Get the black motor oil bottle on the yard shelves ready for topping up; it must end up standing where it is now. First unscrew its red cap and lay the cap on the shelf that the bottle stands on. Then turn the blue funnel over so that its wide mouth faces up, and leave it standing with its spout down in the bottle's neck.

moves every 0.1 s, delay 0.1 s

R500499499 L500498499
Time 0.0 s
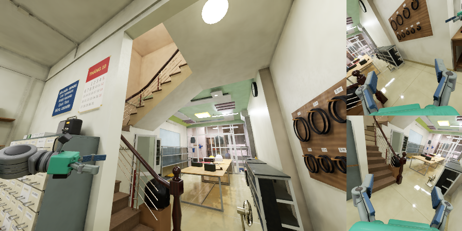C484 R595524311478509597598501522116e661557206 L436513362592507540537521410116e347536271 E511484

E497510
E489535
L500499498 E479569
E470599
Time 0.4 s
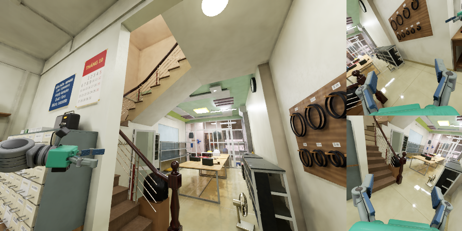C488 R593522312476510597597501524116e661556209 L433511360591507542539521411116e346535266 E510488

E466614
E468607
E476581
hold
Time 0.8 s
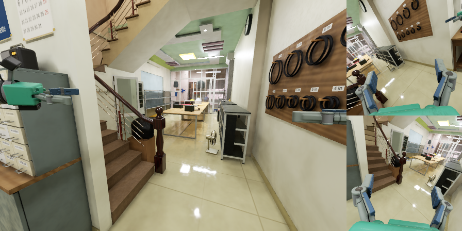C514 R581512321463510593593501537116e663546228 L416501346584507553551521417116e342525242 E502513

hold
hold
hold
hold
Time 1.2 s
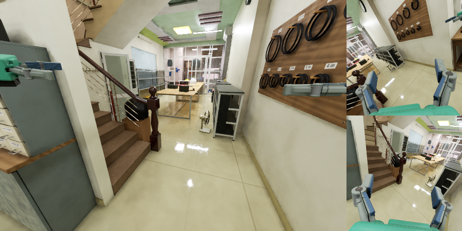C520 R578510324460510591592501540116e663543233 L412499344582507556554521418116e342522237 E500520

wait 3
R499500500499500501500
R495503504498499502500
R491506508497498503500
R487510512495497505500
R482514515493497506500
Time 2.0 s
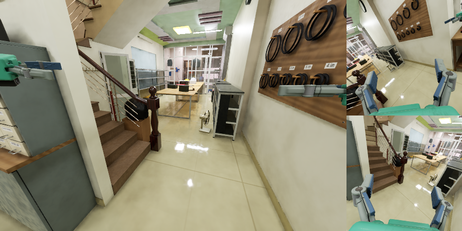C520 R576511325459511590591504541116e662543236 L412499344582507556554521418116e342522237 E500520

R477519518491497506500e493496529
R471523520489496507500e491495533
R466527521488496507500e489494536
R461533522486496507500e484495542
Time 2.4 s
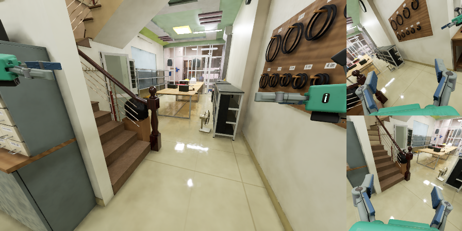C520 R566519333453518586588518544116e659542247 L412499344582507556554521418116e342522237 E500520

R457538521485497506500e482493543
R453544519484497505500e477492545
R450548516484498504500e472489546
R448554513484498502500e468489546
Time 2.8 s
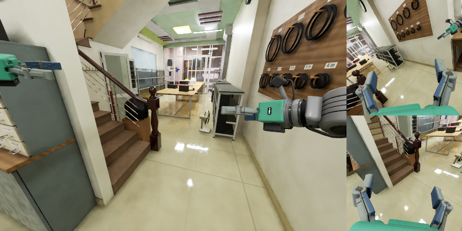C520 R548536343446532578583535543116e652539265 L412499344582507556554521418116e342522237 E500520

R448559510484499500500e463488546
R451563506484500498500e459487544
R456566501485502496500e456485541
R462568498486503494500e451484538
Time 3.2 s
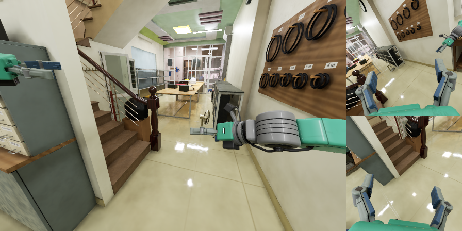C520 R527560348445549568582545534116e637534284 L412499343582507556554521418116e342522237 E500520

R469568497488503492500e449486534
R476568496491504491500e447485530
R485565496493504490500e446484525
R493560497496504489500e446484521
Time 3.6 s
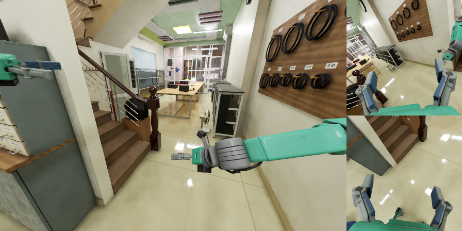C520 R512590347454565560588541522116e616528298 L412499343582507556554521418116e342522236 E500520

R500555499498505489500e445485517
R506548502500505489500e446486513
R511541505501504489500e448489509
R515533508503504489500e450488505
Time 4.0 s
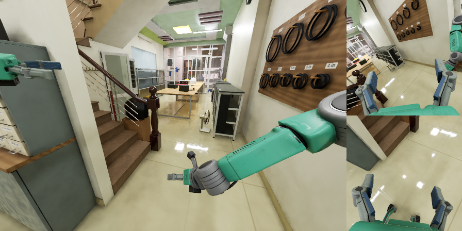C520 R511614347469574560595528515116e595522305 L413499343582507556554521418116e343522236 E500520

R517526510504503490500e452489502
R517519512505503491500e455491500
R517513514506502492500e459493499
R516509513506502493500e464495498
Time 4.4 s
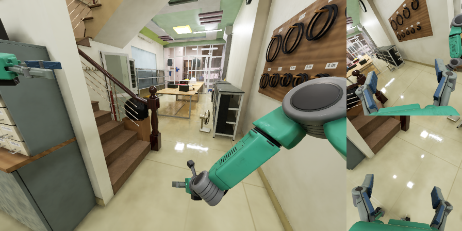C520 R518627352482573566598513512116e576517307 L413498343582507556554521418116e343522237 E500520

R514504513506501494500e468496497
R512501511505501495500e474498497
R509499510504501496500e478498497
R507499507503500497500e483499497
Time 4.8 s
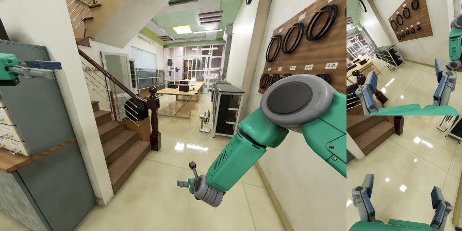C520 R523630358490569572599503511116e564516306 L413499343582507556554521418116e343522236 E500520

R505499504502500498500e488500498
hold
hold
hold
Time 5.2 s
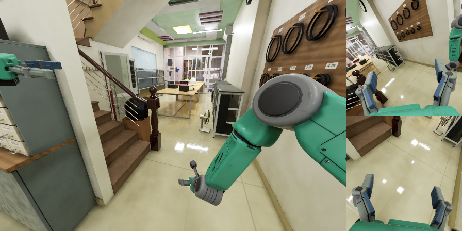C520 R525630360492567574599500511116e560515305 L413499343582507556554521418116e343522237 E500520

hold
hold
R501497498
hold
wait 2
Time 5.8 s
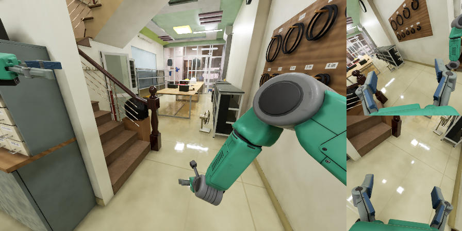C520 R525629360492567574599500511116e560515305 L413499343582507556554521418116e343522237 E500520

hold
L503499500
L507501503498499500500
L511504508496498499500
L516508513494498499500
L521512518492497499500
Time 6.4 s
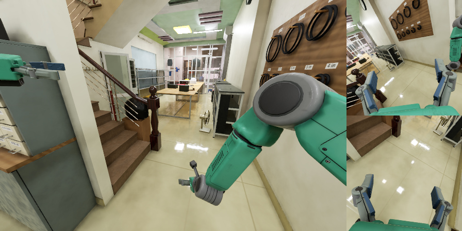C520 R525629360492567574599500511116e560515305 L415500345582508557555518419116e344520238 E500520

L526517523490495499500
L531523526489494499500
L534529528488493499500
L536536529486492499500
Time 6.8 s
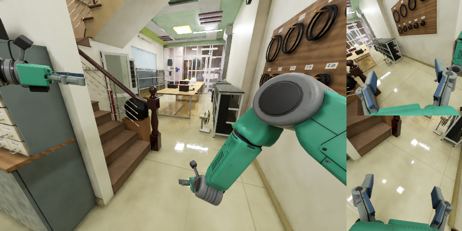C520 R525629360492567574599500511116e560515305 L425507355578515560560506420116e349511245 E500520

L538544530485490500500
L540552530485489500500
L540560528485488501500
L539566524484487502500
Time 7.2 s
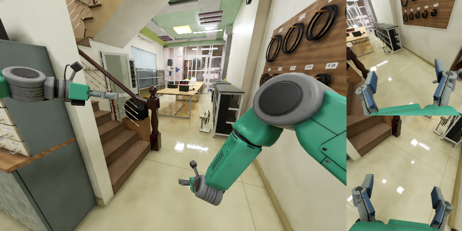C520 R525629360492567574599500511116e559515304 L440526368571528565570490429116e361501259 E500520

L537571519485486503500
L535575513486486504500
L532579507487486505500
L529579502489485506500
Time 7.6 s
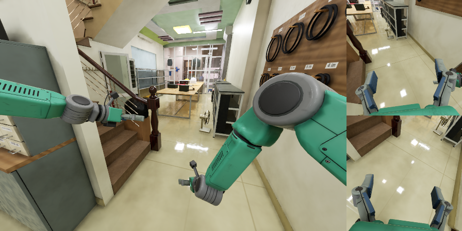C520 R525629360492567574599500511116e559515304 L456556377557545569582478447116e380496277 E500520

L525577496491486507500e558509539
L522575490492487508500e559512535
L519570485494488509500e558516531
L516563482496488509500e554520526
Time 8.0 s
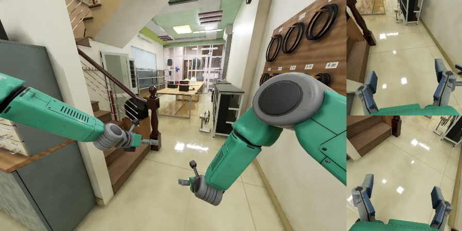C520 R525629360492567574599500511116e559515304 L466589377538559571592480467116e402499292 E500520

L513557480497490508500e552521521
L511550479498492508500e548521517
L509542479499493507500e544520513
L507535480500494506500e538520510
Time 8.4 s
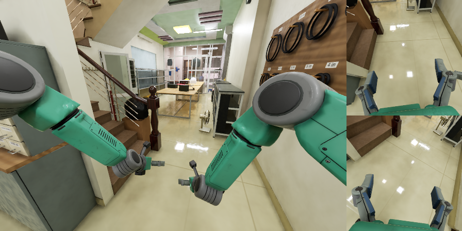C520 R524629360492567574599500511116e558514304 L471614369521566572598490481116e422507301 E500520

L506529482501495505500e533518507
L504521485501497505500e525516505
L503515488500498504500e519512503
L502509492500498502500e513508502
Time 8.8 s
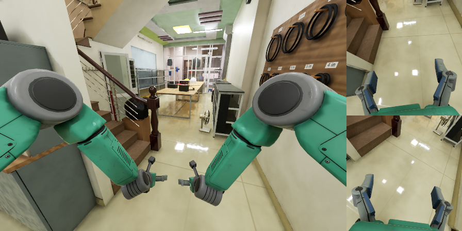C520 R524629360492567574599500511116e558515304 L474627362510567574599498488116e436514304 E500520

L501503496
L500500498
hold
hold
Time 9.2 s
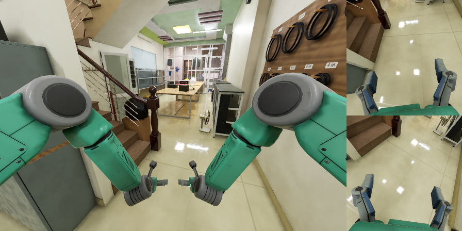C520 R524630360492567574599500511116e558515304 L474630360508567574600499490116e439516305 E500520

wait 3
L500497499
L500496498
hold
hold
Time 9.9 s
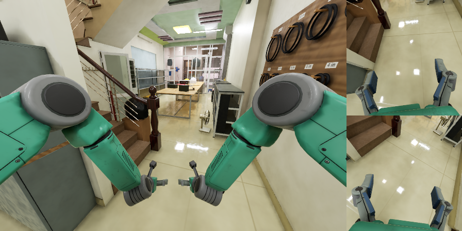C520 R524630360492567574599500511116e558515304 L474630360508567574599499490116e439516305 E500520

hold
B502500500
B507500499
B515500497
B524500496
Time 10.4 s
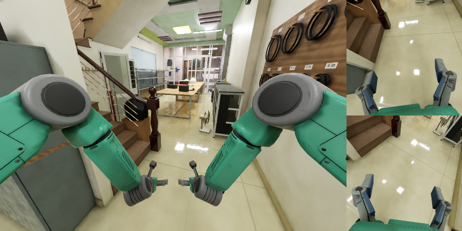C520 R524629360492567574599500511116e558515304 L474629360508567574599499490116e439516304 E500520

B532500495
B540500494
B548500493
B554499491
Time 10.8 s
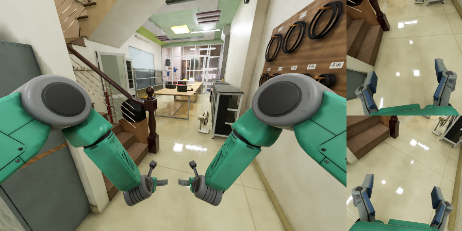C520 R524630360492567574599500511116e558515302 L474630360508567574600499490116e439516303 E500520

B559499490
B564499490
B569500489
B571500489
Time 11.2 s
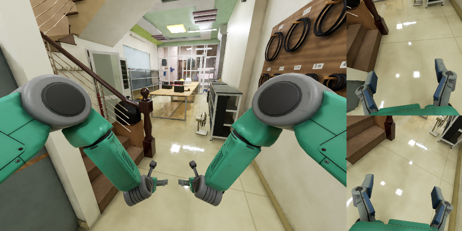C520 R524630360492567574599500511116e558515301 L474630360508567574600499490116e439516301 E500520

B573499489
B573499488
B572499488
B571499489
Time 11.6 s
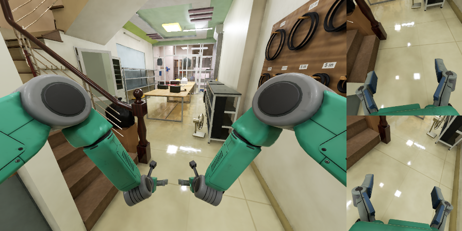C520 R524630360492567574599500511116e558515301 L474630360508567574599499490116e439516300 E500520

B568499489
B565500490
R501498498 B560500491
B554500491
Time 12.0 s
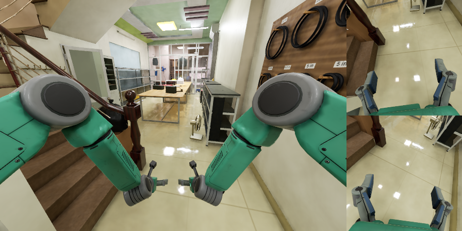C520 R524630359492567574599500511116e558515301 L474630360508567574600499490116e439515301 E500520

B548499492
L501498498 B541499493
B533500495
B525500496
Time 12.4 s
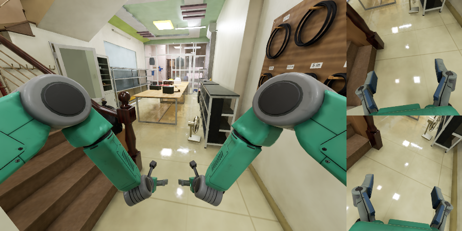C520 R525630359492567574599500511116e558515302 L474630359508567574600499490116e439515302 E500520

B517500497
hold
B503500500
B504500500
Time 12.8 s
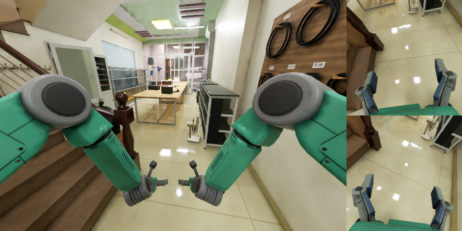C520 R525630359492567574599500511116e558515304 L474630359508567574599499490116e439515304 E500520

B508500500
B511500500
B515500500
B519500500
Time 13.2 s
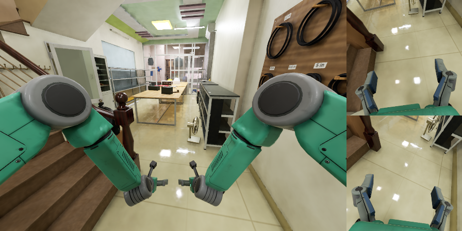C520 R525630360492567574599500511116e558515303 L475630360508567574599499490116e439516304 E500520

B523500500
B526500500
B530500500
B533500500
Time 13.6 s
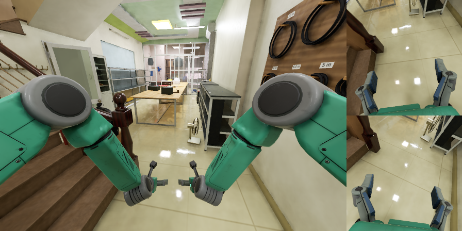C520 R525630360492567574599500511116e558515303 L474630360508567574599499490116e439516303 E500520

B537500500
B540500500
B543500500
B546500500
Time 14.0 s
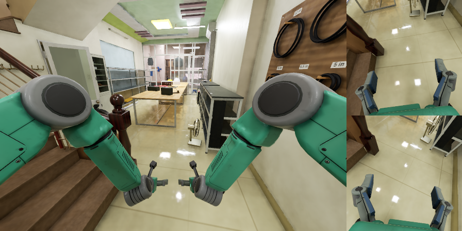C520 R525630360492567574599500511116e558515302 L474630360508567574599499490116e439516303 E500520

B549500500
B552500500
B555500500
B557500500
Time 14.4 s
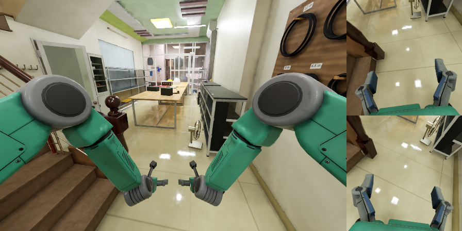C520 R525630360492567574599500511116e558515301 L474630360508567574599499490116e439516302 E500520

B560500500
B562500500
B565500500
B567500500
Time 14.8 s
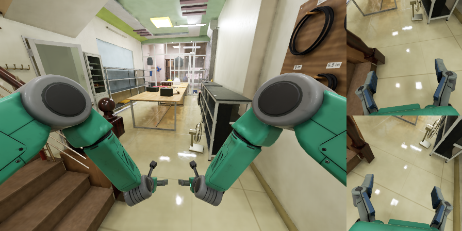C520 R525630360492567574599500511116e558515301 L474630360508567574599499490116e439516301 E500520

B569500500
B570500500
B572500501
B573500501
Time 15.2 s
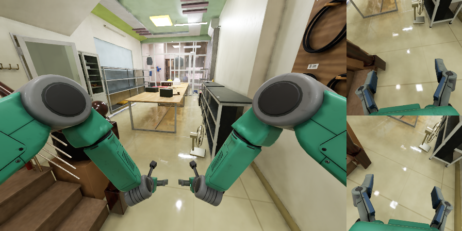C520 R525630359492567574599500511116e558515300 L474630360508567574599499490116e439516301 E500520

B576500500
B576500500
B577500500
B577500500
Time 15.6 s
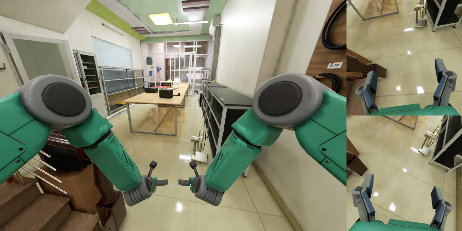C520 R525630359492567574599500511116e558515300 L474630360508567574599499490116e439516300 E500520

B578500500
B578500500
B580500500
B580500500
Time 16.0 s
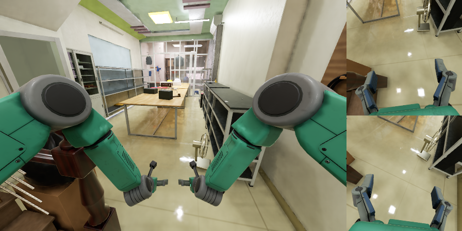C520 R525630359492567574599500511116e558515300 L474630360508567574599499490116e439516301 E500520

B579500500
B578500500
B578500500
B578500500
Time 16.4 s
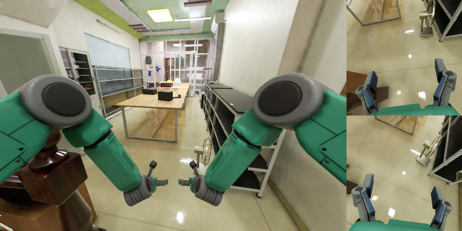C520 R525630360492567574599500511116e558515300 L474630360508567574599499490116e439516301 E500520

B577500500
B576500500
B575500500
B574500500
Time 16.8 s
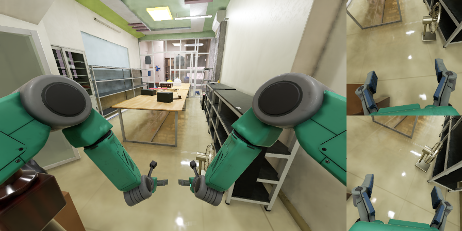C520 R525630359492567574599500511116e558515300 L474630360508567574599499490116e439516301 E500520

B573500500
B571500500
B568500500
B567500500
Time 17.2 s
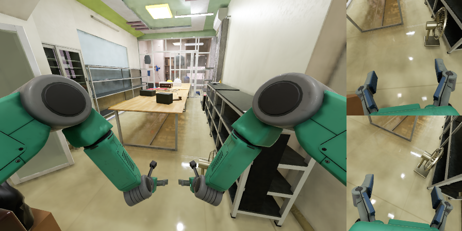C520 R525630359492567574599500511116e558515300 L474630360508567574599499490116e439516301 E500520

B565500500
B563500500
B561500500
B558500500
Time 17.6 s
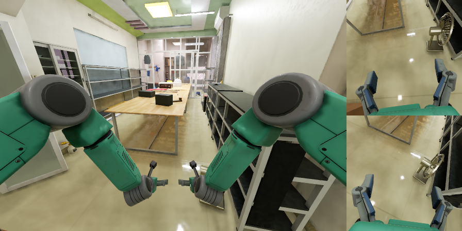C520 R525630359492567574599500511116e558515301 L475630360508567574599499490116e439516301 E500520

B555500500
B552500500
B550500500
B547500500
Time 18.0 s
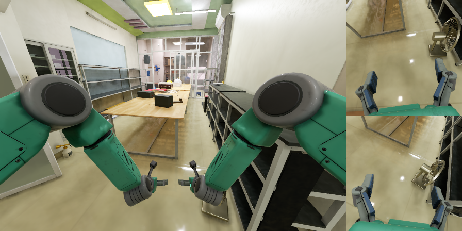C520 R525630359492567574599500511116e558515301 L474630360508567574599499490116e439516302 E500520

B544500500
B541500500
B538500500
B534500500
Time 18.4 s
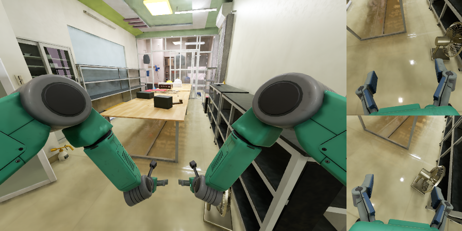C520 R525630359492567574599500511116e558515302 L474630360508567574599499490116e439516302 E500520

B531500500
B527500500
B524500500
B520500500
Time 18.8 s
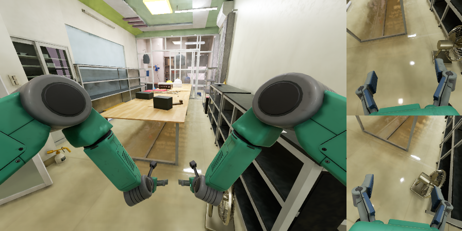C520 R525630359492567574599500511116e558515303 L474630360508567574599499490116e439516303 E500520

B517500500
B512500500
B509500500
B505500500
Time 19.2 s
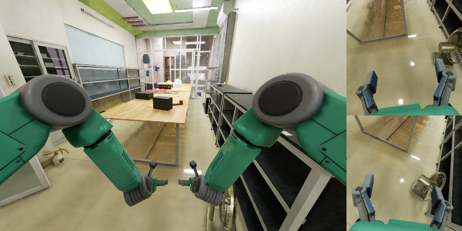C520 R525630359492567574599500511116e558515303 L474630360508567574599499490116e439516304 E500520

B503500501
B504500503
B510500506
B516500511
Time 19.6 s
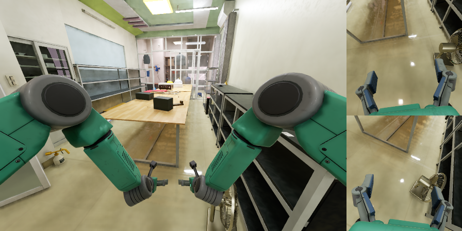C520 R525629360492567574599500511116e558515304 L474630360508567574599499490116e439516305 E500520

B523500515
B529501520
B535501524
B540501527
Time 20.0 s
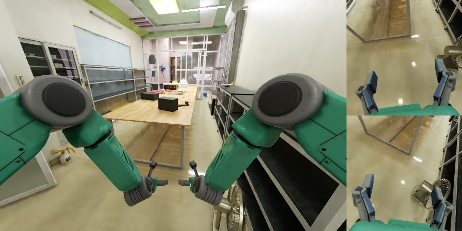C520 R524630360492567574599500511116e559515302 L474630360508567574600499490116e439516304 E500520

B546501531
B552502535
L499499500 B556502538
B560502540
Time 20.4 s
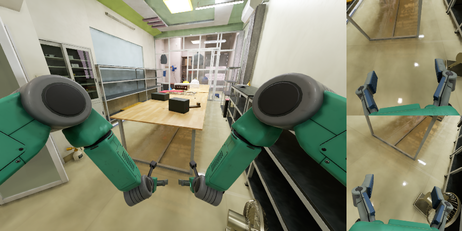C520 R524630360492567574599500511116e559515301 L474630360508567574599499490116e440516303 E500520

B564502543
B567503545
B570503547
B572504549
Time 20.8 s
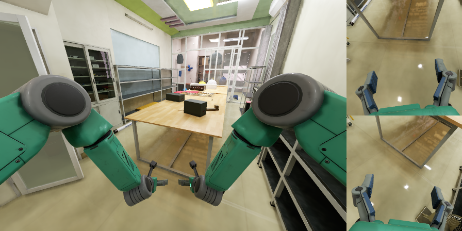C520 R524630360492567574599500511116e559515300 L474630360508567574599499490116e440516302 E500520

B574504550
B575504551
B576503552
B575503551
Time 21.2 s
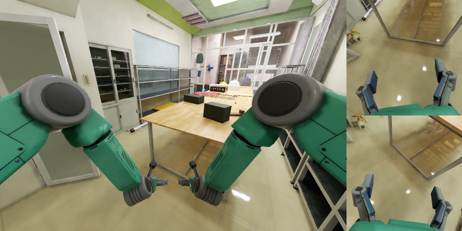C520 R524630359492567574599500511116e558515304 L474630360508567574599499490116e438516304 E500520

B576504551
B575504550
B573504549
B571503548
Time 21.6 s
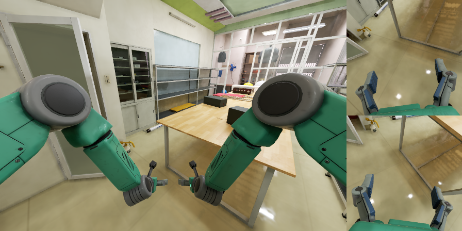C520 R524630359492567574599500511116e559515299 L474630360508567574599499490116e440516302 E500520

B568503546
B565503545
B561503542
B557502539
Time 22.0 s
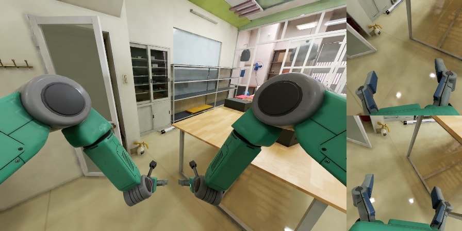C520 R524630359492567574599500511116e559515300 L474630360508567574599499490116e440516302 E500520

B553501535
B548501532
B543501529
B537501525
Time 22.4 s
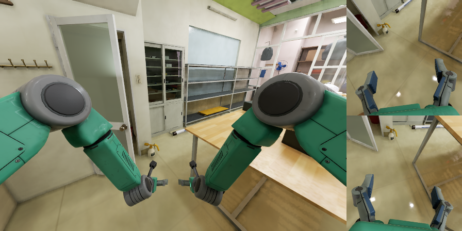C520 R524630359492567574599500511116e559515301 L474630360508567574599499490116e440516303 E500520

B532501522
B525501517
B519500513
B512500509
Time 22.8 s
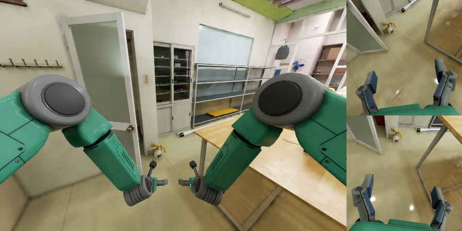C520 R525630359492567574599500511116e559515302 L474630359508567574599499490116e439516303 E500520

B506500504
hold
hold
hold
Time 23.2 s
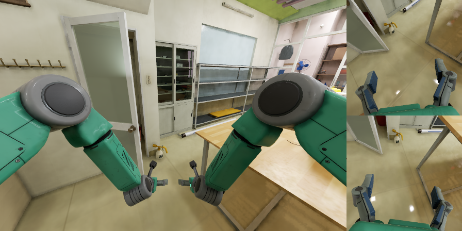C520 R525630359492567574599500511116e558515304 L474630360508567574599499490116e439516305 E500520

hold
hold
B502500500
B505500500
B510500500
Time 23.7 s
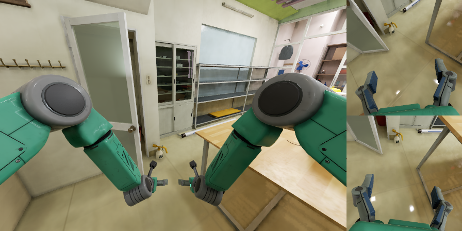C520 R525630360492567574599500511116e558515304 L474630360508567574599499490116e439516305 E500520

B516500500
B521500499
B526500499
B531500499
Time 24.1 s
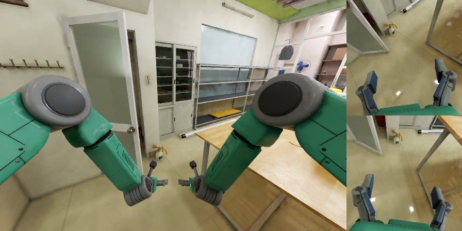C520 R525630360492567574599500511116e558515304 L474630360508567574599499490116e439516305 E500520

B536500499
B540500499
B544500499
B548500499
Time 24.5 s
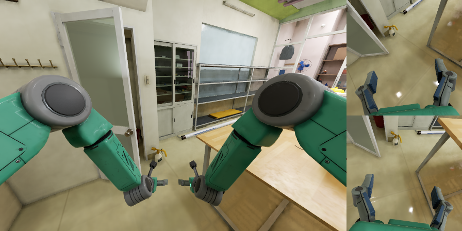C520 R525630360492567574599500511116e558515304 L474630360508567574599499490116e439516305 E500520

B552500499
B556499499
B560499498
B563500498
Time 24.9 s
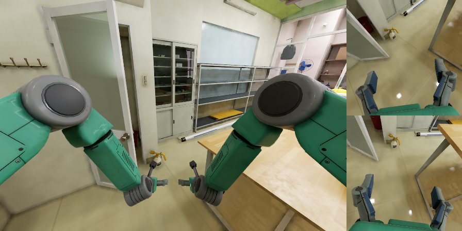C520 R525630360492567574599500511116e558515305 L474630360508567574599499490116e439516305 E500520

B565500498
B568500499
B571500499
B573500498
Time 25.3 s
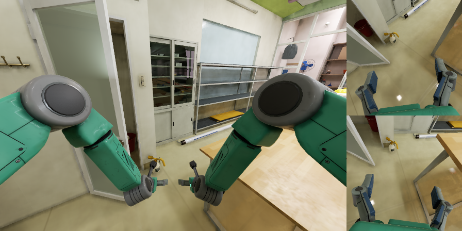C520 R525630360492567574599500511116e558515304 L474630360508567574600499490116e439516305 E500520

B574500498
B575500498
B577499498
B578499498
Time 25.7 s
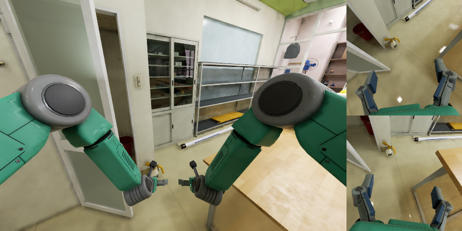C520 R525630360492567574599500511116e558515304 L474630360508567574599499490116e439516305 E500520

B577500498
B578500498
B577500498
B576500498
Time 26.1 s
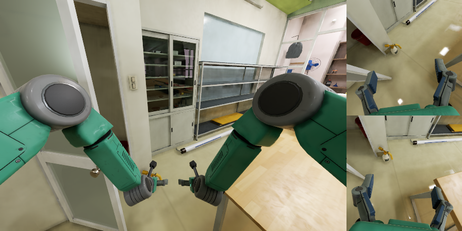C520 R525630359492567574599500511116e558515304 L474630360508567574600499490116e439516305 E500520

B575500498
B574500498
B573500498
B571499499
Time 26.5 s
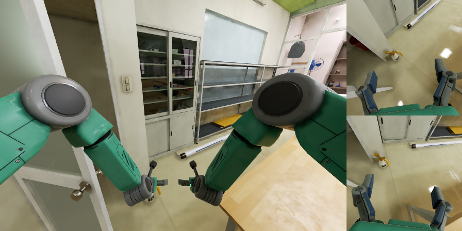C520 R525630359492567574599500511116e558515304 L474630360508567574599499490116e439516305 E500520

B568499499
B565500498
B562500498
B559500499
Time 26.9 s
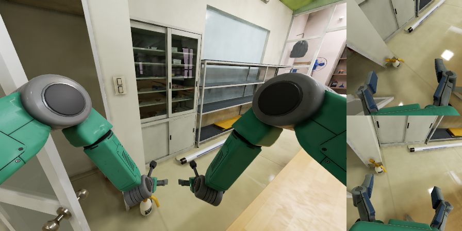C520 R525630359492567574599500511116e558515304 L474630360508567574599499490116e439516305 E500520

B556500499
B552500498
B548500499
B543500499
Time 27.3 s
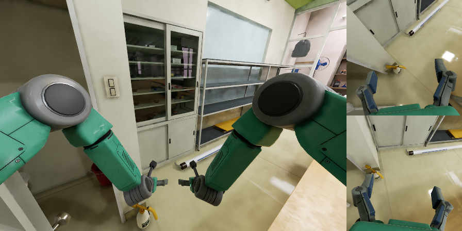C520 R525630359492567574599500511116e558515304 L474630360508567574599499490116e439516304 E500520

B539500499
B534500499
B530500499
B525500499
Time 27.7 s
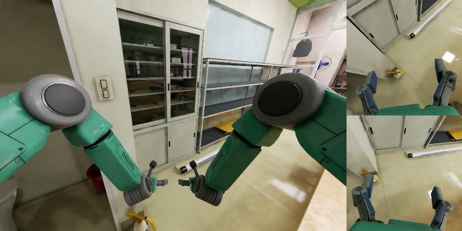C520 R525630359492567574599500511116e558515304 L474630360508567574599499490116e439516304 E500520

B520500500
B515500500
B510500500
B505500500
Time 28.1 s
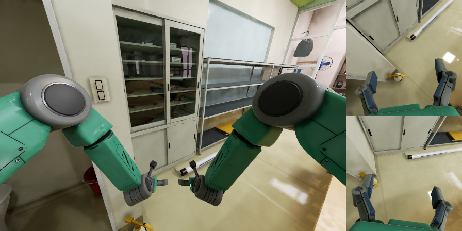C520 R525630359492567574599500511116e558515304 L474630360508567574599499490116e439516304 E500520

B505501495
B510503485
B520506472
B530508460
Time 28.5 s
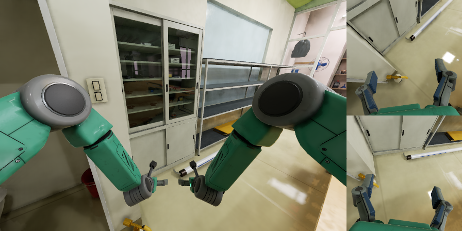C520 R524629360492567574599500511116e558515305 L474629360508567574599499490116e439516305 E500520

B539510448
B546512438
B552513430
B556514424
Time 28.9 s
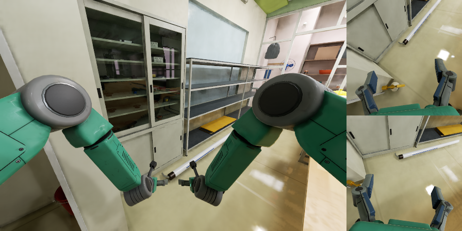C520 R525630360492567574599500511116e558515305 L474630360508567574599499490116e439516305 E500520

B558514422
B558514422
B556513424
B552513429
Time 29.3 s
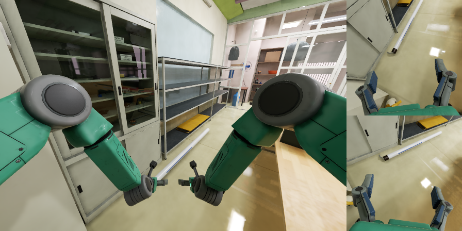C520 R525630360492567574599500511116e559515304 L475630360508567574600499490116e440516305 E500520

B548512435
B541511445
B532509456
B523506468
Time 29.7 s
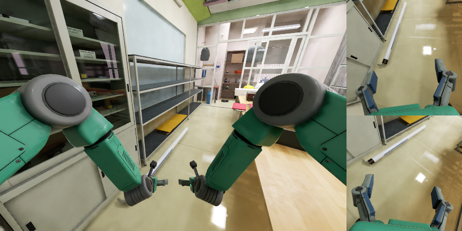C520 R525630359492567574599500511116e559515304 L475630359508567574600499490116e440515304 E500520

B513504482
B505501494
B503500499
B507500500
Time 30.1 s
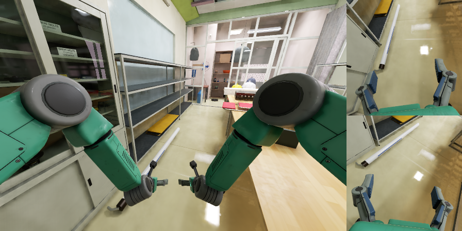C520 R525630359492567574599500511116e559515304 L475630359508567574600499490116e439515304 E500520

B511500499
B516500497
B521500496
B525500496
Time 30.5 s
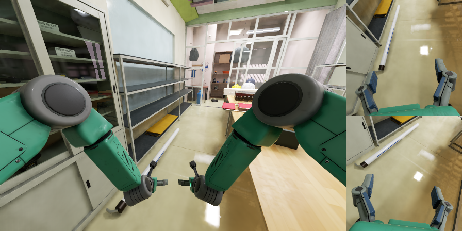C520 R525630360492567574599500511116e558515304 L474630360508567574600499490116e439516305 E500520

B529500495
B533500494
B537500493
B541500493
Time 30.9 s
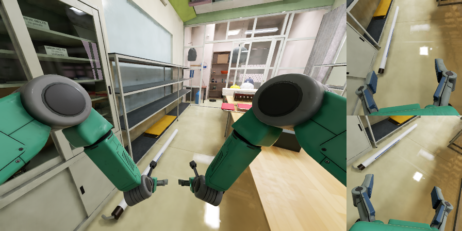C520 R525630360492567574599500511116e558515304 L474630360508567574600499490116e439516305 E500520

B545500492
B549500491
B552500491
B554500491
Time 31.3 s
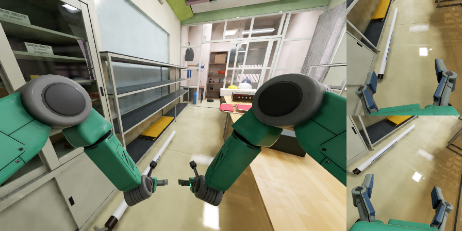C520 R525630360492567574599500511116e558515305 L474630360508567574600499490116e439516305 E500520

B558500490
B561500489
B563499488
B565499488
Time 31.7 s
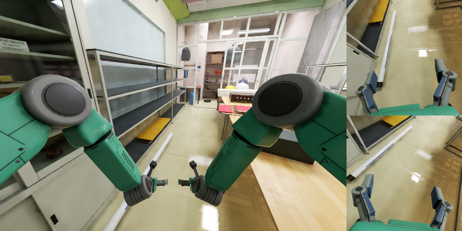C520 R525630360492567574599500511116e558515304 L474630360508567574599499490116e439516305 E500520

B568499488
B570500487
B572500487
B574500487
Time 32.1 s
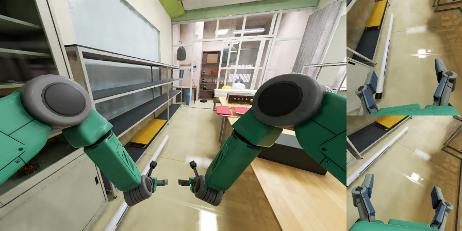C520 R525630360492567574599500511116e558515304 L474630360508567574600499490116e439516305 E500520

B576499487
B577499486
B577499486
B578500486
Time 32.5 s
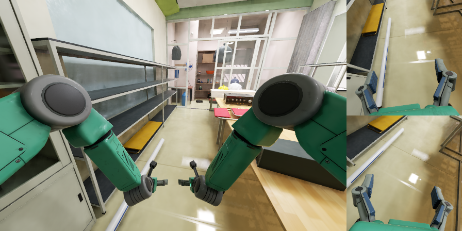C520 R525630359492567574599500511116e559515304 L475630360508567574599499490116e439516305 E500520

B579500486
B579500486
B578499486
B578499486
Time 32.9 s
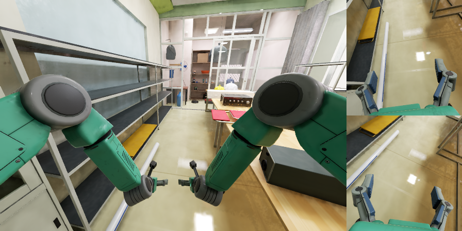C520 R525630359492567574599500511116e559515304 L475630360508567574600499490116e439516305 E500520

B578499486
B577500486
B575500487
B574500487
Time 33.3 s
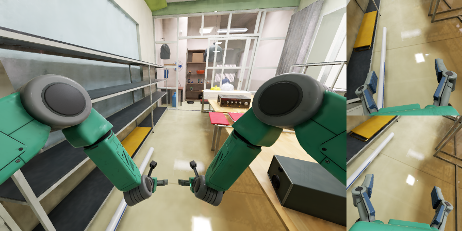C520 R525630359492567574599500511116e558515304 L474630360508567574600499490116e439516304 E500520

B573499487
B571499487
B570499487
B567500488
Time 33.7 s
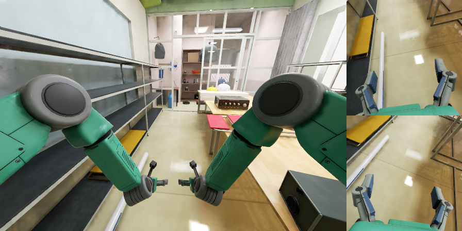C520 R525630359492567574599500511116e559515304 L475630360508567574599499490116e439516305 E500520

B565500489
B562500489
B560500489
B556500490
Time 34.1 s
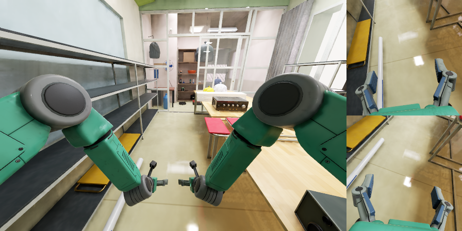C520 R525630359492567574599500511116e559515304 L474630360508567574600499490116e439516305 E500520

B553499490
B550499491
B546500492
B542500492
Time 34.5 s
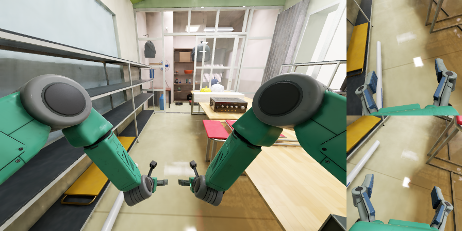C520 R525630359492567574599500511116e559515304 L475630360508567574599499490116e439516304 E500520

B539500493
B535500494
B531500495
B527500495
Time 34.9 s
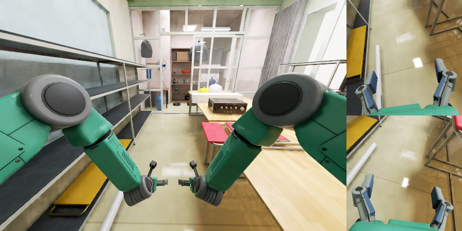C520 R525630359492567574599500511116e558515304 L474630360508567574600499490116e439516304 E500520

B523500496
B519500496
B514500497
B509500498
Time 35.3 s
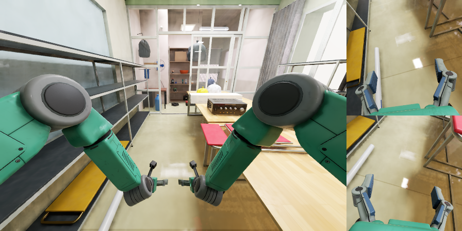C520 R525630359492567574599500511116e558515304 L474630360508567574599499490116e439516304 E500520

B505500499
B503500500
B503500500
B506500500
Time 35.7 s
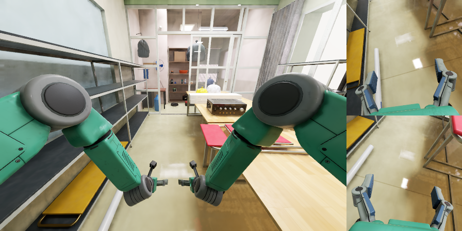C520 R525630359492567574599500511116e558515304 L474630360508567574599499490116e439516305 E500520

B510500500
B514500500
B518500500
B521500500
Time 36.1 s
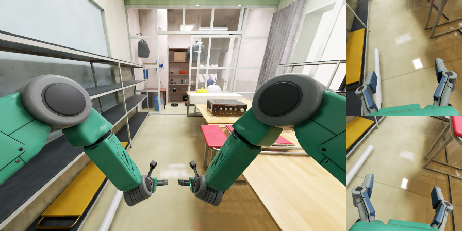C520 R525630360492567574599500511116e558515304 L474630360508567574599499490116e439516305 E500520

B525500500
B529500500
B532500500
B535500500
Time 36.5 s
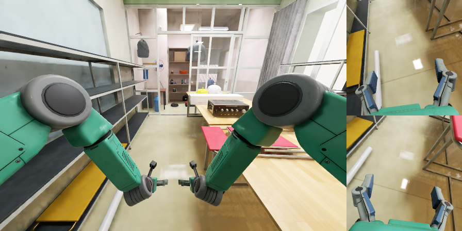C520 R525630360492567574599500511116e558515305 L474630360508567574599499490116e439516305 E500520

B539500500
B542500500
B545499500
B548499500
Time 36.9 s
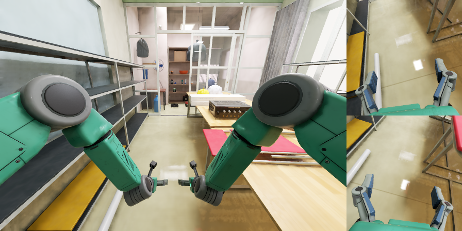C520 R525630360492567574599500511116e558515304 L474630360508567574599499490116e439516305 E500520

B552500500
B554500500
B556500500
B559500500
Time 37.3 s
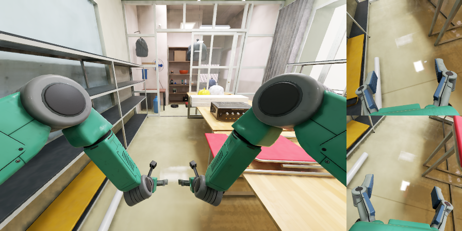C520 R525630360492567574599500511116e558515304 L474630360508567574600499490116e439516305 E500520

B562500499
B565499499
B566499500
B568500500
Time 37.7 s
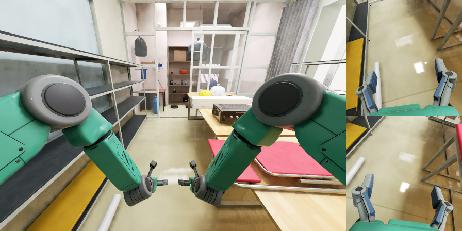C520 R525630360492567574599500511116e558515304 L474630360508567574599499490116e439516305 E500520

B569500500
B572500500
B573499500
B575499500
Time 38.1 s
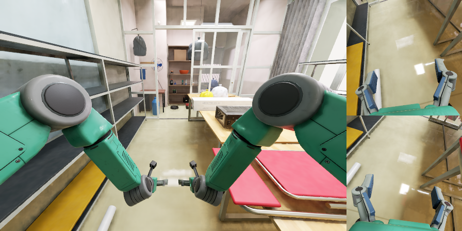C520 R525630360492567574599500511116e558515304 L474630360508567574600499490116e439516305 E500520

B576499500
B577500500
B577500499
B578500499
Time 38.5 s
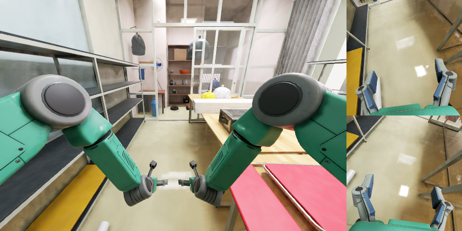C520 R525630359492567574599500511116e558515304 L474630360508567574599499490116e439516304 E500520

B579500500
B579499500
B579499500
B579499500
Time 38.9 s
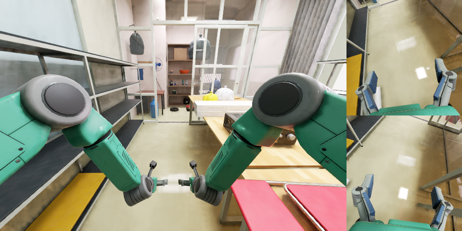C520 R525630360492567574599500511116e558515304 L474630360508567574599499490116e439516305 E500520

B579500500
B579500500
B578500500
B577499500
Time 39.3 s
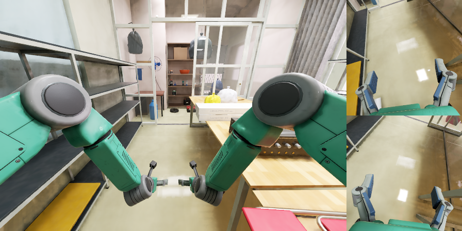C520 R524630359492567574599500511116e558515304 L474630360508567574600499490116e439516305 E500520

B576499499
B575500499
B575500500
B573500500
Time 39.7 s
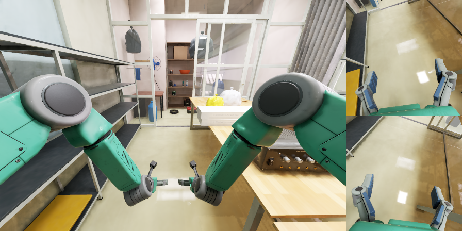C520 R524630359492567574599500511116e558515304 L474630360508567574599499490116e439516305 E500520

B571499500
B569500500
B567500500
B565500500
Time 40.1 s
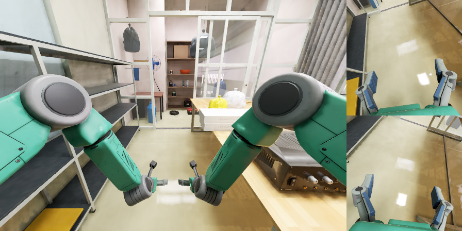C520 R524630359492567574599500511116e558515307 L474630360508567574599499490116e439516308 E500520

B563499500
B560499500
B558499499
B556500499
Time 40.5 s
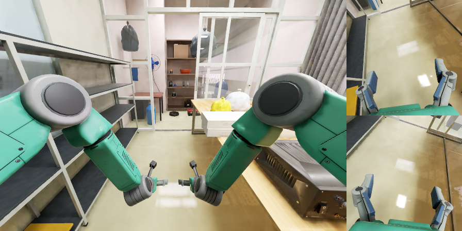C520 R525630359492567574599500511116e558515304 L474630360508567574599499490116e439516304 E500520

B553500500
B551500500
B547500500
B543500500
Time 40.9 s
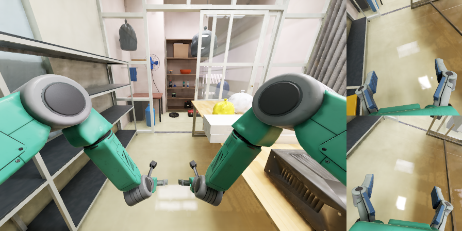C520 R525630359492567574599500511116e558515304 L474630360508567574600499490116e439516304 E500520

B540500500
B538500500
B534500500
B531499500
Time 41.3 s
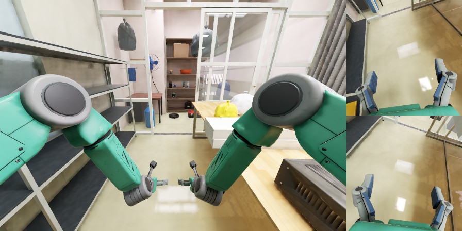C520 R525630359492567574599500511116e558515304 L474630360508567574599499490116e439516305 E500520

B527499500
B524500500
B520500500
B516500500
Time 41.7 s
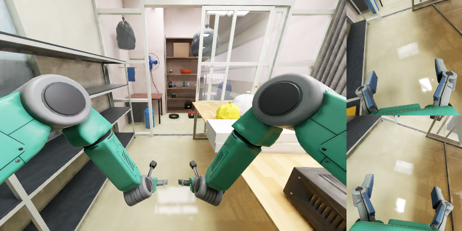C520 R524630359492567574599500511116e558515304 L474630360508567574599499490116e439516304 E500520

B512500500
B509500500
B505500500
B502500500
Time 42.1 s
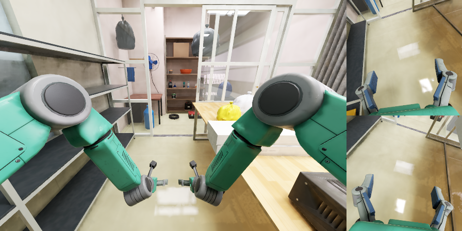C520 R525630359492567574599500511116e558515304 L474630360508567574599499490116e439516305 E500520

B503500500
B506500500
B509500500
B513500500
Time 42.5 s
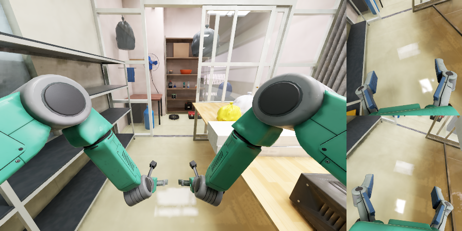C520 R525629360492567574599500511116e558515305 L474630360508567574599499490116e439516305 E500520

B517500500
B521500500
B525500500
B528500500
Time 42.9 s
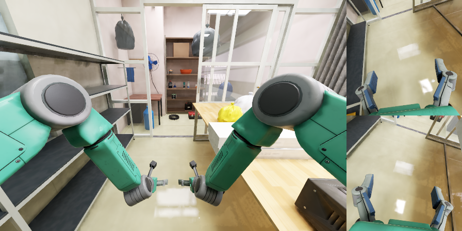C520 R525630360492567574599500511116e558515304 L474630360508567574599499490116e439516305 E500520

B531500500
B535500500
B538500501
B541499501
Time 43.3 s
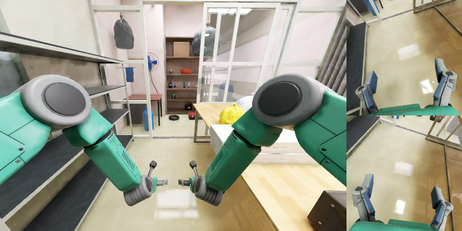C520 R525630360492567574599500511116e558515305 L474630360508567574599499490116e439516305 E500520

B544499500
B548500500
B551500500
B554500500
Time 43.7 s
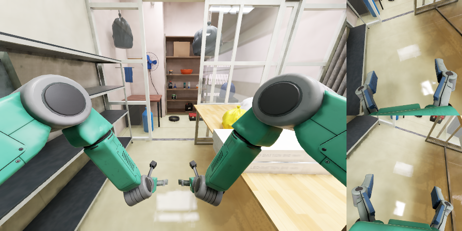C520 R524630360492567574599500511116e558515304 L474630360508567574599499490116e439516305 E500520

B556500501
B559500501
B561499500
B563499500
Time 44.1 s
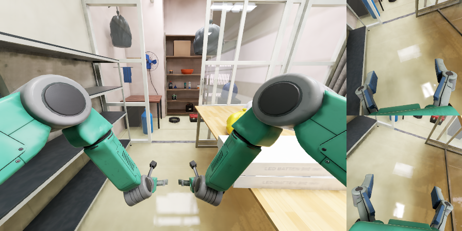C520 R525630360492567574599500511116e558515304 L474630360508567574599499490116e439516305 E500520

B565500501
B568500501
B569500500
B571500500
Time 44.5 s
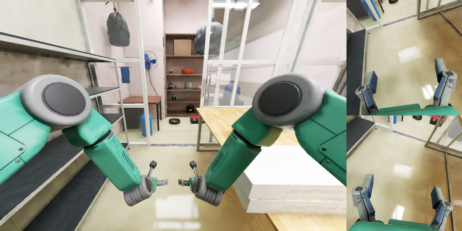C520 R524630360492567574599500511116e558515304 L474630360508567574600499490116e439516305 E500520

B572500500
B574499501
B575499501
B576499501
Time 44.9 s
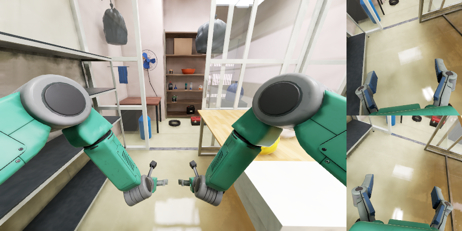C520 R525630360492567574599500511116e558515304 L474630360508567574599499490116e439516305 E500520

B577500500
B578500500
B579500500
B579500501
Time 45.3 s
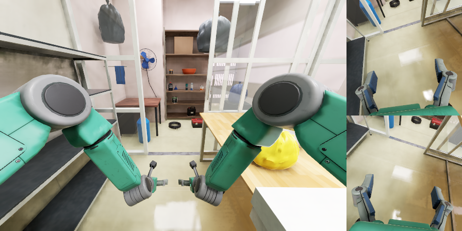C520 R524630360492567574599500511116e558515304 L474630360508567574600499490116e439516305 E500520

B579500501
B579499501
B579499500
B579500500
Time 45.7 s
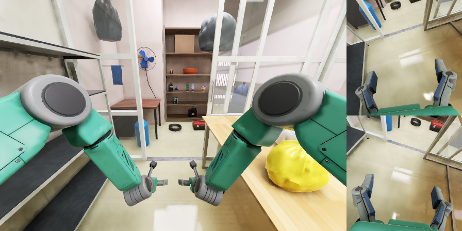C520 R525630359492567574599500511116e559515308 L475630360508567574599499490116e439516309 E500520

B579500501
B578500501
B576499500
B576499500
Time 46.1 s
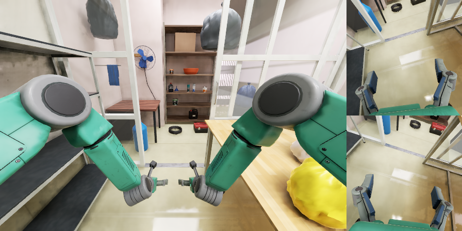C520 R525630359492567574599500511116e558515304 L474630360508567574600499490116e439516304 E500520

B575500501
B574500501
B572500500
B570499500
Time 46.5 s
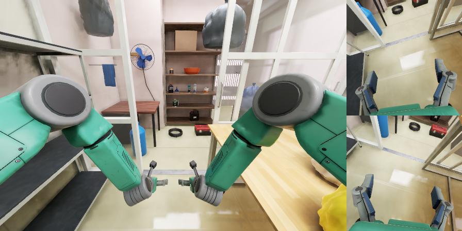C520 R524630359492567574599500511116e558515304 L474630360508567574600499490116e439516304 E500520

B569500501
B567500501
B565500500
B562499500
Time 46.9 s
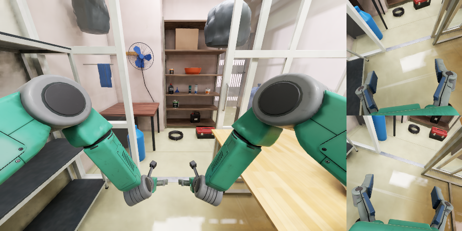C520 R524630359492567574599500511116e558515304 L474630360508567574599499490116e439516304 E500520

B560499500
B557500501
B555500501
B552500500
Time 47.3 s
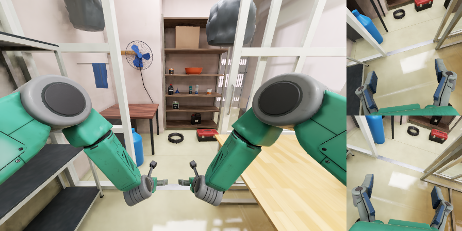C520 R524630359492567574599500511116e558515304 L474630360508567574599499490116e439516305 E500520

B549500500
B546500500
B543500500
B540500500
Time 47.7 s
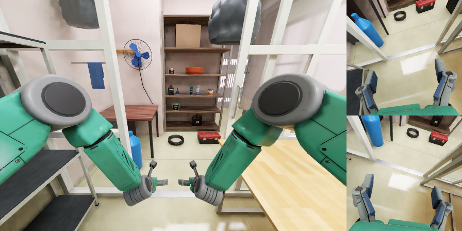C520 R525630359492567574599500511116e558515304 L474630360508567574599499490116e439516304 E500520

B537500501
B533499501
B530499500
B527500500
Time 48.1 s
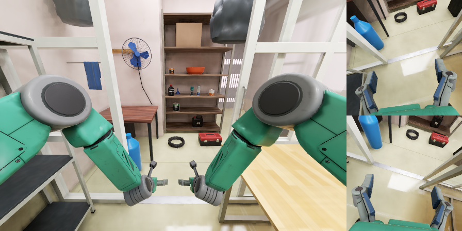C520 R525630359492567574599500511116e558515304 L474630360508567574599499490116e439516304 E500520

B523500500
B519500500
B516500500
B512500500
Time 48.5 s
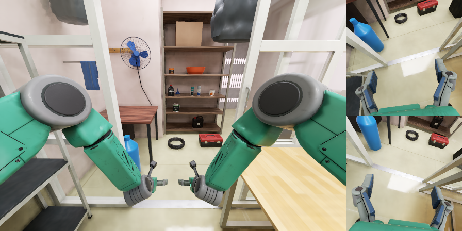C520 R525630359492567574599500511116e558515304 L474630360508567574599499490116e439516304 E500520

B508500500
B504500500
hold
hold
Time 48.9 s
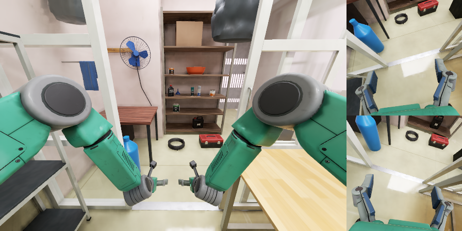C520 R525630359492567574599500511116e558515304 L474630360508567574599499490116e439516304 E500520

hold
B502500500
B505500500
B509500500
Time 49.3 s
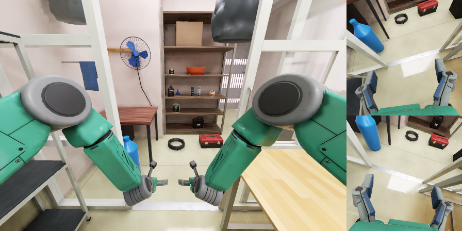C520 R525630360492567574599500511116e558515304 L474630360508567574599499490116e439516305 E500520

B513500500
B518500500
B522500499
B525500499
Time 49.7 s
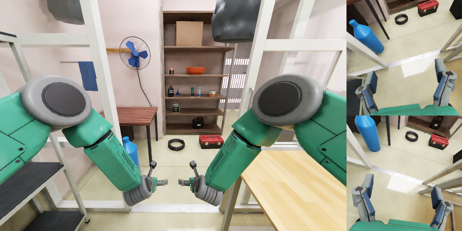C520 R525630360492567574599500511116e558515305 L474630360508567574599499490116e439516305 E500520

B529500499
B533500500
B537500500
B540500499
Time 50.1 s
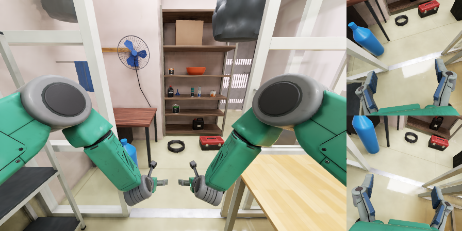C520 R525630360492567574599500511116e558515305 L474630360508567574599499490116e439516305 E500520

B544500499
B547500499
B550500499
B554500499
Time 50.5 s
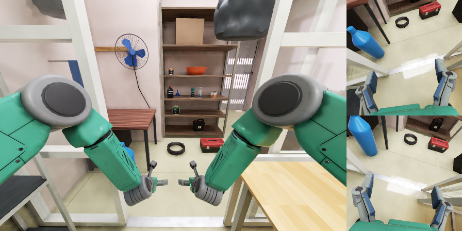C520 R525630360492567574599500511116e558515304 L474630360508567574599499490116e439516305 E500520

B556499499
B559499499
B562500499
B564500499
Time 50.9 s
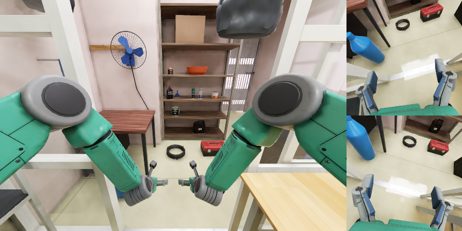C520 R525630360492567574599500511116e558515304 L474630360508567574599499490116e439516305 E500520

B567500499
B569500499
B570500499
B572500499
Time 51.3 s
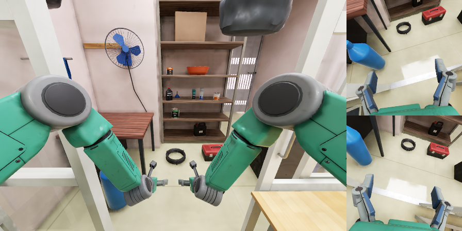C520 R525630360492567574599500511116e558515304 L474630360508567574599499490116e439516305 E500520

B575500499
B576499498
B576499498
B577500499
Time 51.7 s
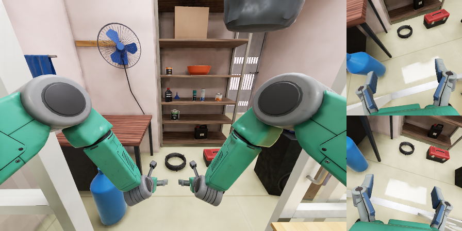C520 R525630359492567574599500511116e559515304 L475630360508567574599499490116e439516304 E500520

B577500499
B579500499
B579500498
B578500498
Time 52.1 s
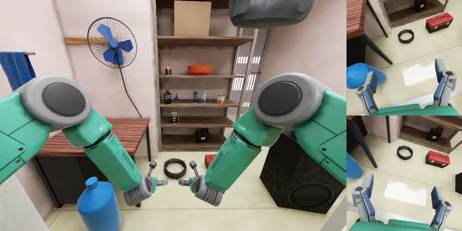C520 R525630360492567574599500511116e558515304 L474630360508567574599499490116e439516305 E500520

B579499499
B581499499
B578500499
B577500498
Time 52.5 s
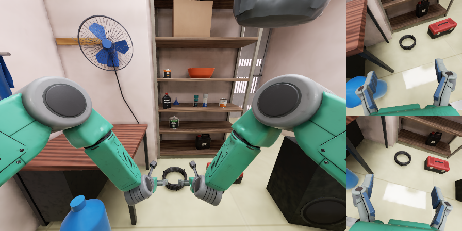C519 R525629362492566574599500511116e558516309 L474629363508566574599499490116e439517309 E500520

B576500499
B574500499
B572500499
B571500499
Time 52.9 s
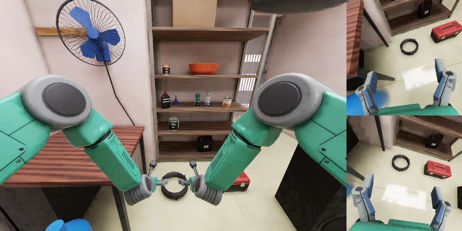C520 R524630360492567574599500511116e558515304 L474630360508567574599499490116e439516305 E500520

B570500499
B567500499
B565499498
B563499498
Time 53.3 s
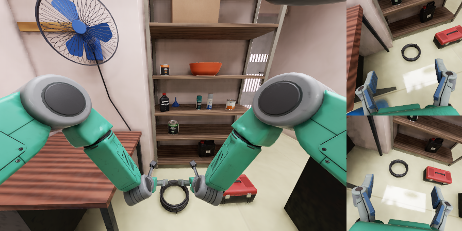C520 R525630359492567574599500511116e558515304 L474630360508567574599499490116e439516304 E500520

B561500499
B559500499
B556500499
B553500499
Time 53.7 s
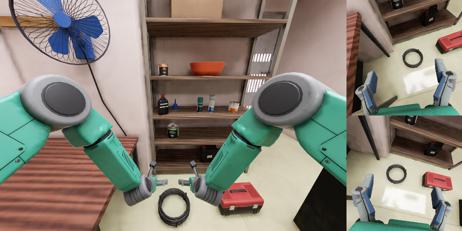C520 R525630359492567574599500511116e558515304 L474630360508567574600499490116e439516304 E500520

B551500499
B546500499
B542500500
B539500500
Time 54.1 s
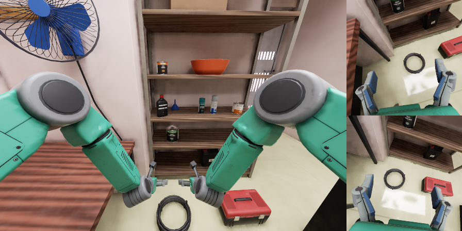C521 R525629357492567574599500511116e558514300 L474630357508567574599499490116e439515301 E500520

B535500499
B530500498
B527499500
B524499500
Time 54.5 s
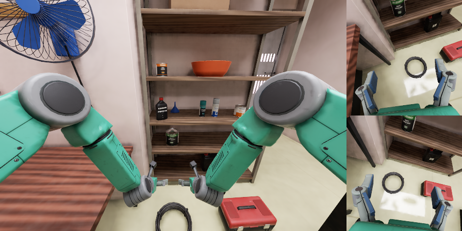C520 R525629359492567574599500511116e559514305 L475629359508567574599499490116e440515305 E500520

B521500500
B516501500
B512501500
B508500500
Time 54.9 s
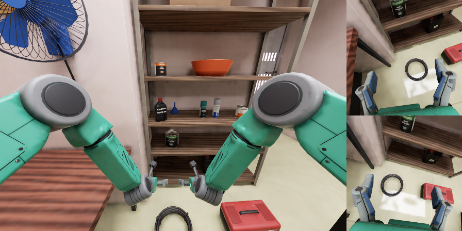C520 R524630359492567574599500511116e558515304 L474630360508567574600499490116e439516304 E500520

hold
B502497502
B505490508
B510481516
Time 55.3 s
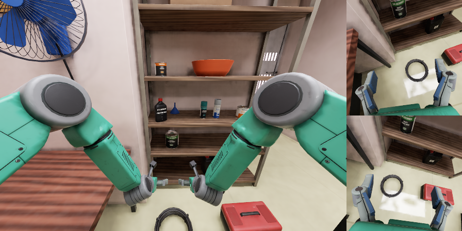C520 R525630359492567574599500511116e559515304 L475630360508567574599499490116e439516305 E500520

B515471524
B519463531
B524455538
B528450543
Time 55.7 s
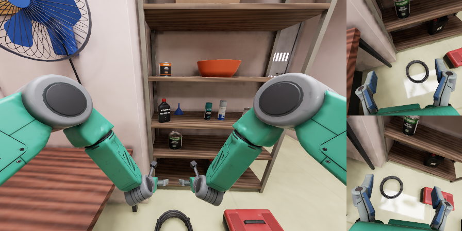C520 R526630360492567574599500511116e561515304 L476630360508567574599499490116e442516305 E500520

B530445547
B532442551
B534440553
B535440553
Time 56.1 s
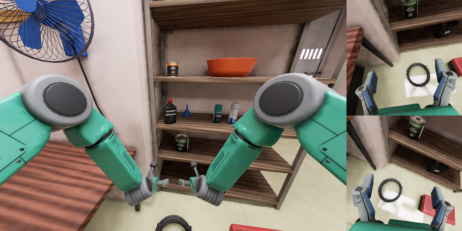C520 R525630360492567574599500511116e561515307 L475630360508567574599499490116e441516305 E500520

B535440552
B533442551
B531444548
B528450543
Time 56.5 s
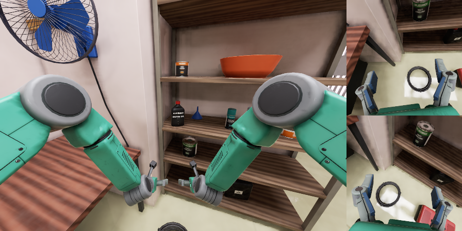C520 R524630360492567574599500511116e558515304 L474630360508567574600499490116e439516305 E500520

B524456538
B520463532
B516470526
B511479518
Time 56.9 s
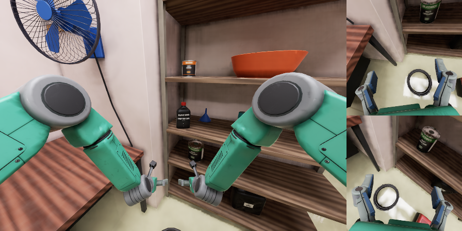C520 R524630359492567574599500511116e557515304 L474630360508567574600500490116e437516304 E500520

B505489509
hold
hold
hold
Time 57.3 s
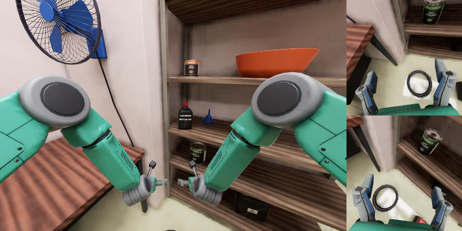C520 R523630359492567574599500511116e556515304 L473630360508567574600499490116e436516305 E500520

hold
hold
hold
hold
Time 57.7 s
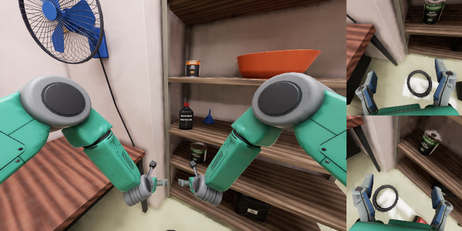C520 R525630359492567574599500511116e558515304 L474630360508567574600499490116e439516305 E500520

hold
hold
Re510506504
Re528512508
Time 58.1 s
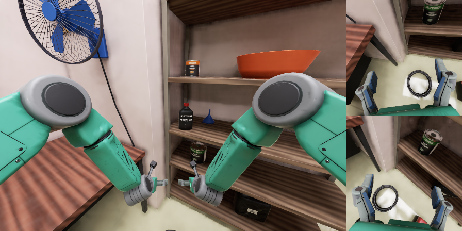C520 R525630359492567574599500511116e558515304 L474630360508567574600499490116e439516305 E500520

Re543521511
Re548526510
Re547531508
R500499499e544536506
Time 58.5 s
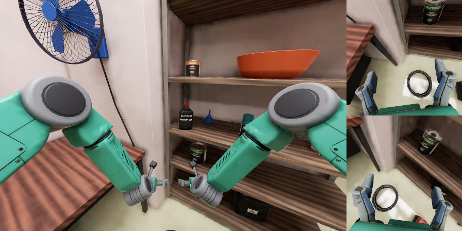C520 R524630359492567574599500510116e573521308 L474630360508567574599499490116e439516305 E500520

Re543539503
R500499499e540541500
Re537543497
Re531543495 Le500502501
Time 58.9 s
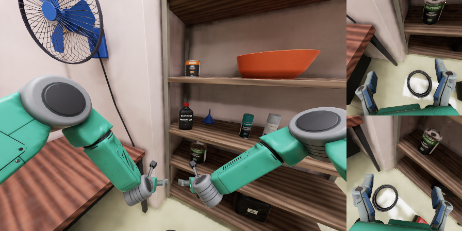C520 R524630359492568573599500510116e591536309 L474630360508567574599499490116e439516305 E500520

Re527545493
Re524545491
Re520547489
Re516547487
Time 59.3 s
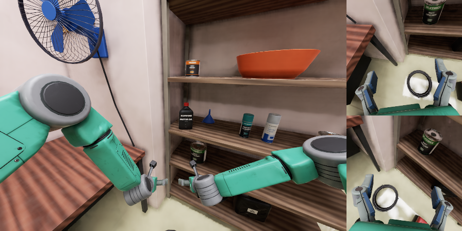C520 R524629359492568573599500510116e603554306 L474629360508567574599499490116e439515305 E500520

Re511540488
hold
hold
hold
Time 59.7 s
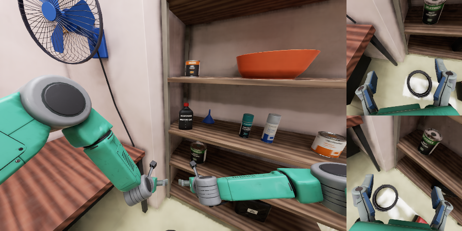C520 R525630360492567573599500510116e608569302 L474630360508567574599499490116e438516305 E500520

hold
E489502
E464507
E431513
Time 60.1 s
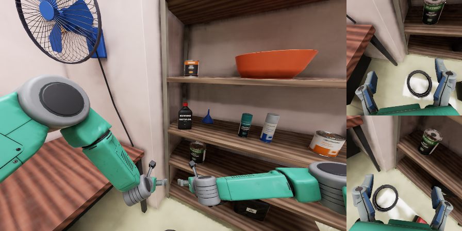C520 R522630360491567574599500513116e606569304 L472630359506567574600499492116e437516304 E499520

E404518
E395520
E407517
R500498499 E437512
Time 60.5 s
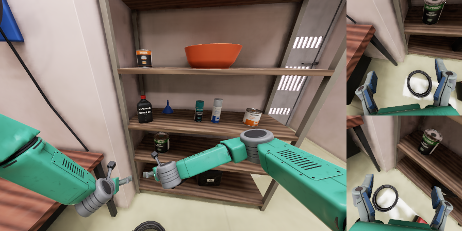C525 R471628359464567565588500548116e570567338 L425628340479567571596499529116e413514275 E477524

hold
hold
hold
hold
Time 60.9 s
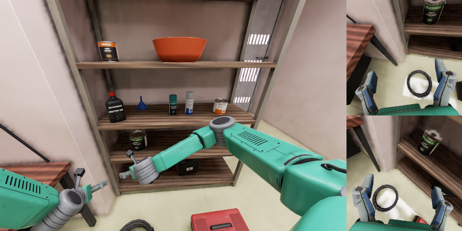C526 R450627353454567558579500562116e552566348 L408627326468567567590499544116e406513261 E468526

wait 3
B502495506
B507486518
B513474533
B518464546
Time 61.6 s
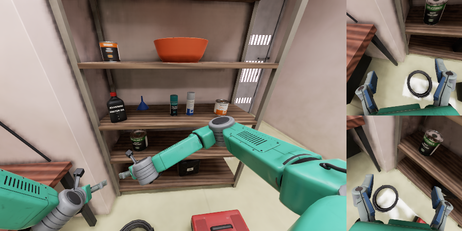C526 R450627353454567558579500562116e552567350 L408627327468567567590499544116e407513262 E468526

B523456558
B528450567
B531446573
B532444576
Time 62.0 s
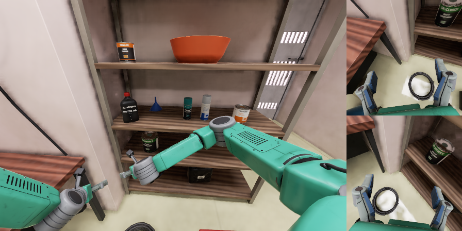C526 R451627353454567558579500562116e553567349 L408627327468567567590499544116e408513262 E468526

B532444577
B530446574
B528449568
B524455560
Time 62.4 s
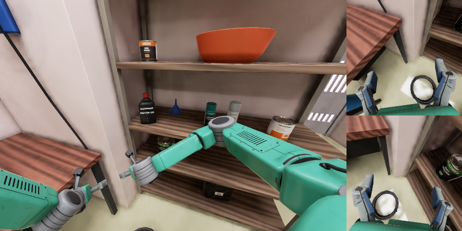C526 R450627352454567558579500562116e551566348 L407627326467567567590499544116e406513260 E468526

B520463550
B514473536
B509483522
hold
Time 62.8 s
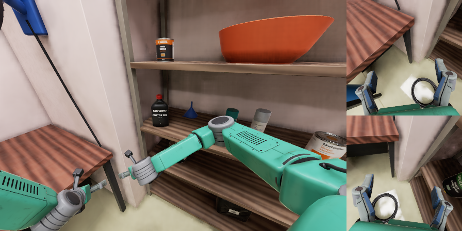C527 R449627352454567558579501562116e549566347 L406627325467567567590500544116e404513259 E468526

hold
hold
hold
hold
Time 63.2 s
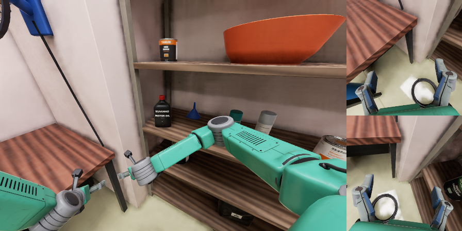C526 R449627352454567558579500562116e550566348 L406627326468567567590499544116e405513260 E468526

hold
hold
hold
hold
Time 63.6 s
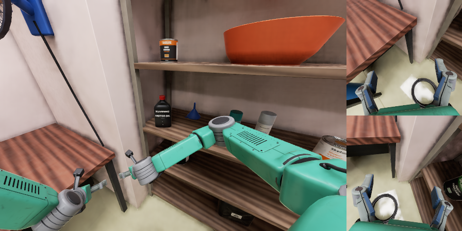C526 R450627353454567558579500562116e551566348 L407627326467567567590499544116e406513260 E468526

hold
R508478508503498503500
R517459518505497505500
R523449525506496506500
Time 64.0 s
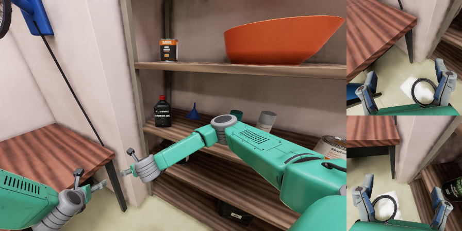C526 R453622355451564559578501563116e554565349 L408627326468567567590499544116e407513260 E468526

R523453526506496506500
R525455528507496506500
R527457529507497506500
R529460531507497507500
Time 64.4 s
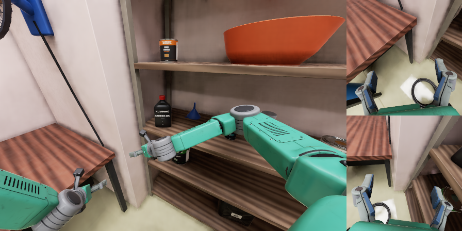C526 R463603367443554562574501568116e572555351 L407627326468567567590499544116e406513260 E468526

R530463532506496507500
R533467534506496506500
R534469535507496506500
R536473536507497506500
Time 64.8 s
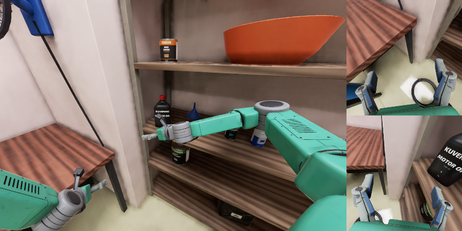C526 R476589381435543563570502571116e591549347 L407627326467567567590499544116e406513260 E468526

R537477536507497507500
R538481538507497507500
R539484538507497506500
R539487538507497506500
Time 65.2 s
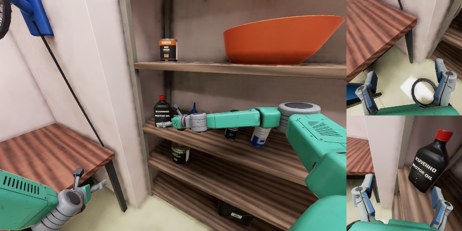C526 R491580397428530563566501575116e608547340 L407627326467567567590499544116e406513260 E468526

R537490535506497506500
R524494522504498504500
hold
R499497499
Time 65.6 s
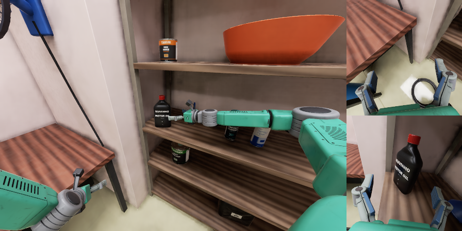C526 R503577409424521562563500577116e616549334 L407627326467567567590499544116e405513260 E468526

hold
hold
hold
R499497498
R498497498
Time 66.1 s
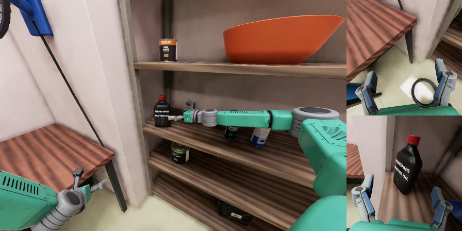C526 R503577409425521562564500577116e617550334 L407627326467567567590499544116e405513260 E468526

hold
R499498498
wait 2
R495506513500496500500
R490514527500491500500
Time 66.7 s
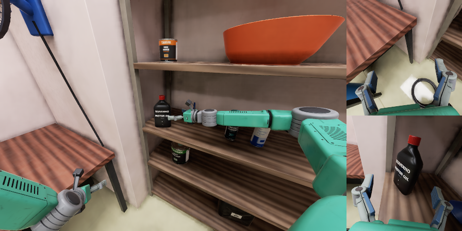C526 R503577409425521562564500577116e616550334 L407627326467567567590499544116e405513260 E468526

R484516531500488500500
R481514527500487500500
R478511523501485500500
R476510521501484500500
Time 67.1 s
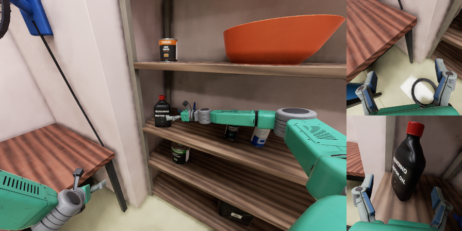C526 R497584421416521550551501586116e606553340 L407627326467567567590499544116e405513260 E468526

R475508517500484500500
R475507513500484500500
R476504509500484500500
R478503505500485499500
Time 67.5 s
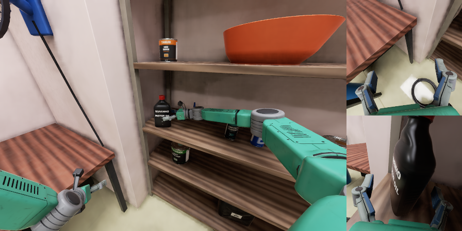C526 R487588429406520528529500596116e587557347 L407627326467567567590499544116e405513260 E468526

R486500501500490499500
hold
hold
hold
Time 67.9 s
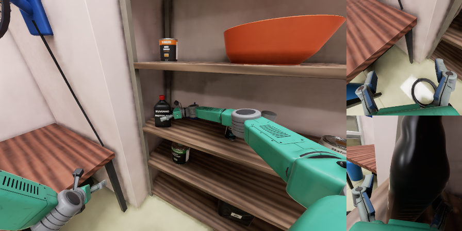C526 R481590431403521513514500599116e573558350 L407627326467567567590499544116e406513260 E468526

hold
hold
R500498498501500500460
R500498498501500500460
R499498498500500500460
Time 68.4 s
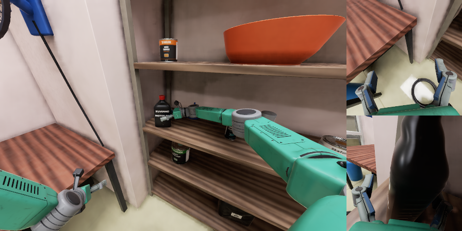C526 R481590431403521514514500599116e573558350 L407627326467567567590499544116e406513260 E468526

hold
R500497497500500500460
R501497497500500500460
R501498498500500500460
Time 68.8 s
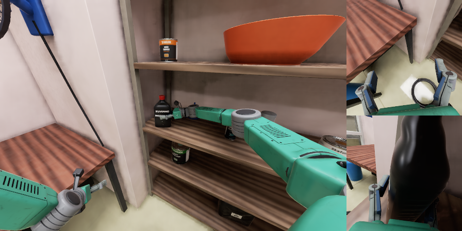C526 R481590431403521514514500599061e573558350 L407627326467567567590499544116e406513260 E468526

R500498498500500500460
R500498498500500500490
R500498498500500500490
R500494498500500500490
R500489498
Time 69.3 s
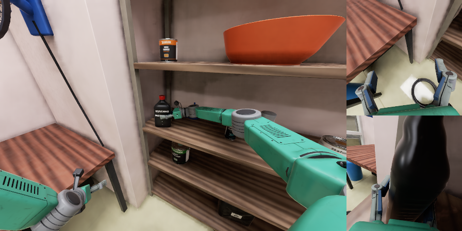C526 R481590431403521514514500599057e573558350 L407627326467567567590499544116e406513260 E468526

R500483498
R500478497
R499480496
R500486497
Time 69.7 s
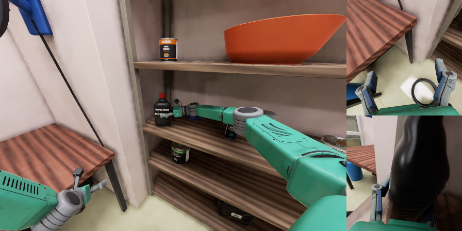C527 R481586430403521514514500599057e574556349 L407627325467567567590499544116e406513259 E468526

hold
hold
hold
hold
R500495496
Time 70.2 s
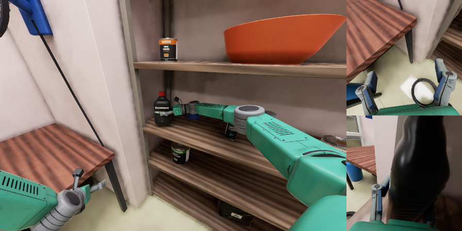C527 R481584431403521514514500599057e574554349 L407627325467567567590499544116e405513259 E468526

R500494496
R500494496
hold
hold
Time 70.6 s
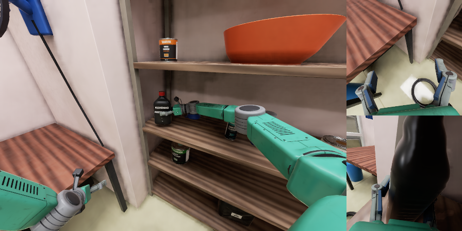C527 R481583430403521514514500599057e575554349 L407627325467567567590499544116e405513259 E468526

hold
R496495475500497501500 L502480502496518506460
R492495453500494501500 L504461506492536512460
R491495440501492501500 L505451507492544516460e497460476
R493496442501492500500 L506454506494545517500e492469476
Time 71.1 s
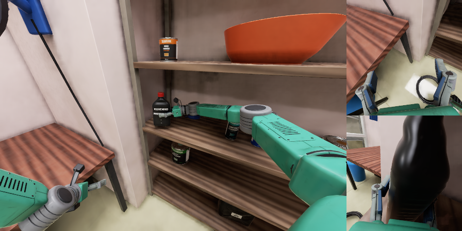C527 R479584421403521510510500599057e582553348 L408620327479569569597509521116e405505255 E468526

R492502444500493500500 L506458507496546519460
R491504445499494500500 L506459507498546520475
R491506445500495500500 L508460505501546520500
R491506446500495500500 L509461505503547520500
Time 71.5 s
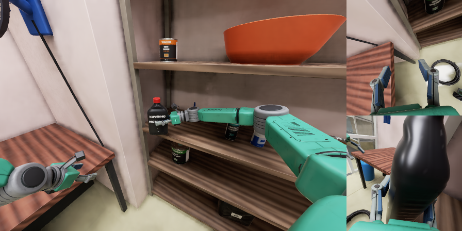C527 R476585399402521501501500600057e593552345 L411603331506572569583535457061e399494244 E468526

R491508445500495500500 L509463505505547520500
R491507445500496501500 L509465504507547520500
R491507446500496501500 L509466504510547521500
R491507446500495500500 L509467503512546521500
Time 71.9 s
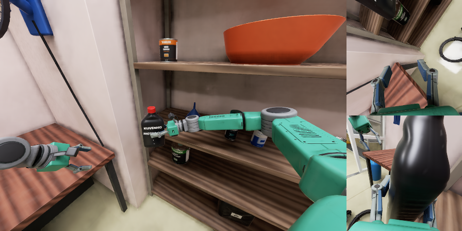C526 R472590377402521496496500600057e599554343 L415588333529573561525556421062e381499232 E468526

R491507446500495500500 L511469503513546520500
R492507446500496500500 L512471502514546520500e486536507
R492507446500496501500 L513473501515546520500e494530512
R492507446500496501500 L514474500516546519500
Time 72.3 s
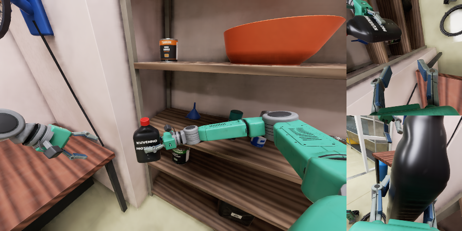C526 R469594355403521490490500599057e601558342 L419575335544575549456566439062e371513229 E468526

R491508446500496500500 L516476500516546519500
R492506450500496500500 L516477500517546518500
R495503467 L516479499518546518500
L516481499518546517500e515507521
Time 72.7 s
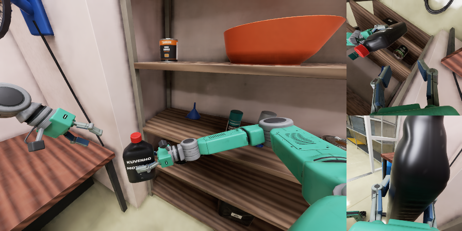C526 R465599333403521485485500599057e599565342 L425565336551579535416555499062e373518236 E468526

R500497498 L516483499518545517500e517506522
L517484499518545516500e519503522
L518485497517545516500e521500521
L518486496517545516500e522498521
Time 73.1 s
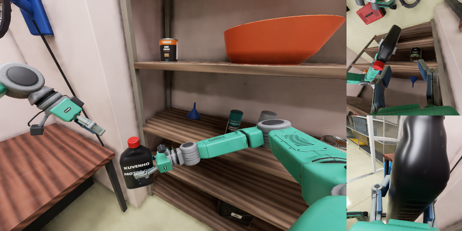C526 R465599330403521484484500599057e599566342 L432558336550584522428526564062e379519243 E468526

L518489496516545515500e522499519
L518490496515544514500
L519492496514544514500
L520492495513544514500
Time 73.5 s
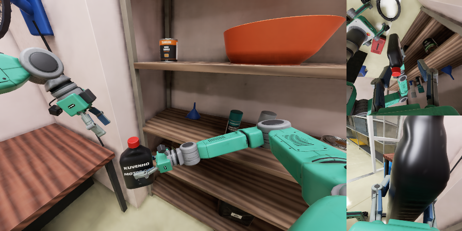C526 R464599330403521484484500599057e599566342 L440554336541590511481496598062e387518250 E468526

L521494494512545514500e525497516
L521496495511544513500e525498516
L522498494509543513500e526498515
L522499493507542513500e527497514
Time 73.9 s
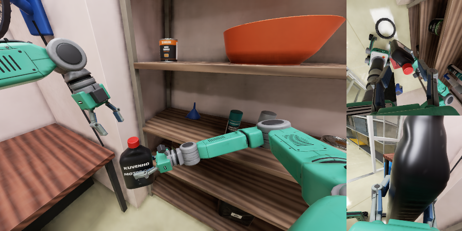C526 R464599330403521484484500599057e598566342 L448552335527596505546482587062e397515256 E468526

L523500492506542513500e527498513
L523501493504542512500
L524503492502542512500
L523504492501538511500
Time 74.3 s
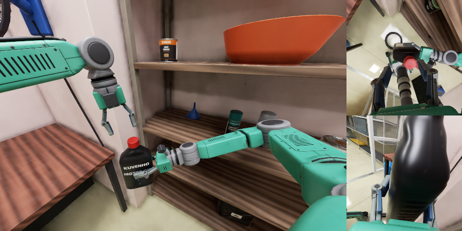C526 R464599330403521484484500599057e598566342 L458553333511599501590490542062e407513261 E468526

L515503494501524507500
R500496498
hold
hold
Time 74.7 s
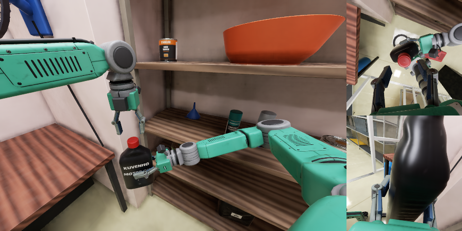C526 R464599330403521484484500599057e598566342 L464555331500600500600500507062e413512263 E468526

L500498497
hold
R500497499 L501498497
R500498500 L500498496
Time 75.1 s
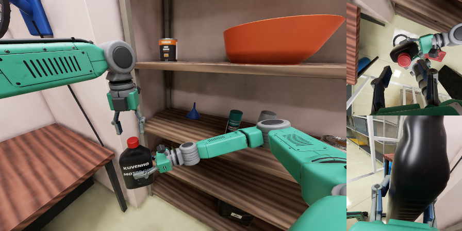C526 R464599330403521484484500599057e598566342 L464555331500600500600500507062e413512262 E468526

Le502505503
hold
hold
hold
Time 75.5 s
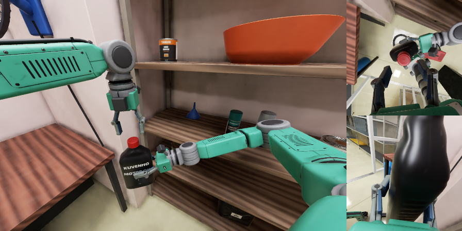C526 R464599331403521484484500599057e598566342 L464554330501600500600499508062e413513263 E468526

L500513499
L500527499
R500497499 L500532499
L499526498e497516505
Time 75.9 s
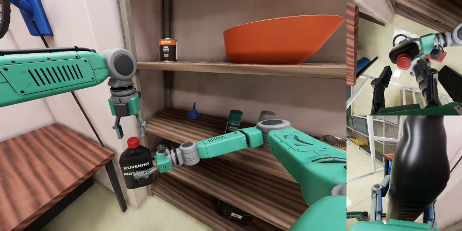C526 R464599331403521484484500599057e598566342 L464560331500600500600500507062e412515263 E468526

L500515497e500512505
Le502506503
hold
L500497498500500500460
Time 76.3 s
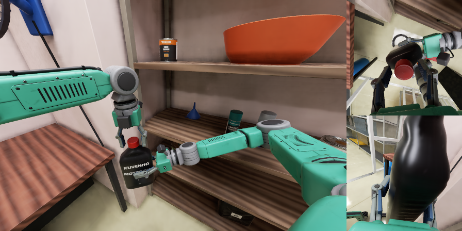C526 R464599331403521484484500599057e598566342 L464568331500600500600500508062e411519264 E468526

L500498498500500500460
L500498498500500500460
hold
hold
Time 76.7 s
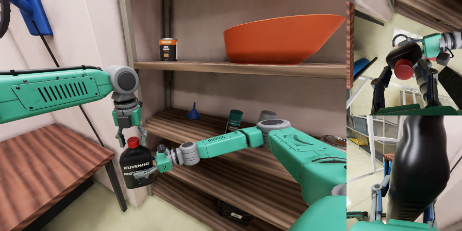C526 R464599331403521484484500599057e598566342 L464568331500600500600500508061e411519264 E468526

L499498498500500500460
L500499498501496500490
L500499498501477500490
L499498498500456500490e505496501
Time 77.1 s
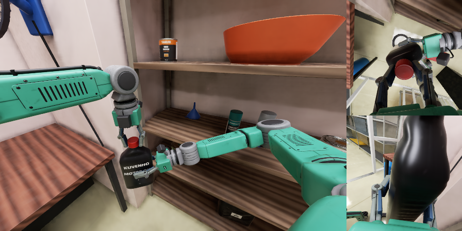C526 R464599331404521484483500599057e598566342 L464568331500600500600500509039e411519264 E468526

L499498498500445500500
L500498498500442500500e506495501
L500498498500442501500
R501497498500500501500 L500499497500442501500e507494500
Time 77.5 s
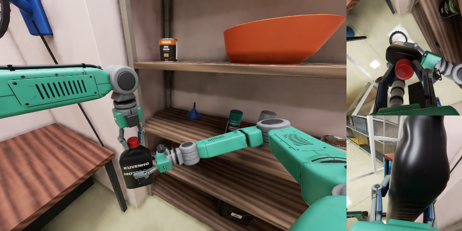C526 R464599331404521484484500599057e598566342 L464568331500600500569499572039e411515263 E468526

L499499498500442500500
L499499498500443500500e507494500
R500495499 L499497498500443500500
L500498497500443500500e508492500
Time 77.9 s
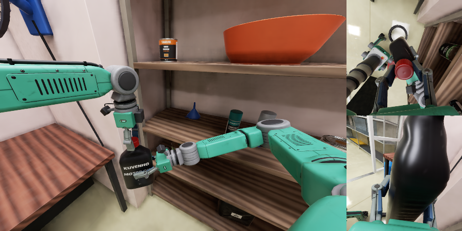C526 R464600330404521484484500599057e598566342 L464568331500600500493500600039e413511262 E468526

L500498497499443500500
L500499497499442500500e509493500
L500499498500442500500
L500499497500442500500e509493499
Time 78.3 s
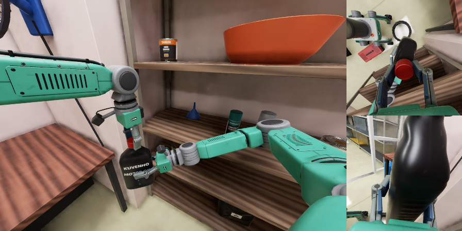C526 R464600330404521484484500599057e598566342 L464568331500600500422500562039e415507261 E468526

L500499497500443500500
L500499497500443499500
L500499498500443499500e511492499
L500499498500443500500
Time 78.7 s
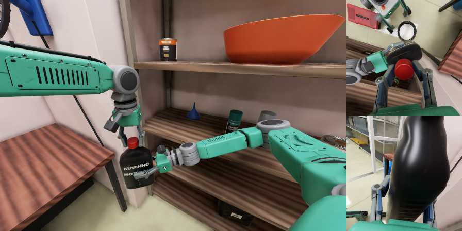C526 R464600330404521484484499599057e598566342 L464568331500600500401500483039e419501259 E468526

L500499498500442500500e512493499
L500499497500442500500
L500500497500443500500
L500500497501443500500e515493498
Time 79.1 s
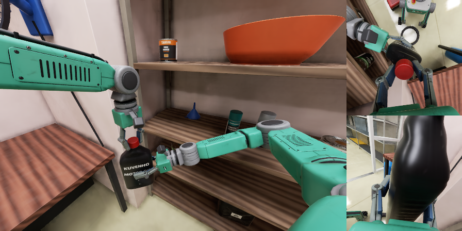C526 R464600331403521484484499599057e598566342 L464568331500600499446499416038e424497257 E468526

L501500498501443500500
L500500498500443500500
L500500498500443500500e517495499
L500500497501447500500e512497500
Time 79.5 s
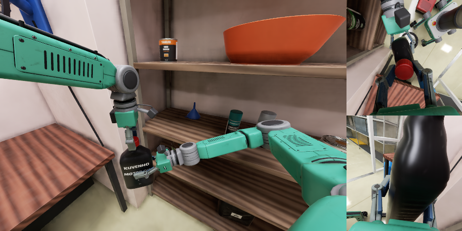C526 R464600331403521484484499599057e598567341 L464567331500600499526499403039e430492255 E468526

L500496497501466500500
L500493497500487500500
hold
L500496498
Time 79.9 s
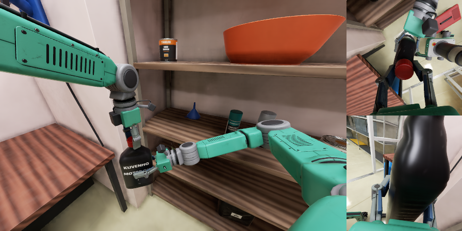C526 R464599331403520484484500599057e598566342 L464566331500600500570500429039e434489253 E468526

hold
hold
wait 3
L499499499
hold
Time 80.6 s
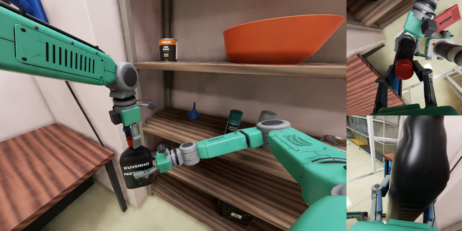C526 R464600331403521484484500599057e598566342 L464566331500600500570500428039e434489253 E468526

hold
hold
L500500498
L500501498500500500525
L500501498
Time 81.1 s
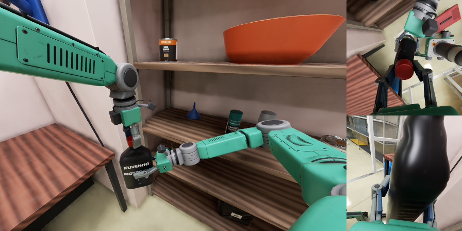C526 R464600331403521484484500599057e598566342 L464567331500600500570500428039e434489254 E468526

hold
hold
hold
hold
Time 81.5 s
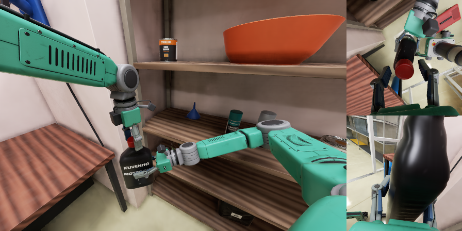C526 R464600331403521484484500599057e598566342 L464567331500600499570499428064e434490254 E468526

L499496497
L499487497
L500477498e500499499
L500472498e500499499
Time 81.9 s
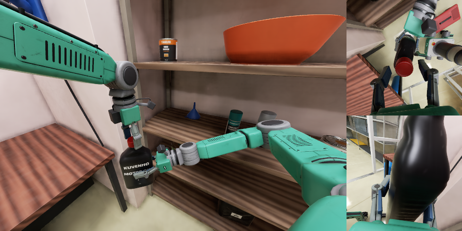C526 R464600331403521484484500599057e598566341 L464564331500600500570500428064e434489253 E468526

R501495502 L498472497501500500500
R505485518500502501500 L492475492506503501500
R511474536500505501500 L485478487512506501500
R514468546500506502500 L480481483515508501500
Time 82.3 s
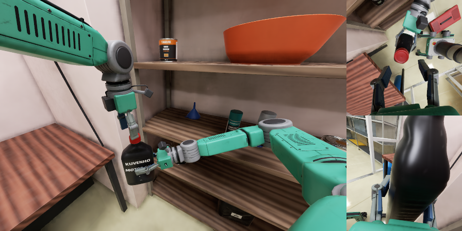C527 R465597336403520486486500599057e599565341 L462554329499600505568504427064e433485249 E468526

R513469546500506502500 L478484482515508501500e477476467
R513473548500506501500 L477487482515508502500e478479466
R514478549501506501500e507489498 L477489482515507503500e480482466
R515485550501506501500 L477492481515507504500
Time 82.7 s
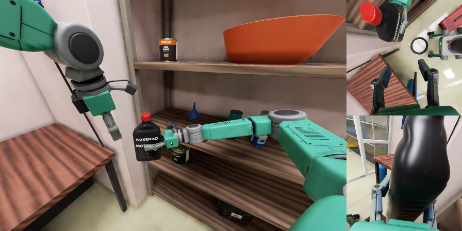C526 R471586356402518494494500600057e604555341 L453548323499596527558523422064e423473233 E468526

R516491552500506500500 L477496480515507504500
R516493554500506500500 L476500480515507504500
R515495553500505499500 L476503481515507504500
R515496553501505499500 L477506482515507505500
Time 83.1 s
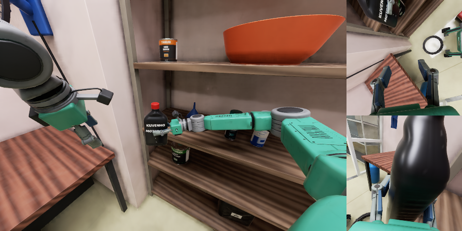C526 R478584379402518501501501600057e605552341 L443547316498588548549543424064e418465218 E468526

R514496553501506499500 L479508483514506505500
R511496553500506500500 L488505487508504503500e510494490
R506496553500505500500 Le501499500
R500497554500504499500e464506514
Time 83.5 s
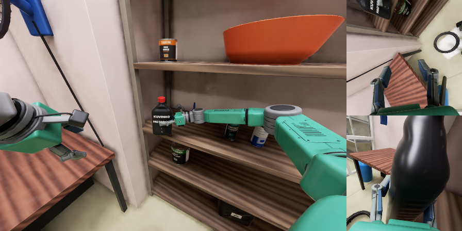C526 R483584402402519508508501600057e600551343 L436550311498579561540557428064e422461207 E468526

R496498554501504499500
R494497550501504500500 L499499498
R494498545501504500500
R495502528
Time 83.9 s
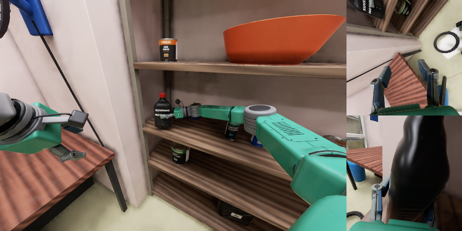C526 R482584425403520512512500599057e583553348 L436551311497579561540557428064e422460207 E468526

R497506511 L500498497
R499507500 L501498497501500500500
R500508497500501500526
R500505496
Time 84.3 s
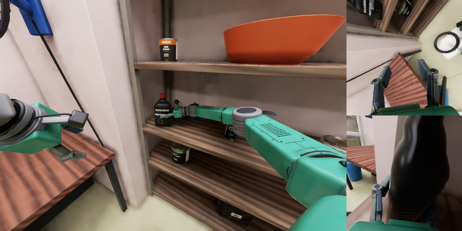C526 R481589431403520514514500599057e573556350 L436551310498579561540557428064e423460207 E468526

hold
hold
hold
hold
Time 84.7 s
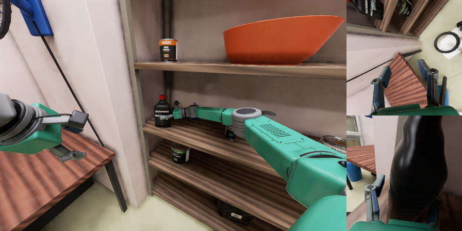C526 R481589431403520514515500599083e573557350 L436551311498579562540557429064e423460207 E468526

R501497498
R506481498
R510463498500500499500
R507454497500500498500
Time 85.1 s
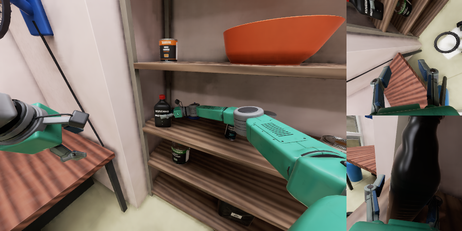C526 R483585431403520514515500599083e575556350 L436551311498579561540557428064e423460207 E468526

R500454498500500497482
R494457499500500496500
R490460499500499497500e488481501
R489463499500499497500e485485501
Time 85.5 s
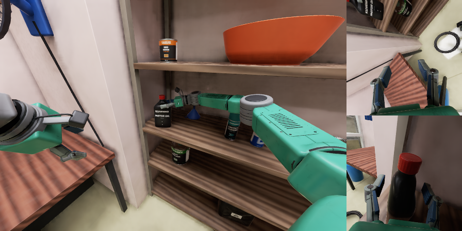C526 R482567431404525514515500599083e578544350 L436551311497579561540557428064e423460208 E468526

R490467500500500497500
R493477499
hold
R500498498
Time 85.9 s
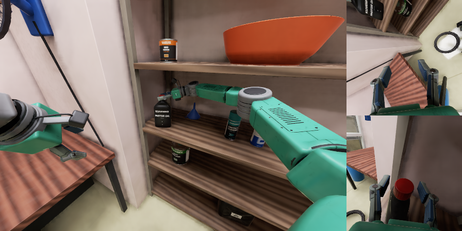C526 R479557431405528514514499599065e574537350 L436551311498579562540557429064e423460208 E468526

hold
hold
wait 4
R499498497500500500460
R499498497500500500460
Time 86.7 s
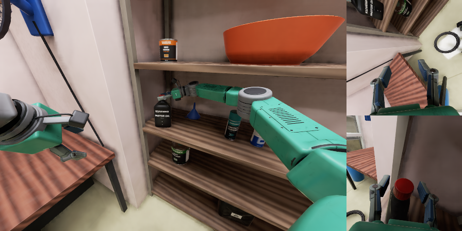C526 R479557431405528514514500599065e574537350 L436551311498579561540557428064e423460208 E468526

R500498498500500500460
hold
R500498498500500500460
R499497498500500500465
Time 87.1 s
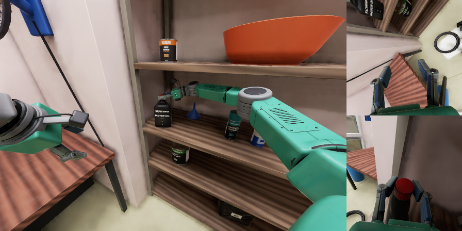C526 R479557431405528514514500599034e574537350 L436551311497579562540557428064e423460208 E468526

hold
hold
R500494498
R500488498
R500481497
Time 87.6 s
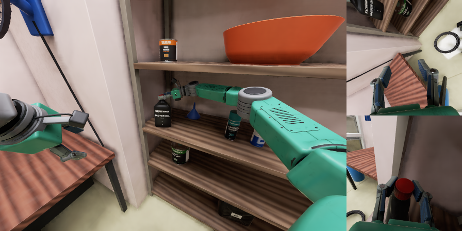C526 R479557431405528514514500599034e574537350 L436551311498579561540557428064e423460207 E468526

R500475496
R500478496
hold
R499500499
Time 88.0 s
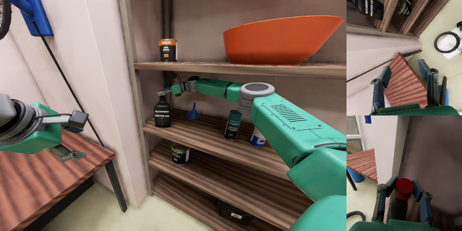C526 R479549431405527514514500599034e573533350 L436551311497579562540557429064e423460208 E468526

hold
hold
hold
hold
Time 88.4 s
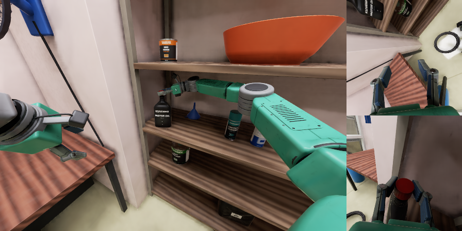C526 R479550431405527514514500599034e573533350 L436551311498579562540557428064e423460208 E468526

R515499516501505502500
R530501532501509504500
R535510534500512503500
R528522525499513501500
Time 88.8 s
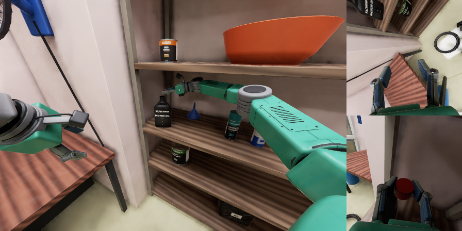C526 R487551440405524521522500598034e573535350 L436551311498579562540557429064e423460208 E468526

R523535515498515497500
R519546507497516493500
R518551503496516492500
R517552502495516491500
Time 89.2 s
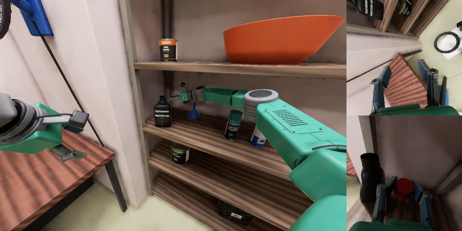C526 R496568447414530540543501590034e580539349 L436551311498579562540557428064e423460208 E468526

R517553502495516491500e507506498
R516552502496516491500e500507501
R514550504497513493500
R510544505497510495500
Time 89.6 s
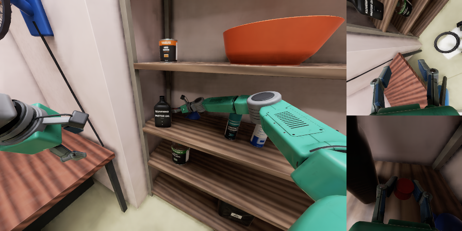C526 R503591449429543556562501578034e584541349 L436551311497579562540557428064e423460208 E468526

R506535505498506497500
R501524503
R500517501
R500512499500500500527
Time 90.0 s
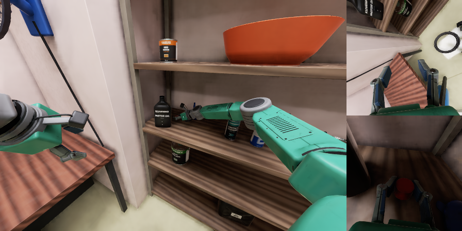C526 R505605451435547559567500574034e581548349 L436551311497579561540557428064e423460208 E468526

R500505498
R500500498
hold
hold
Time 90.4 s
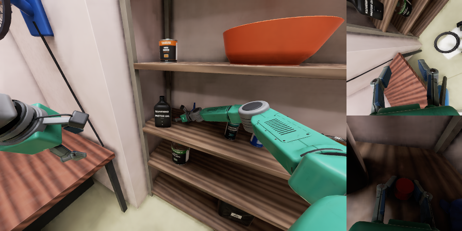C526 R505608451434547559567500574041e580551350 L436551311498579562540557429064e423460208 E468526

hold
R500495499
R500478499
R500461500501501500500
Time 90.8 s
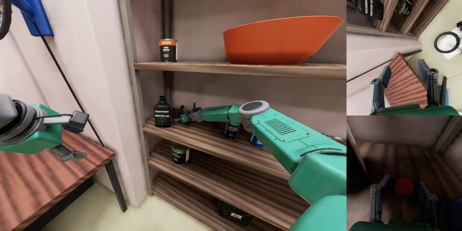C526 R506608451435547559567500574061e580551350 L436551311498579561540557428064e423460208 E468526

R503464504506507503500
R507482508510514507500
R510494512512517509500
R511494513513518509500
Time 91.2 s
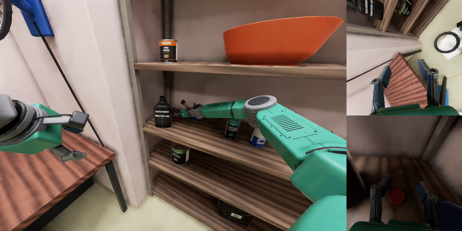C526 R507597454440537571576498565061e583545349 L436551311498579562540557429064e423460208 E468526

R514491512514518509500e505537496
R517489509513519508500e502530496
R525486505511520507500
R532485501509521505500
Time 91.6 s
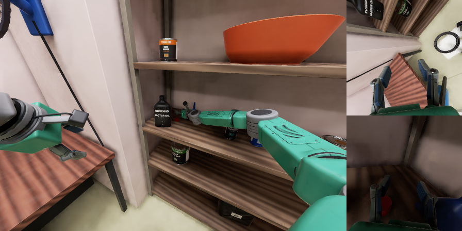C526 R513593459459517590591498542061e587558347 L436550311498579561540557428064e422460207 E468526

R541483497507522503500
R547481493505523501500
R552479490504523501500
R549481490503522501500
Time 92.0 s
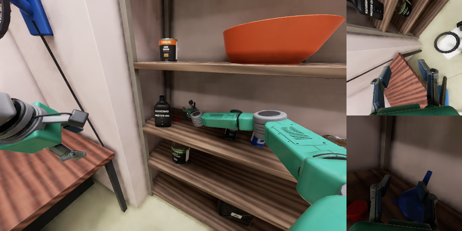C526 R532587458489507599599500511061e593558345 L436550311498579562540557428064e422460207 E468526

R532488493501515500500
R511494497
hold
hold
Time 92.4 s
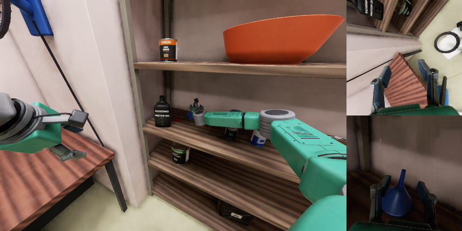C526 R543583456506506600600500494061e597556344 L436550311498579561540557428064e422460207 E468526

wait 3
R500497499
hold
R500498499
hold
R499498499
R498502504501503500487
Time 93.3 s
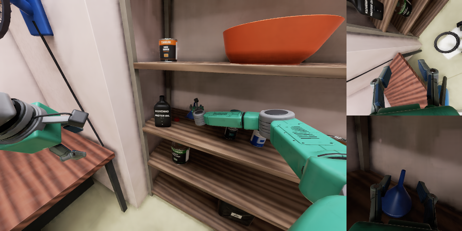C526 R543583456506506600600500494061e597556344 L436550311498579562540557428064e422460207 E468526

R496510514501510500500
R495514520500512500500
R496512520500509500500
R501507518500506500500
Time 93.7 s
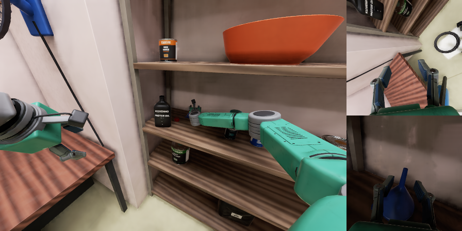C526 R541587462516505599599500484048e586559347 L436550311497579562540557429064e422460207 E468526

R504504517
R504501513
R502500506
hold
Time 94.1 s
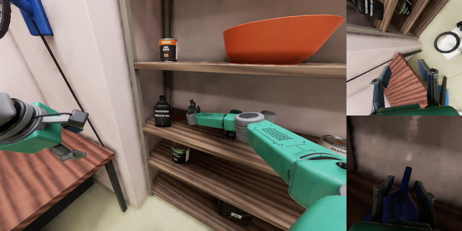C526 R542590470521505598598500479048e576562349 L436550311497579562540557429064e423460207 E468526

hold
R500497498500500500460
R500497498500500500460
R500497498500500500460
hold
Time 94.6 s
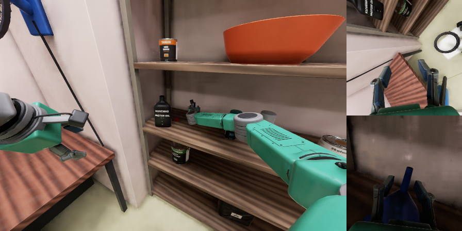C526 R542591470521505598598500479048e576562349 L436550311498579561540557428064e423460207 E468526

R500497498500500500460
R500497498500500500477
hold
hold
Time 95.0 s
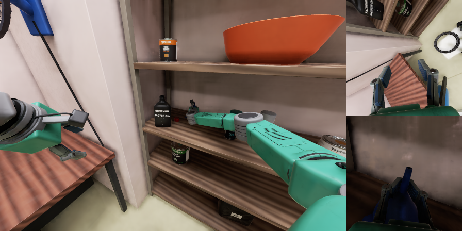C526 R542590470521506598598500479012e576562349 L436550311498579562540557428064e422460207 E468526

hold
hold
R500494499
R500487499
R499481498
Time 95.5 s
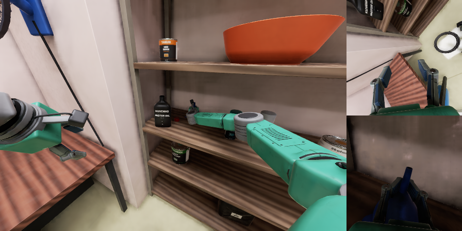C526 R542590470521506598598500479011e576562349 L436550311498579561540557428064e422460207 E468526

R499479498
R499483498
hold
hold
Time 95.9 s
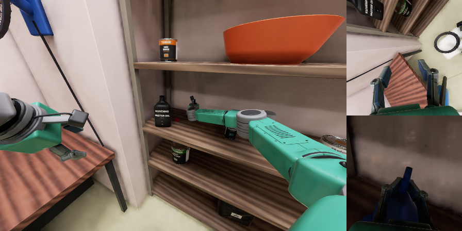C526 R542583470521506598598500479011e578558349 L436550311498579562540557428064e422460207 E468526

hold
hold
R487494479501500500500
R475491460501501497500
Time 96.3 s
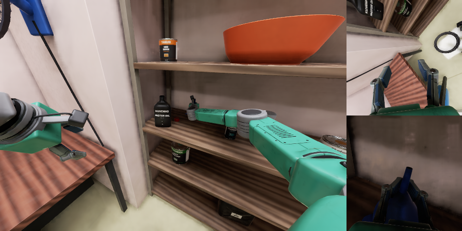C526 R542583470521506598598500479011e578558349 L436550311498579562540557428064e422460207 E468526

R469490451498501484500e509497499
R468490452495501470500
R467491452493501462500
R468490452492501460500
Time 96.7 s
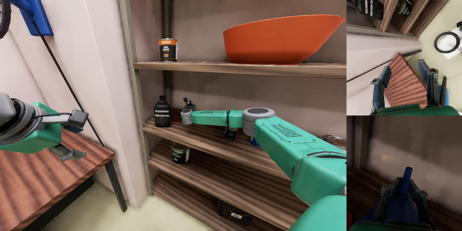C526 R531580453522504597595478479011e583556349 L436550311498579562540557428064e422460207 E468526

R468491452491501459500
R468490452491501459500
R468491452490501459500
R468491453490502459500
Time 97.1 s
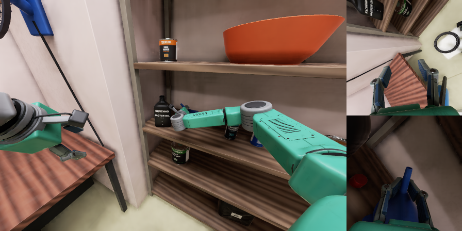C526 R518577433524502597567427485011e579549350 L436550311497579561540557428064e422460208 E468526

R468489455490502458500e471485503
R467487459490502459500e468483502
R465481468490502459500e461481501
R462474479490502459500 Le498500505
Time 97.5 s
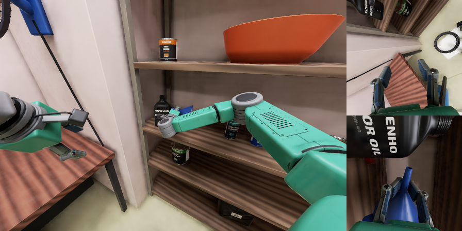C526 R505574415526501596514401497011e569542351 L436550311497579561540557428064e422460208 E468526

R460470491489503459500
R458465500489503459500
R457461504489502460500
R458461505488502460500 L500498498
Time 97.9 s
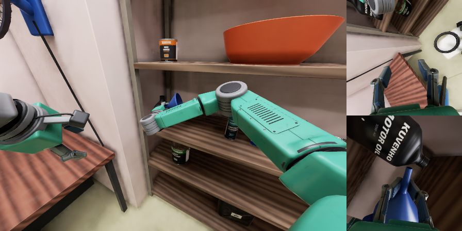C526 R489563411530498595456411512011e551531349 L436551311497579561540557428064e422461208 E468526

R464464508487503460500
R473468513487503460500
R489474522488502460500
R506481530488502462500
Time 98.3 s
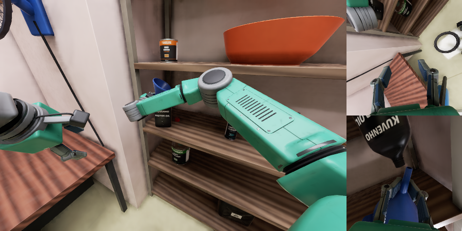C526 R474549415533497594416453528011e533521342 L437551311497579562540557429064e423461208 E468526

R522487537490502471500
R529491539494502480500
R522495527497501489500
R509498510
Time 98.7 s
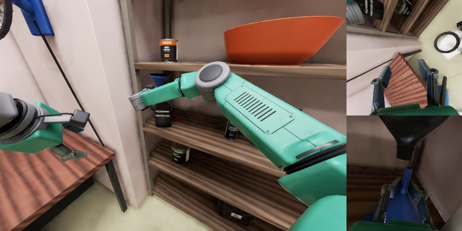C526 R480543430534495594406497534011e533518341 L437551311498579562540557429064e423461208 E468526

R502499499500500500500
hold
hold
R500498499
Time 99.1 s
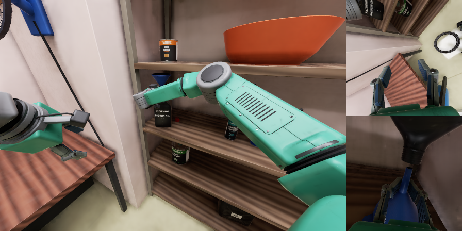C526 R482543432534495594406500535011e534518342 L437550311497579562540557428064e423460208 E468526

hold
R500501498
R500507498
R500512499
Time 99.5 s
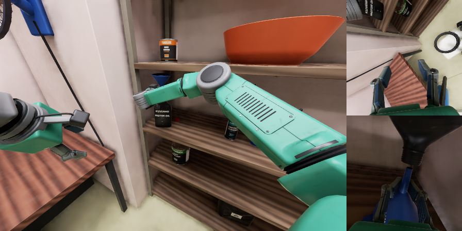C526 R482544433535495594406500535011e534519342 L437550311497579562540557429064e423461208 E468526

R500513499
R500512498
R500512498
R500510498500500500515e498513503
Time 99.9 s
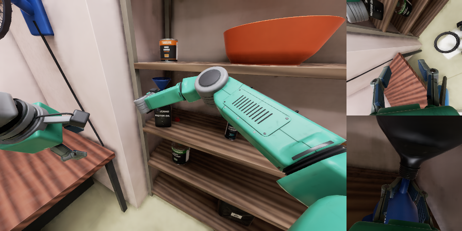C526 R482550433535495594406500535011e533521342 L437550311498579562540557428064e423460208 E468526

Re498509502
hold
hold
hold
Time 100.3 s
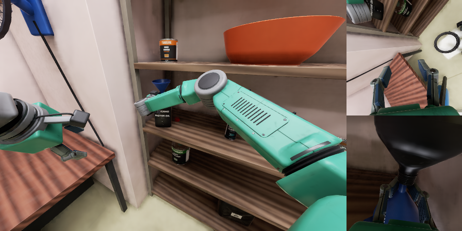C526 R482552433535495594406500535026e533524343 L437551311498579562540557428064e423460208 E468526

hold
R500498499500500500523
hold
hold
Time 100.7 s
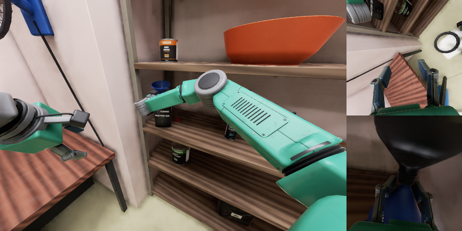C526 R482552433535495594406500535049e533524343 L437551311497579562540557428064e423460208 E468526

hold
R500498498500500500522
hold
R500498498
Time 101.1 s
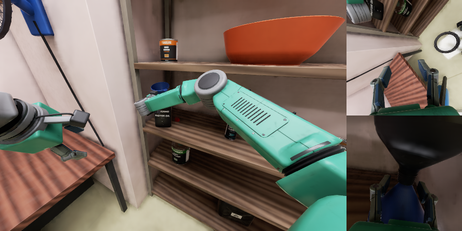C526 R482552433535495594406500535072e533524343 L437551311497579562540557428064e423460208 E468526

hold
R500499498500500500520
hold
hold
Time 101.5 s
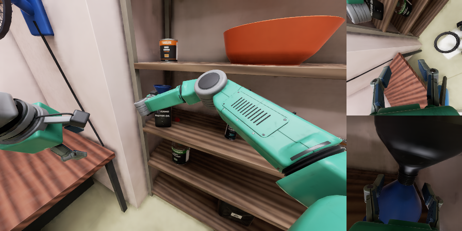C526 R482552433535495594406500535092e533524343 L437551311498579562540557428064e423460208 E468526

hold
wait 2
R495498484
R489498470
R486498463
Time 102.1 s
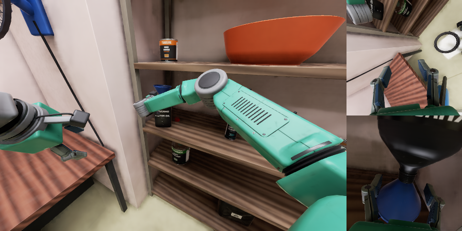C526 R481553429534495594406500534092e533523343 L437551311497579561540557428064e423460208 E468526

R488499463501499500500
R491501461500497500500
R496502459500495500500
R501501455500493500500e514489501
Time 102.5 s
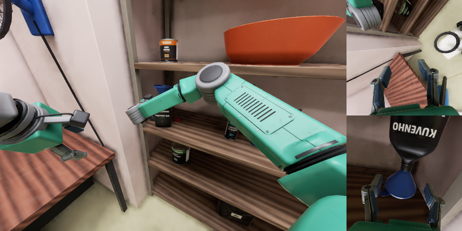C526 R477553414531495595405500531092e533519341 L437551311498579561540557428064e423461208 E468526

R506503453500490500500
R508504452500488500500
R509503455501489500500
R506501471501493500500
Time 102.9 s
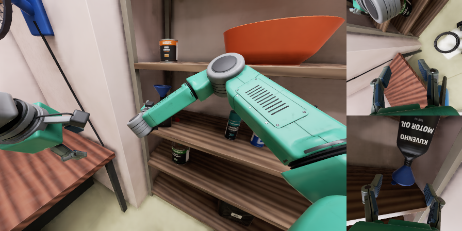C526 R479555394516495599401500516092e541512342 L437551311498579562540557428064e423461208 E468526

R502499489
hold
R499499499
hold
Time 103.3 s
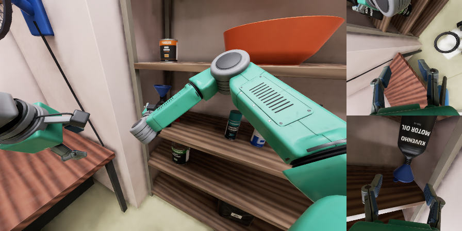C526 R480556390512495599401500512092e543510341 L437551311498579561540557428064e423461208 E468526

hold
hold
R500499498
hold
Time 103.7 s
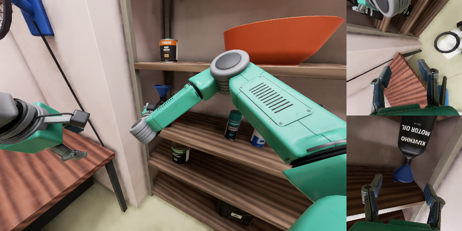C526 R480556390512495599401500512092e543510342 L437551311498579562540557428064e423461208 E468526

hold
hold
hold
hold
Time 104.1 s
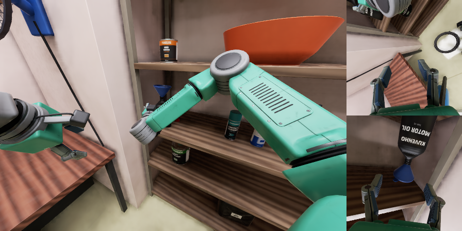C526 R480556390512495599401500512092e543511342 L437551311498579562540557428064e423461208 E468526

done
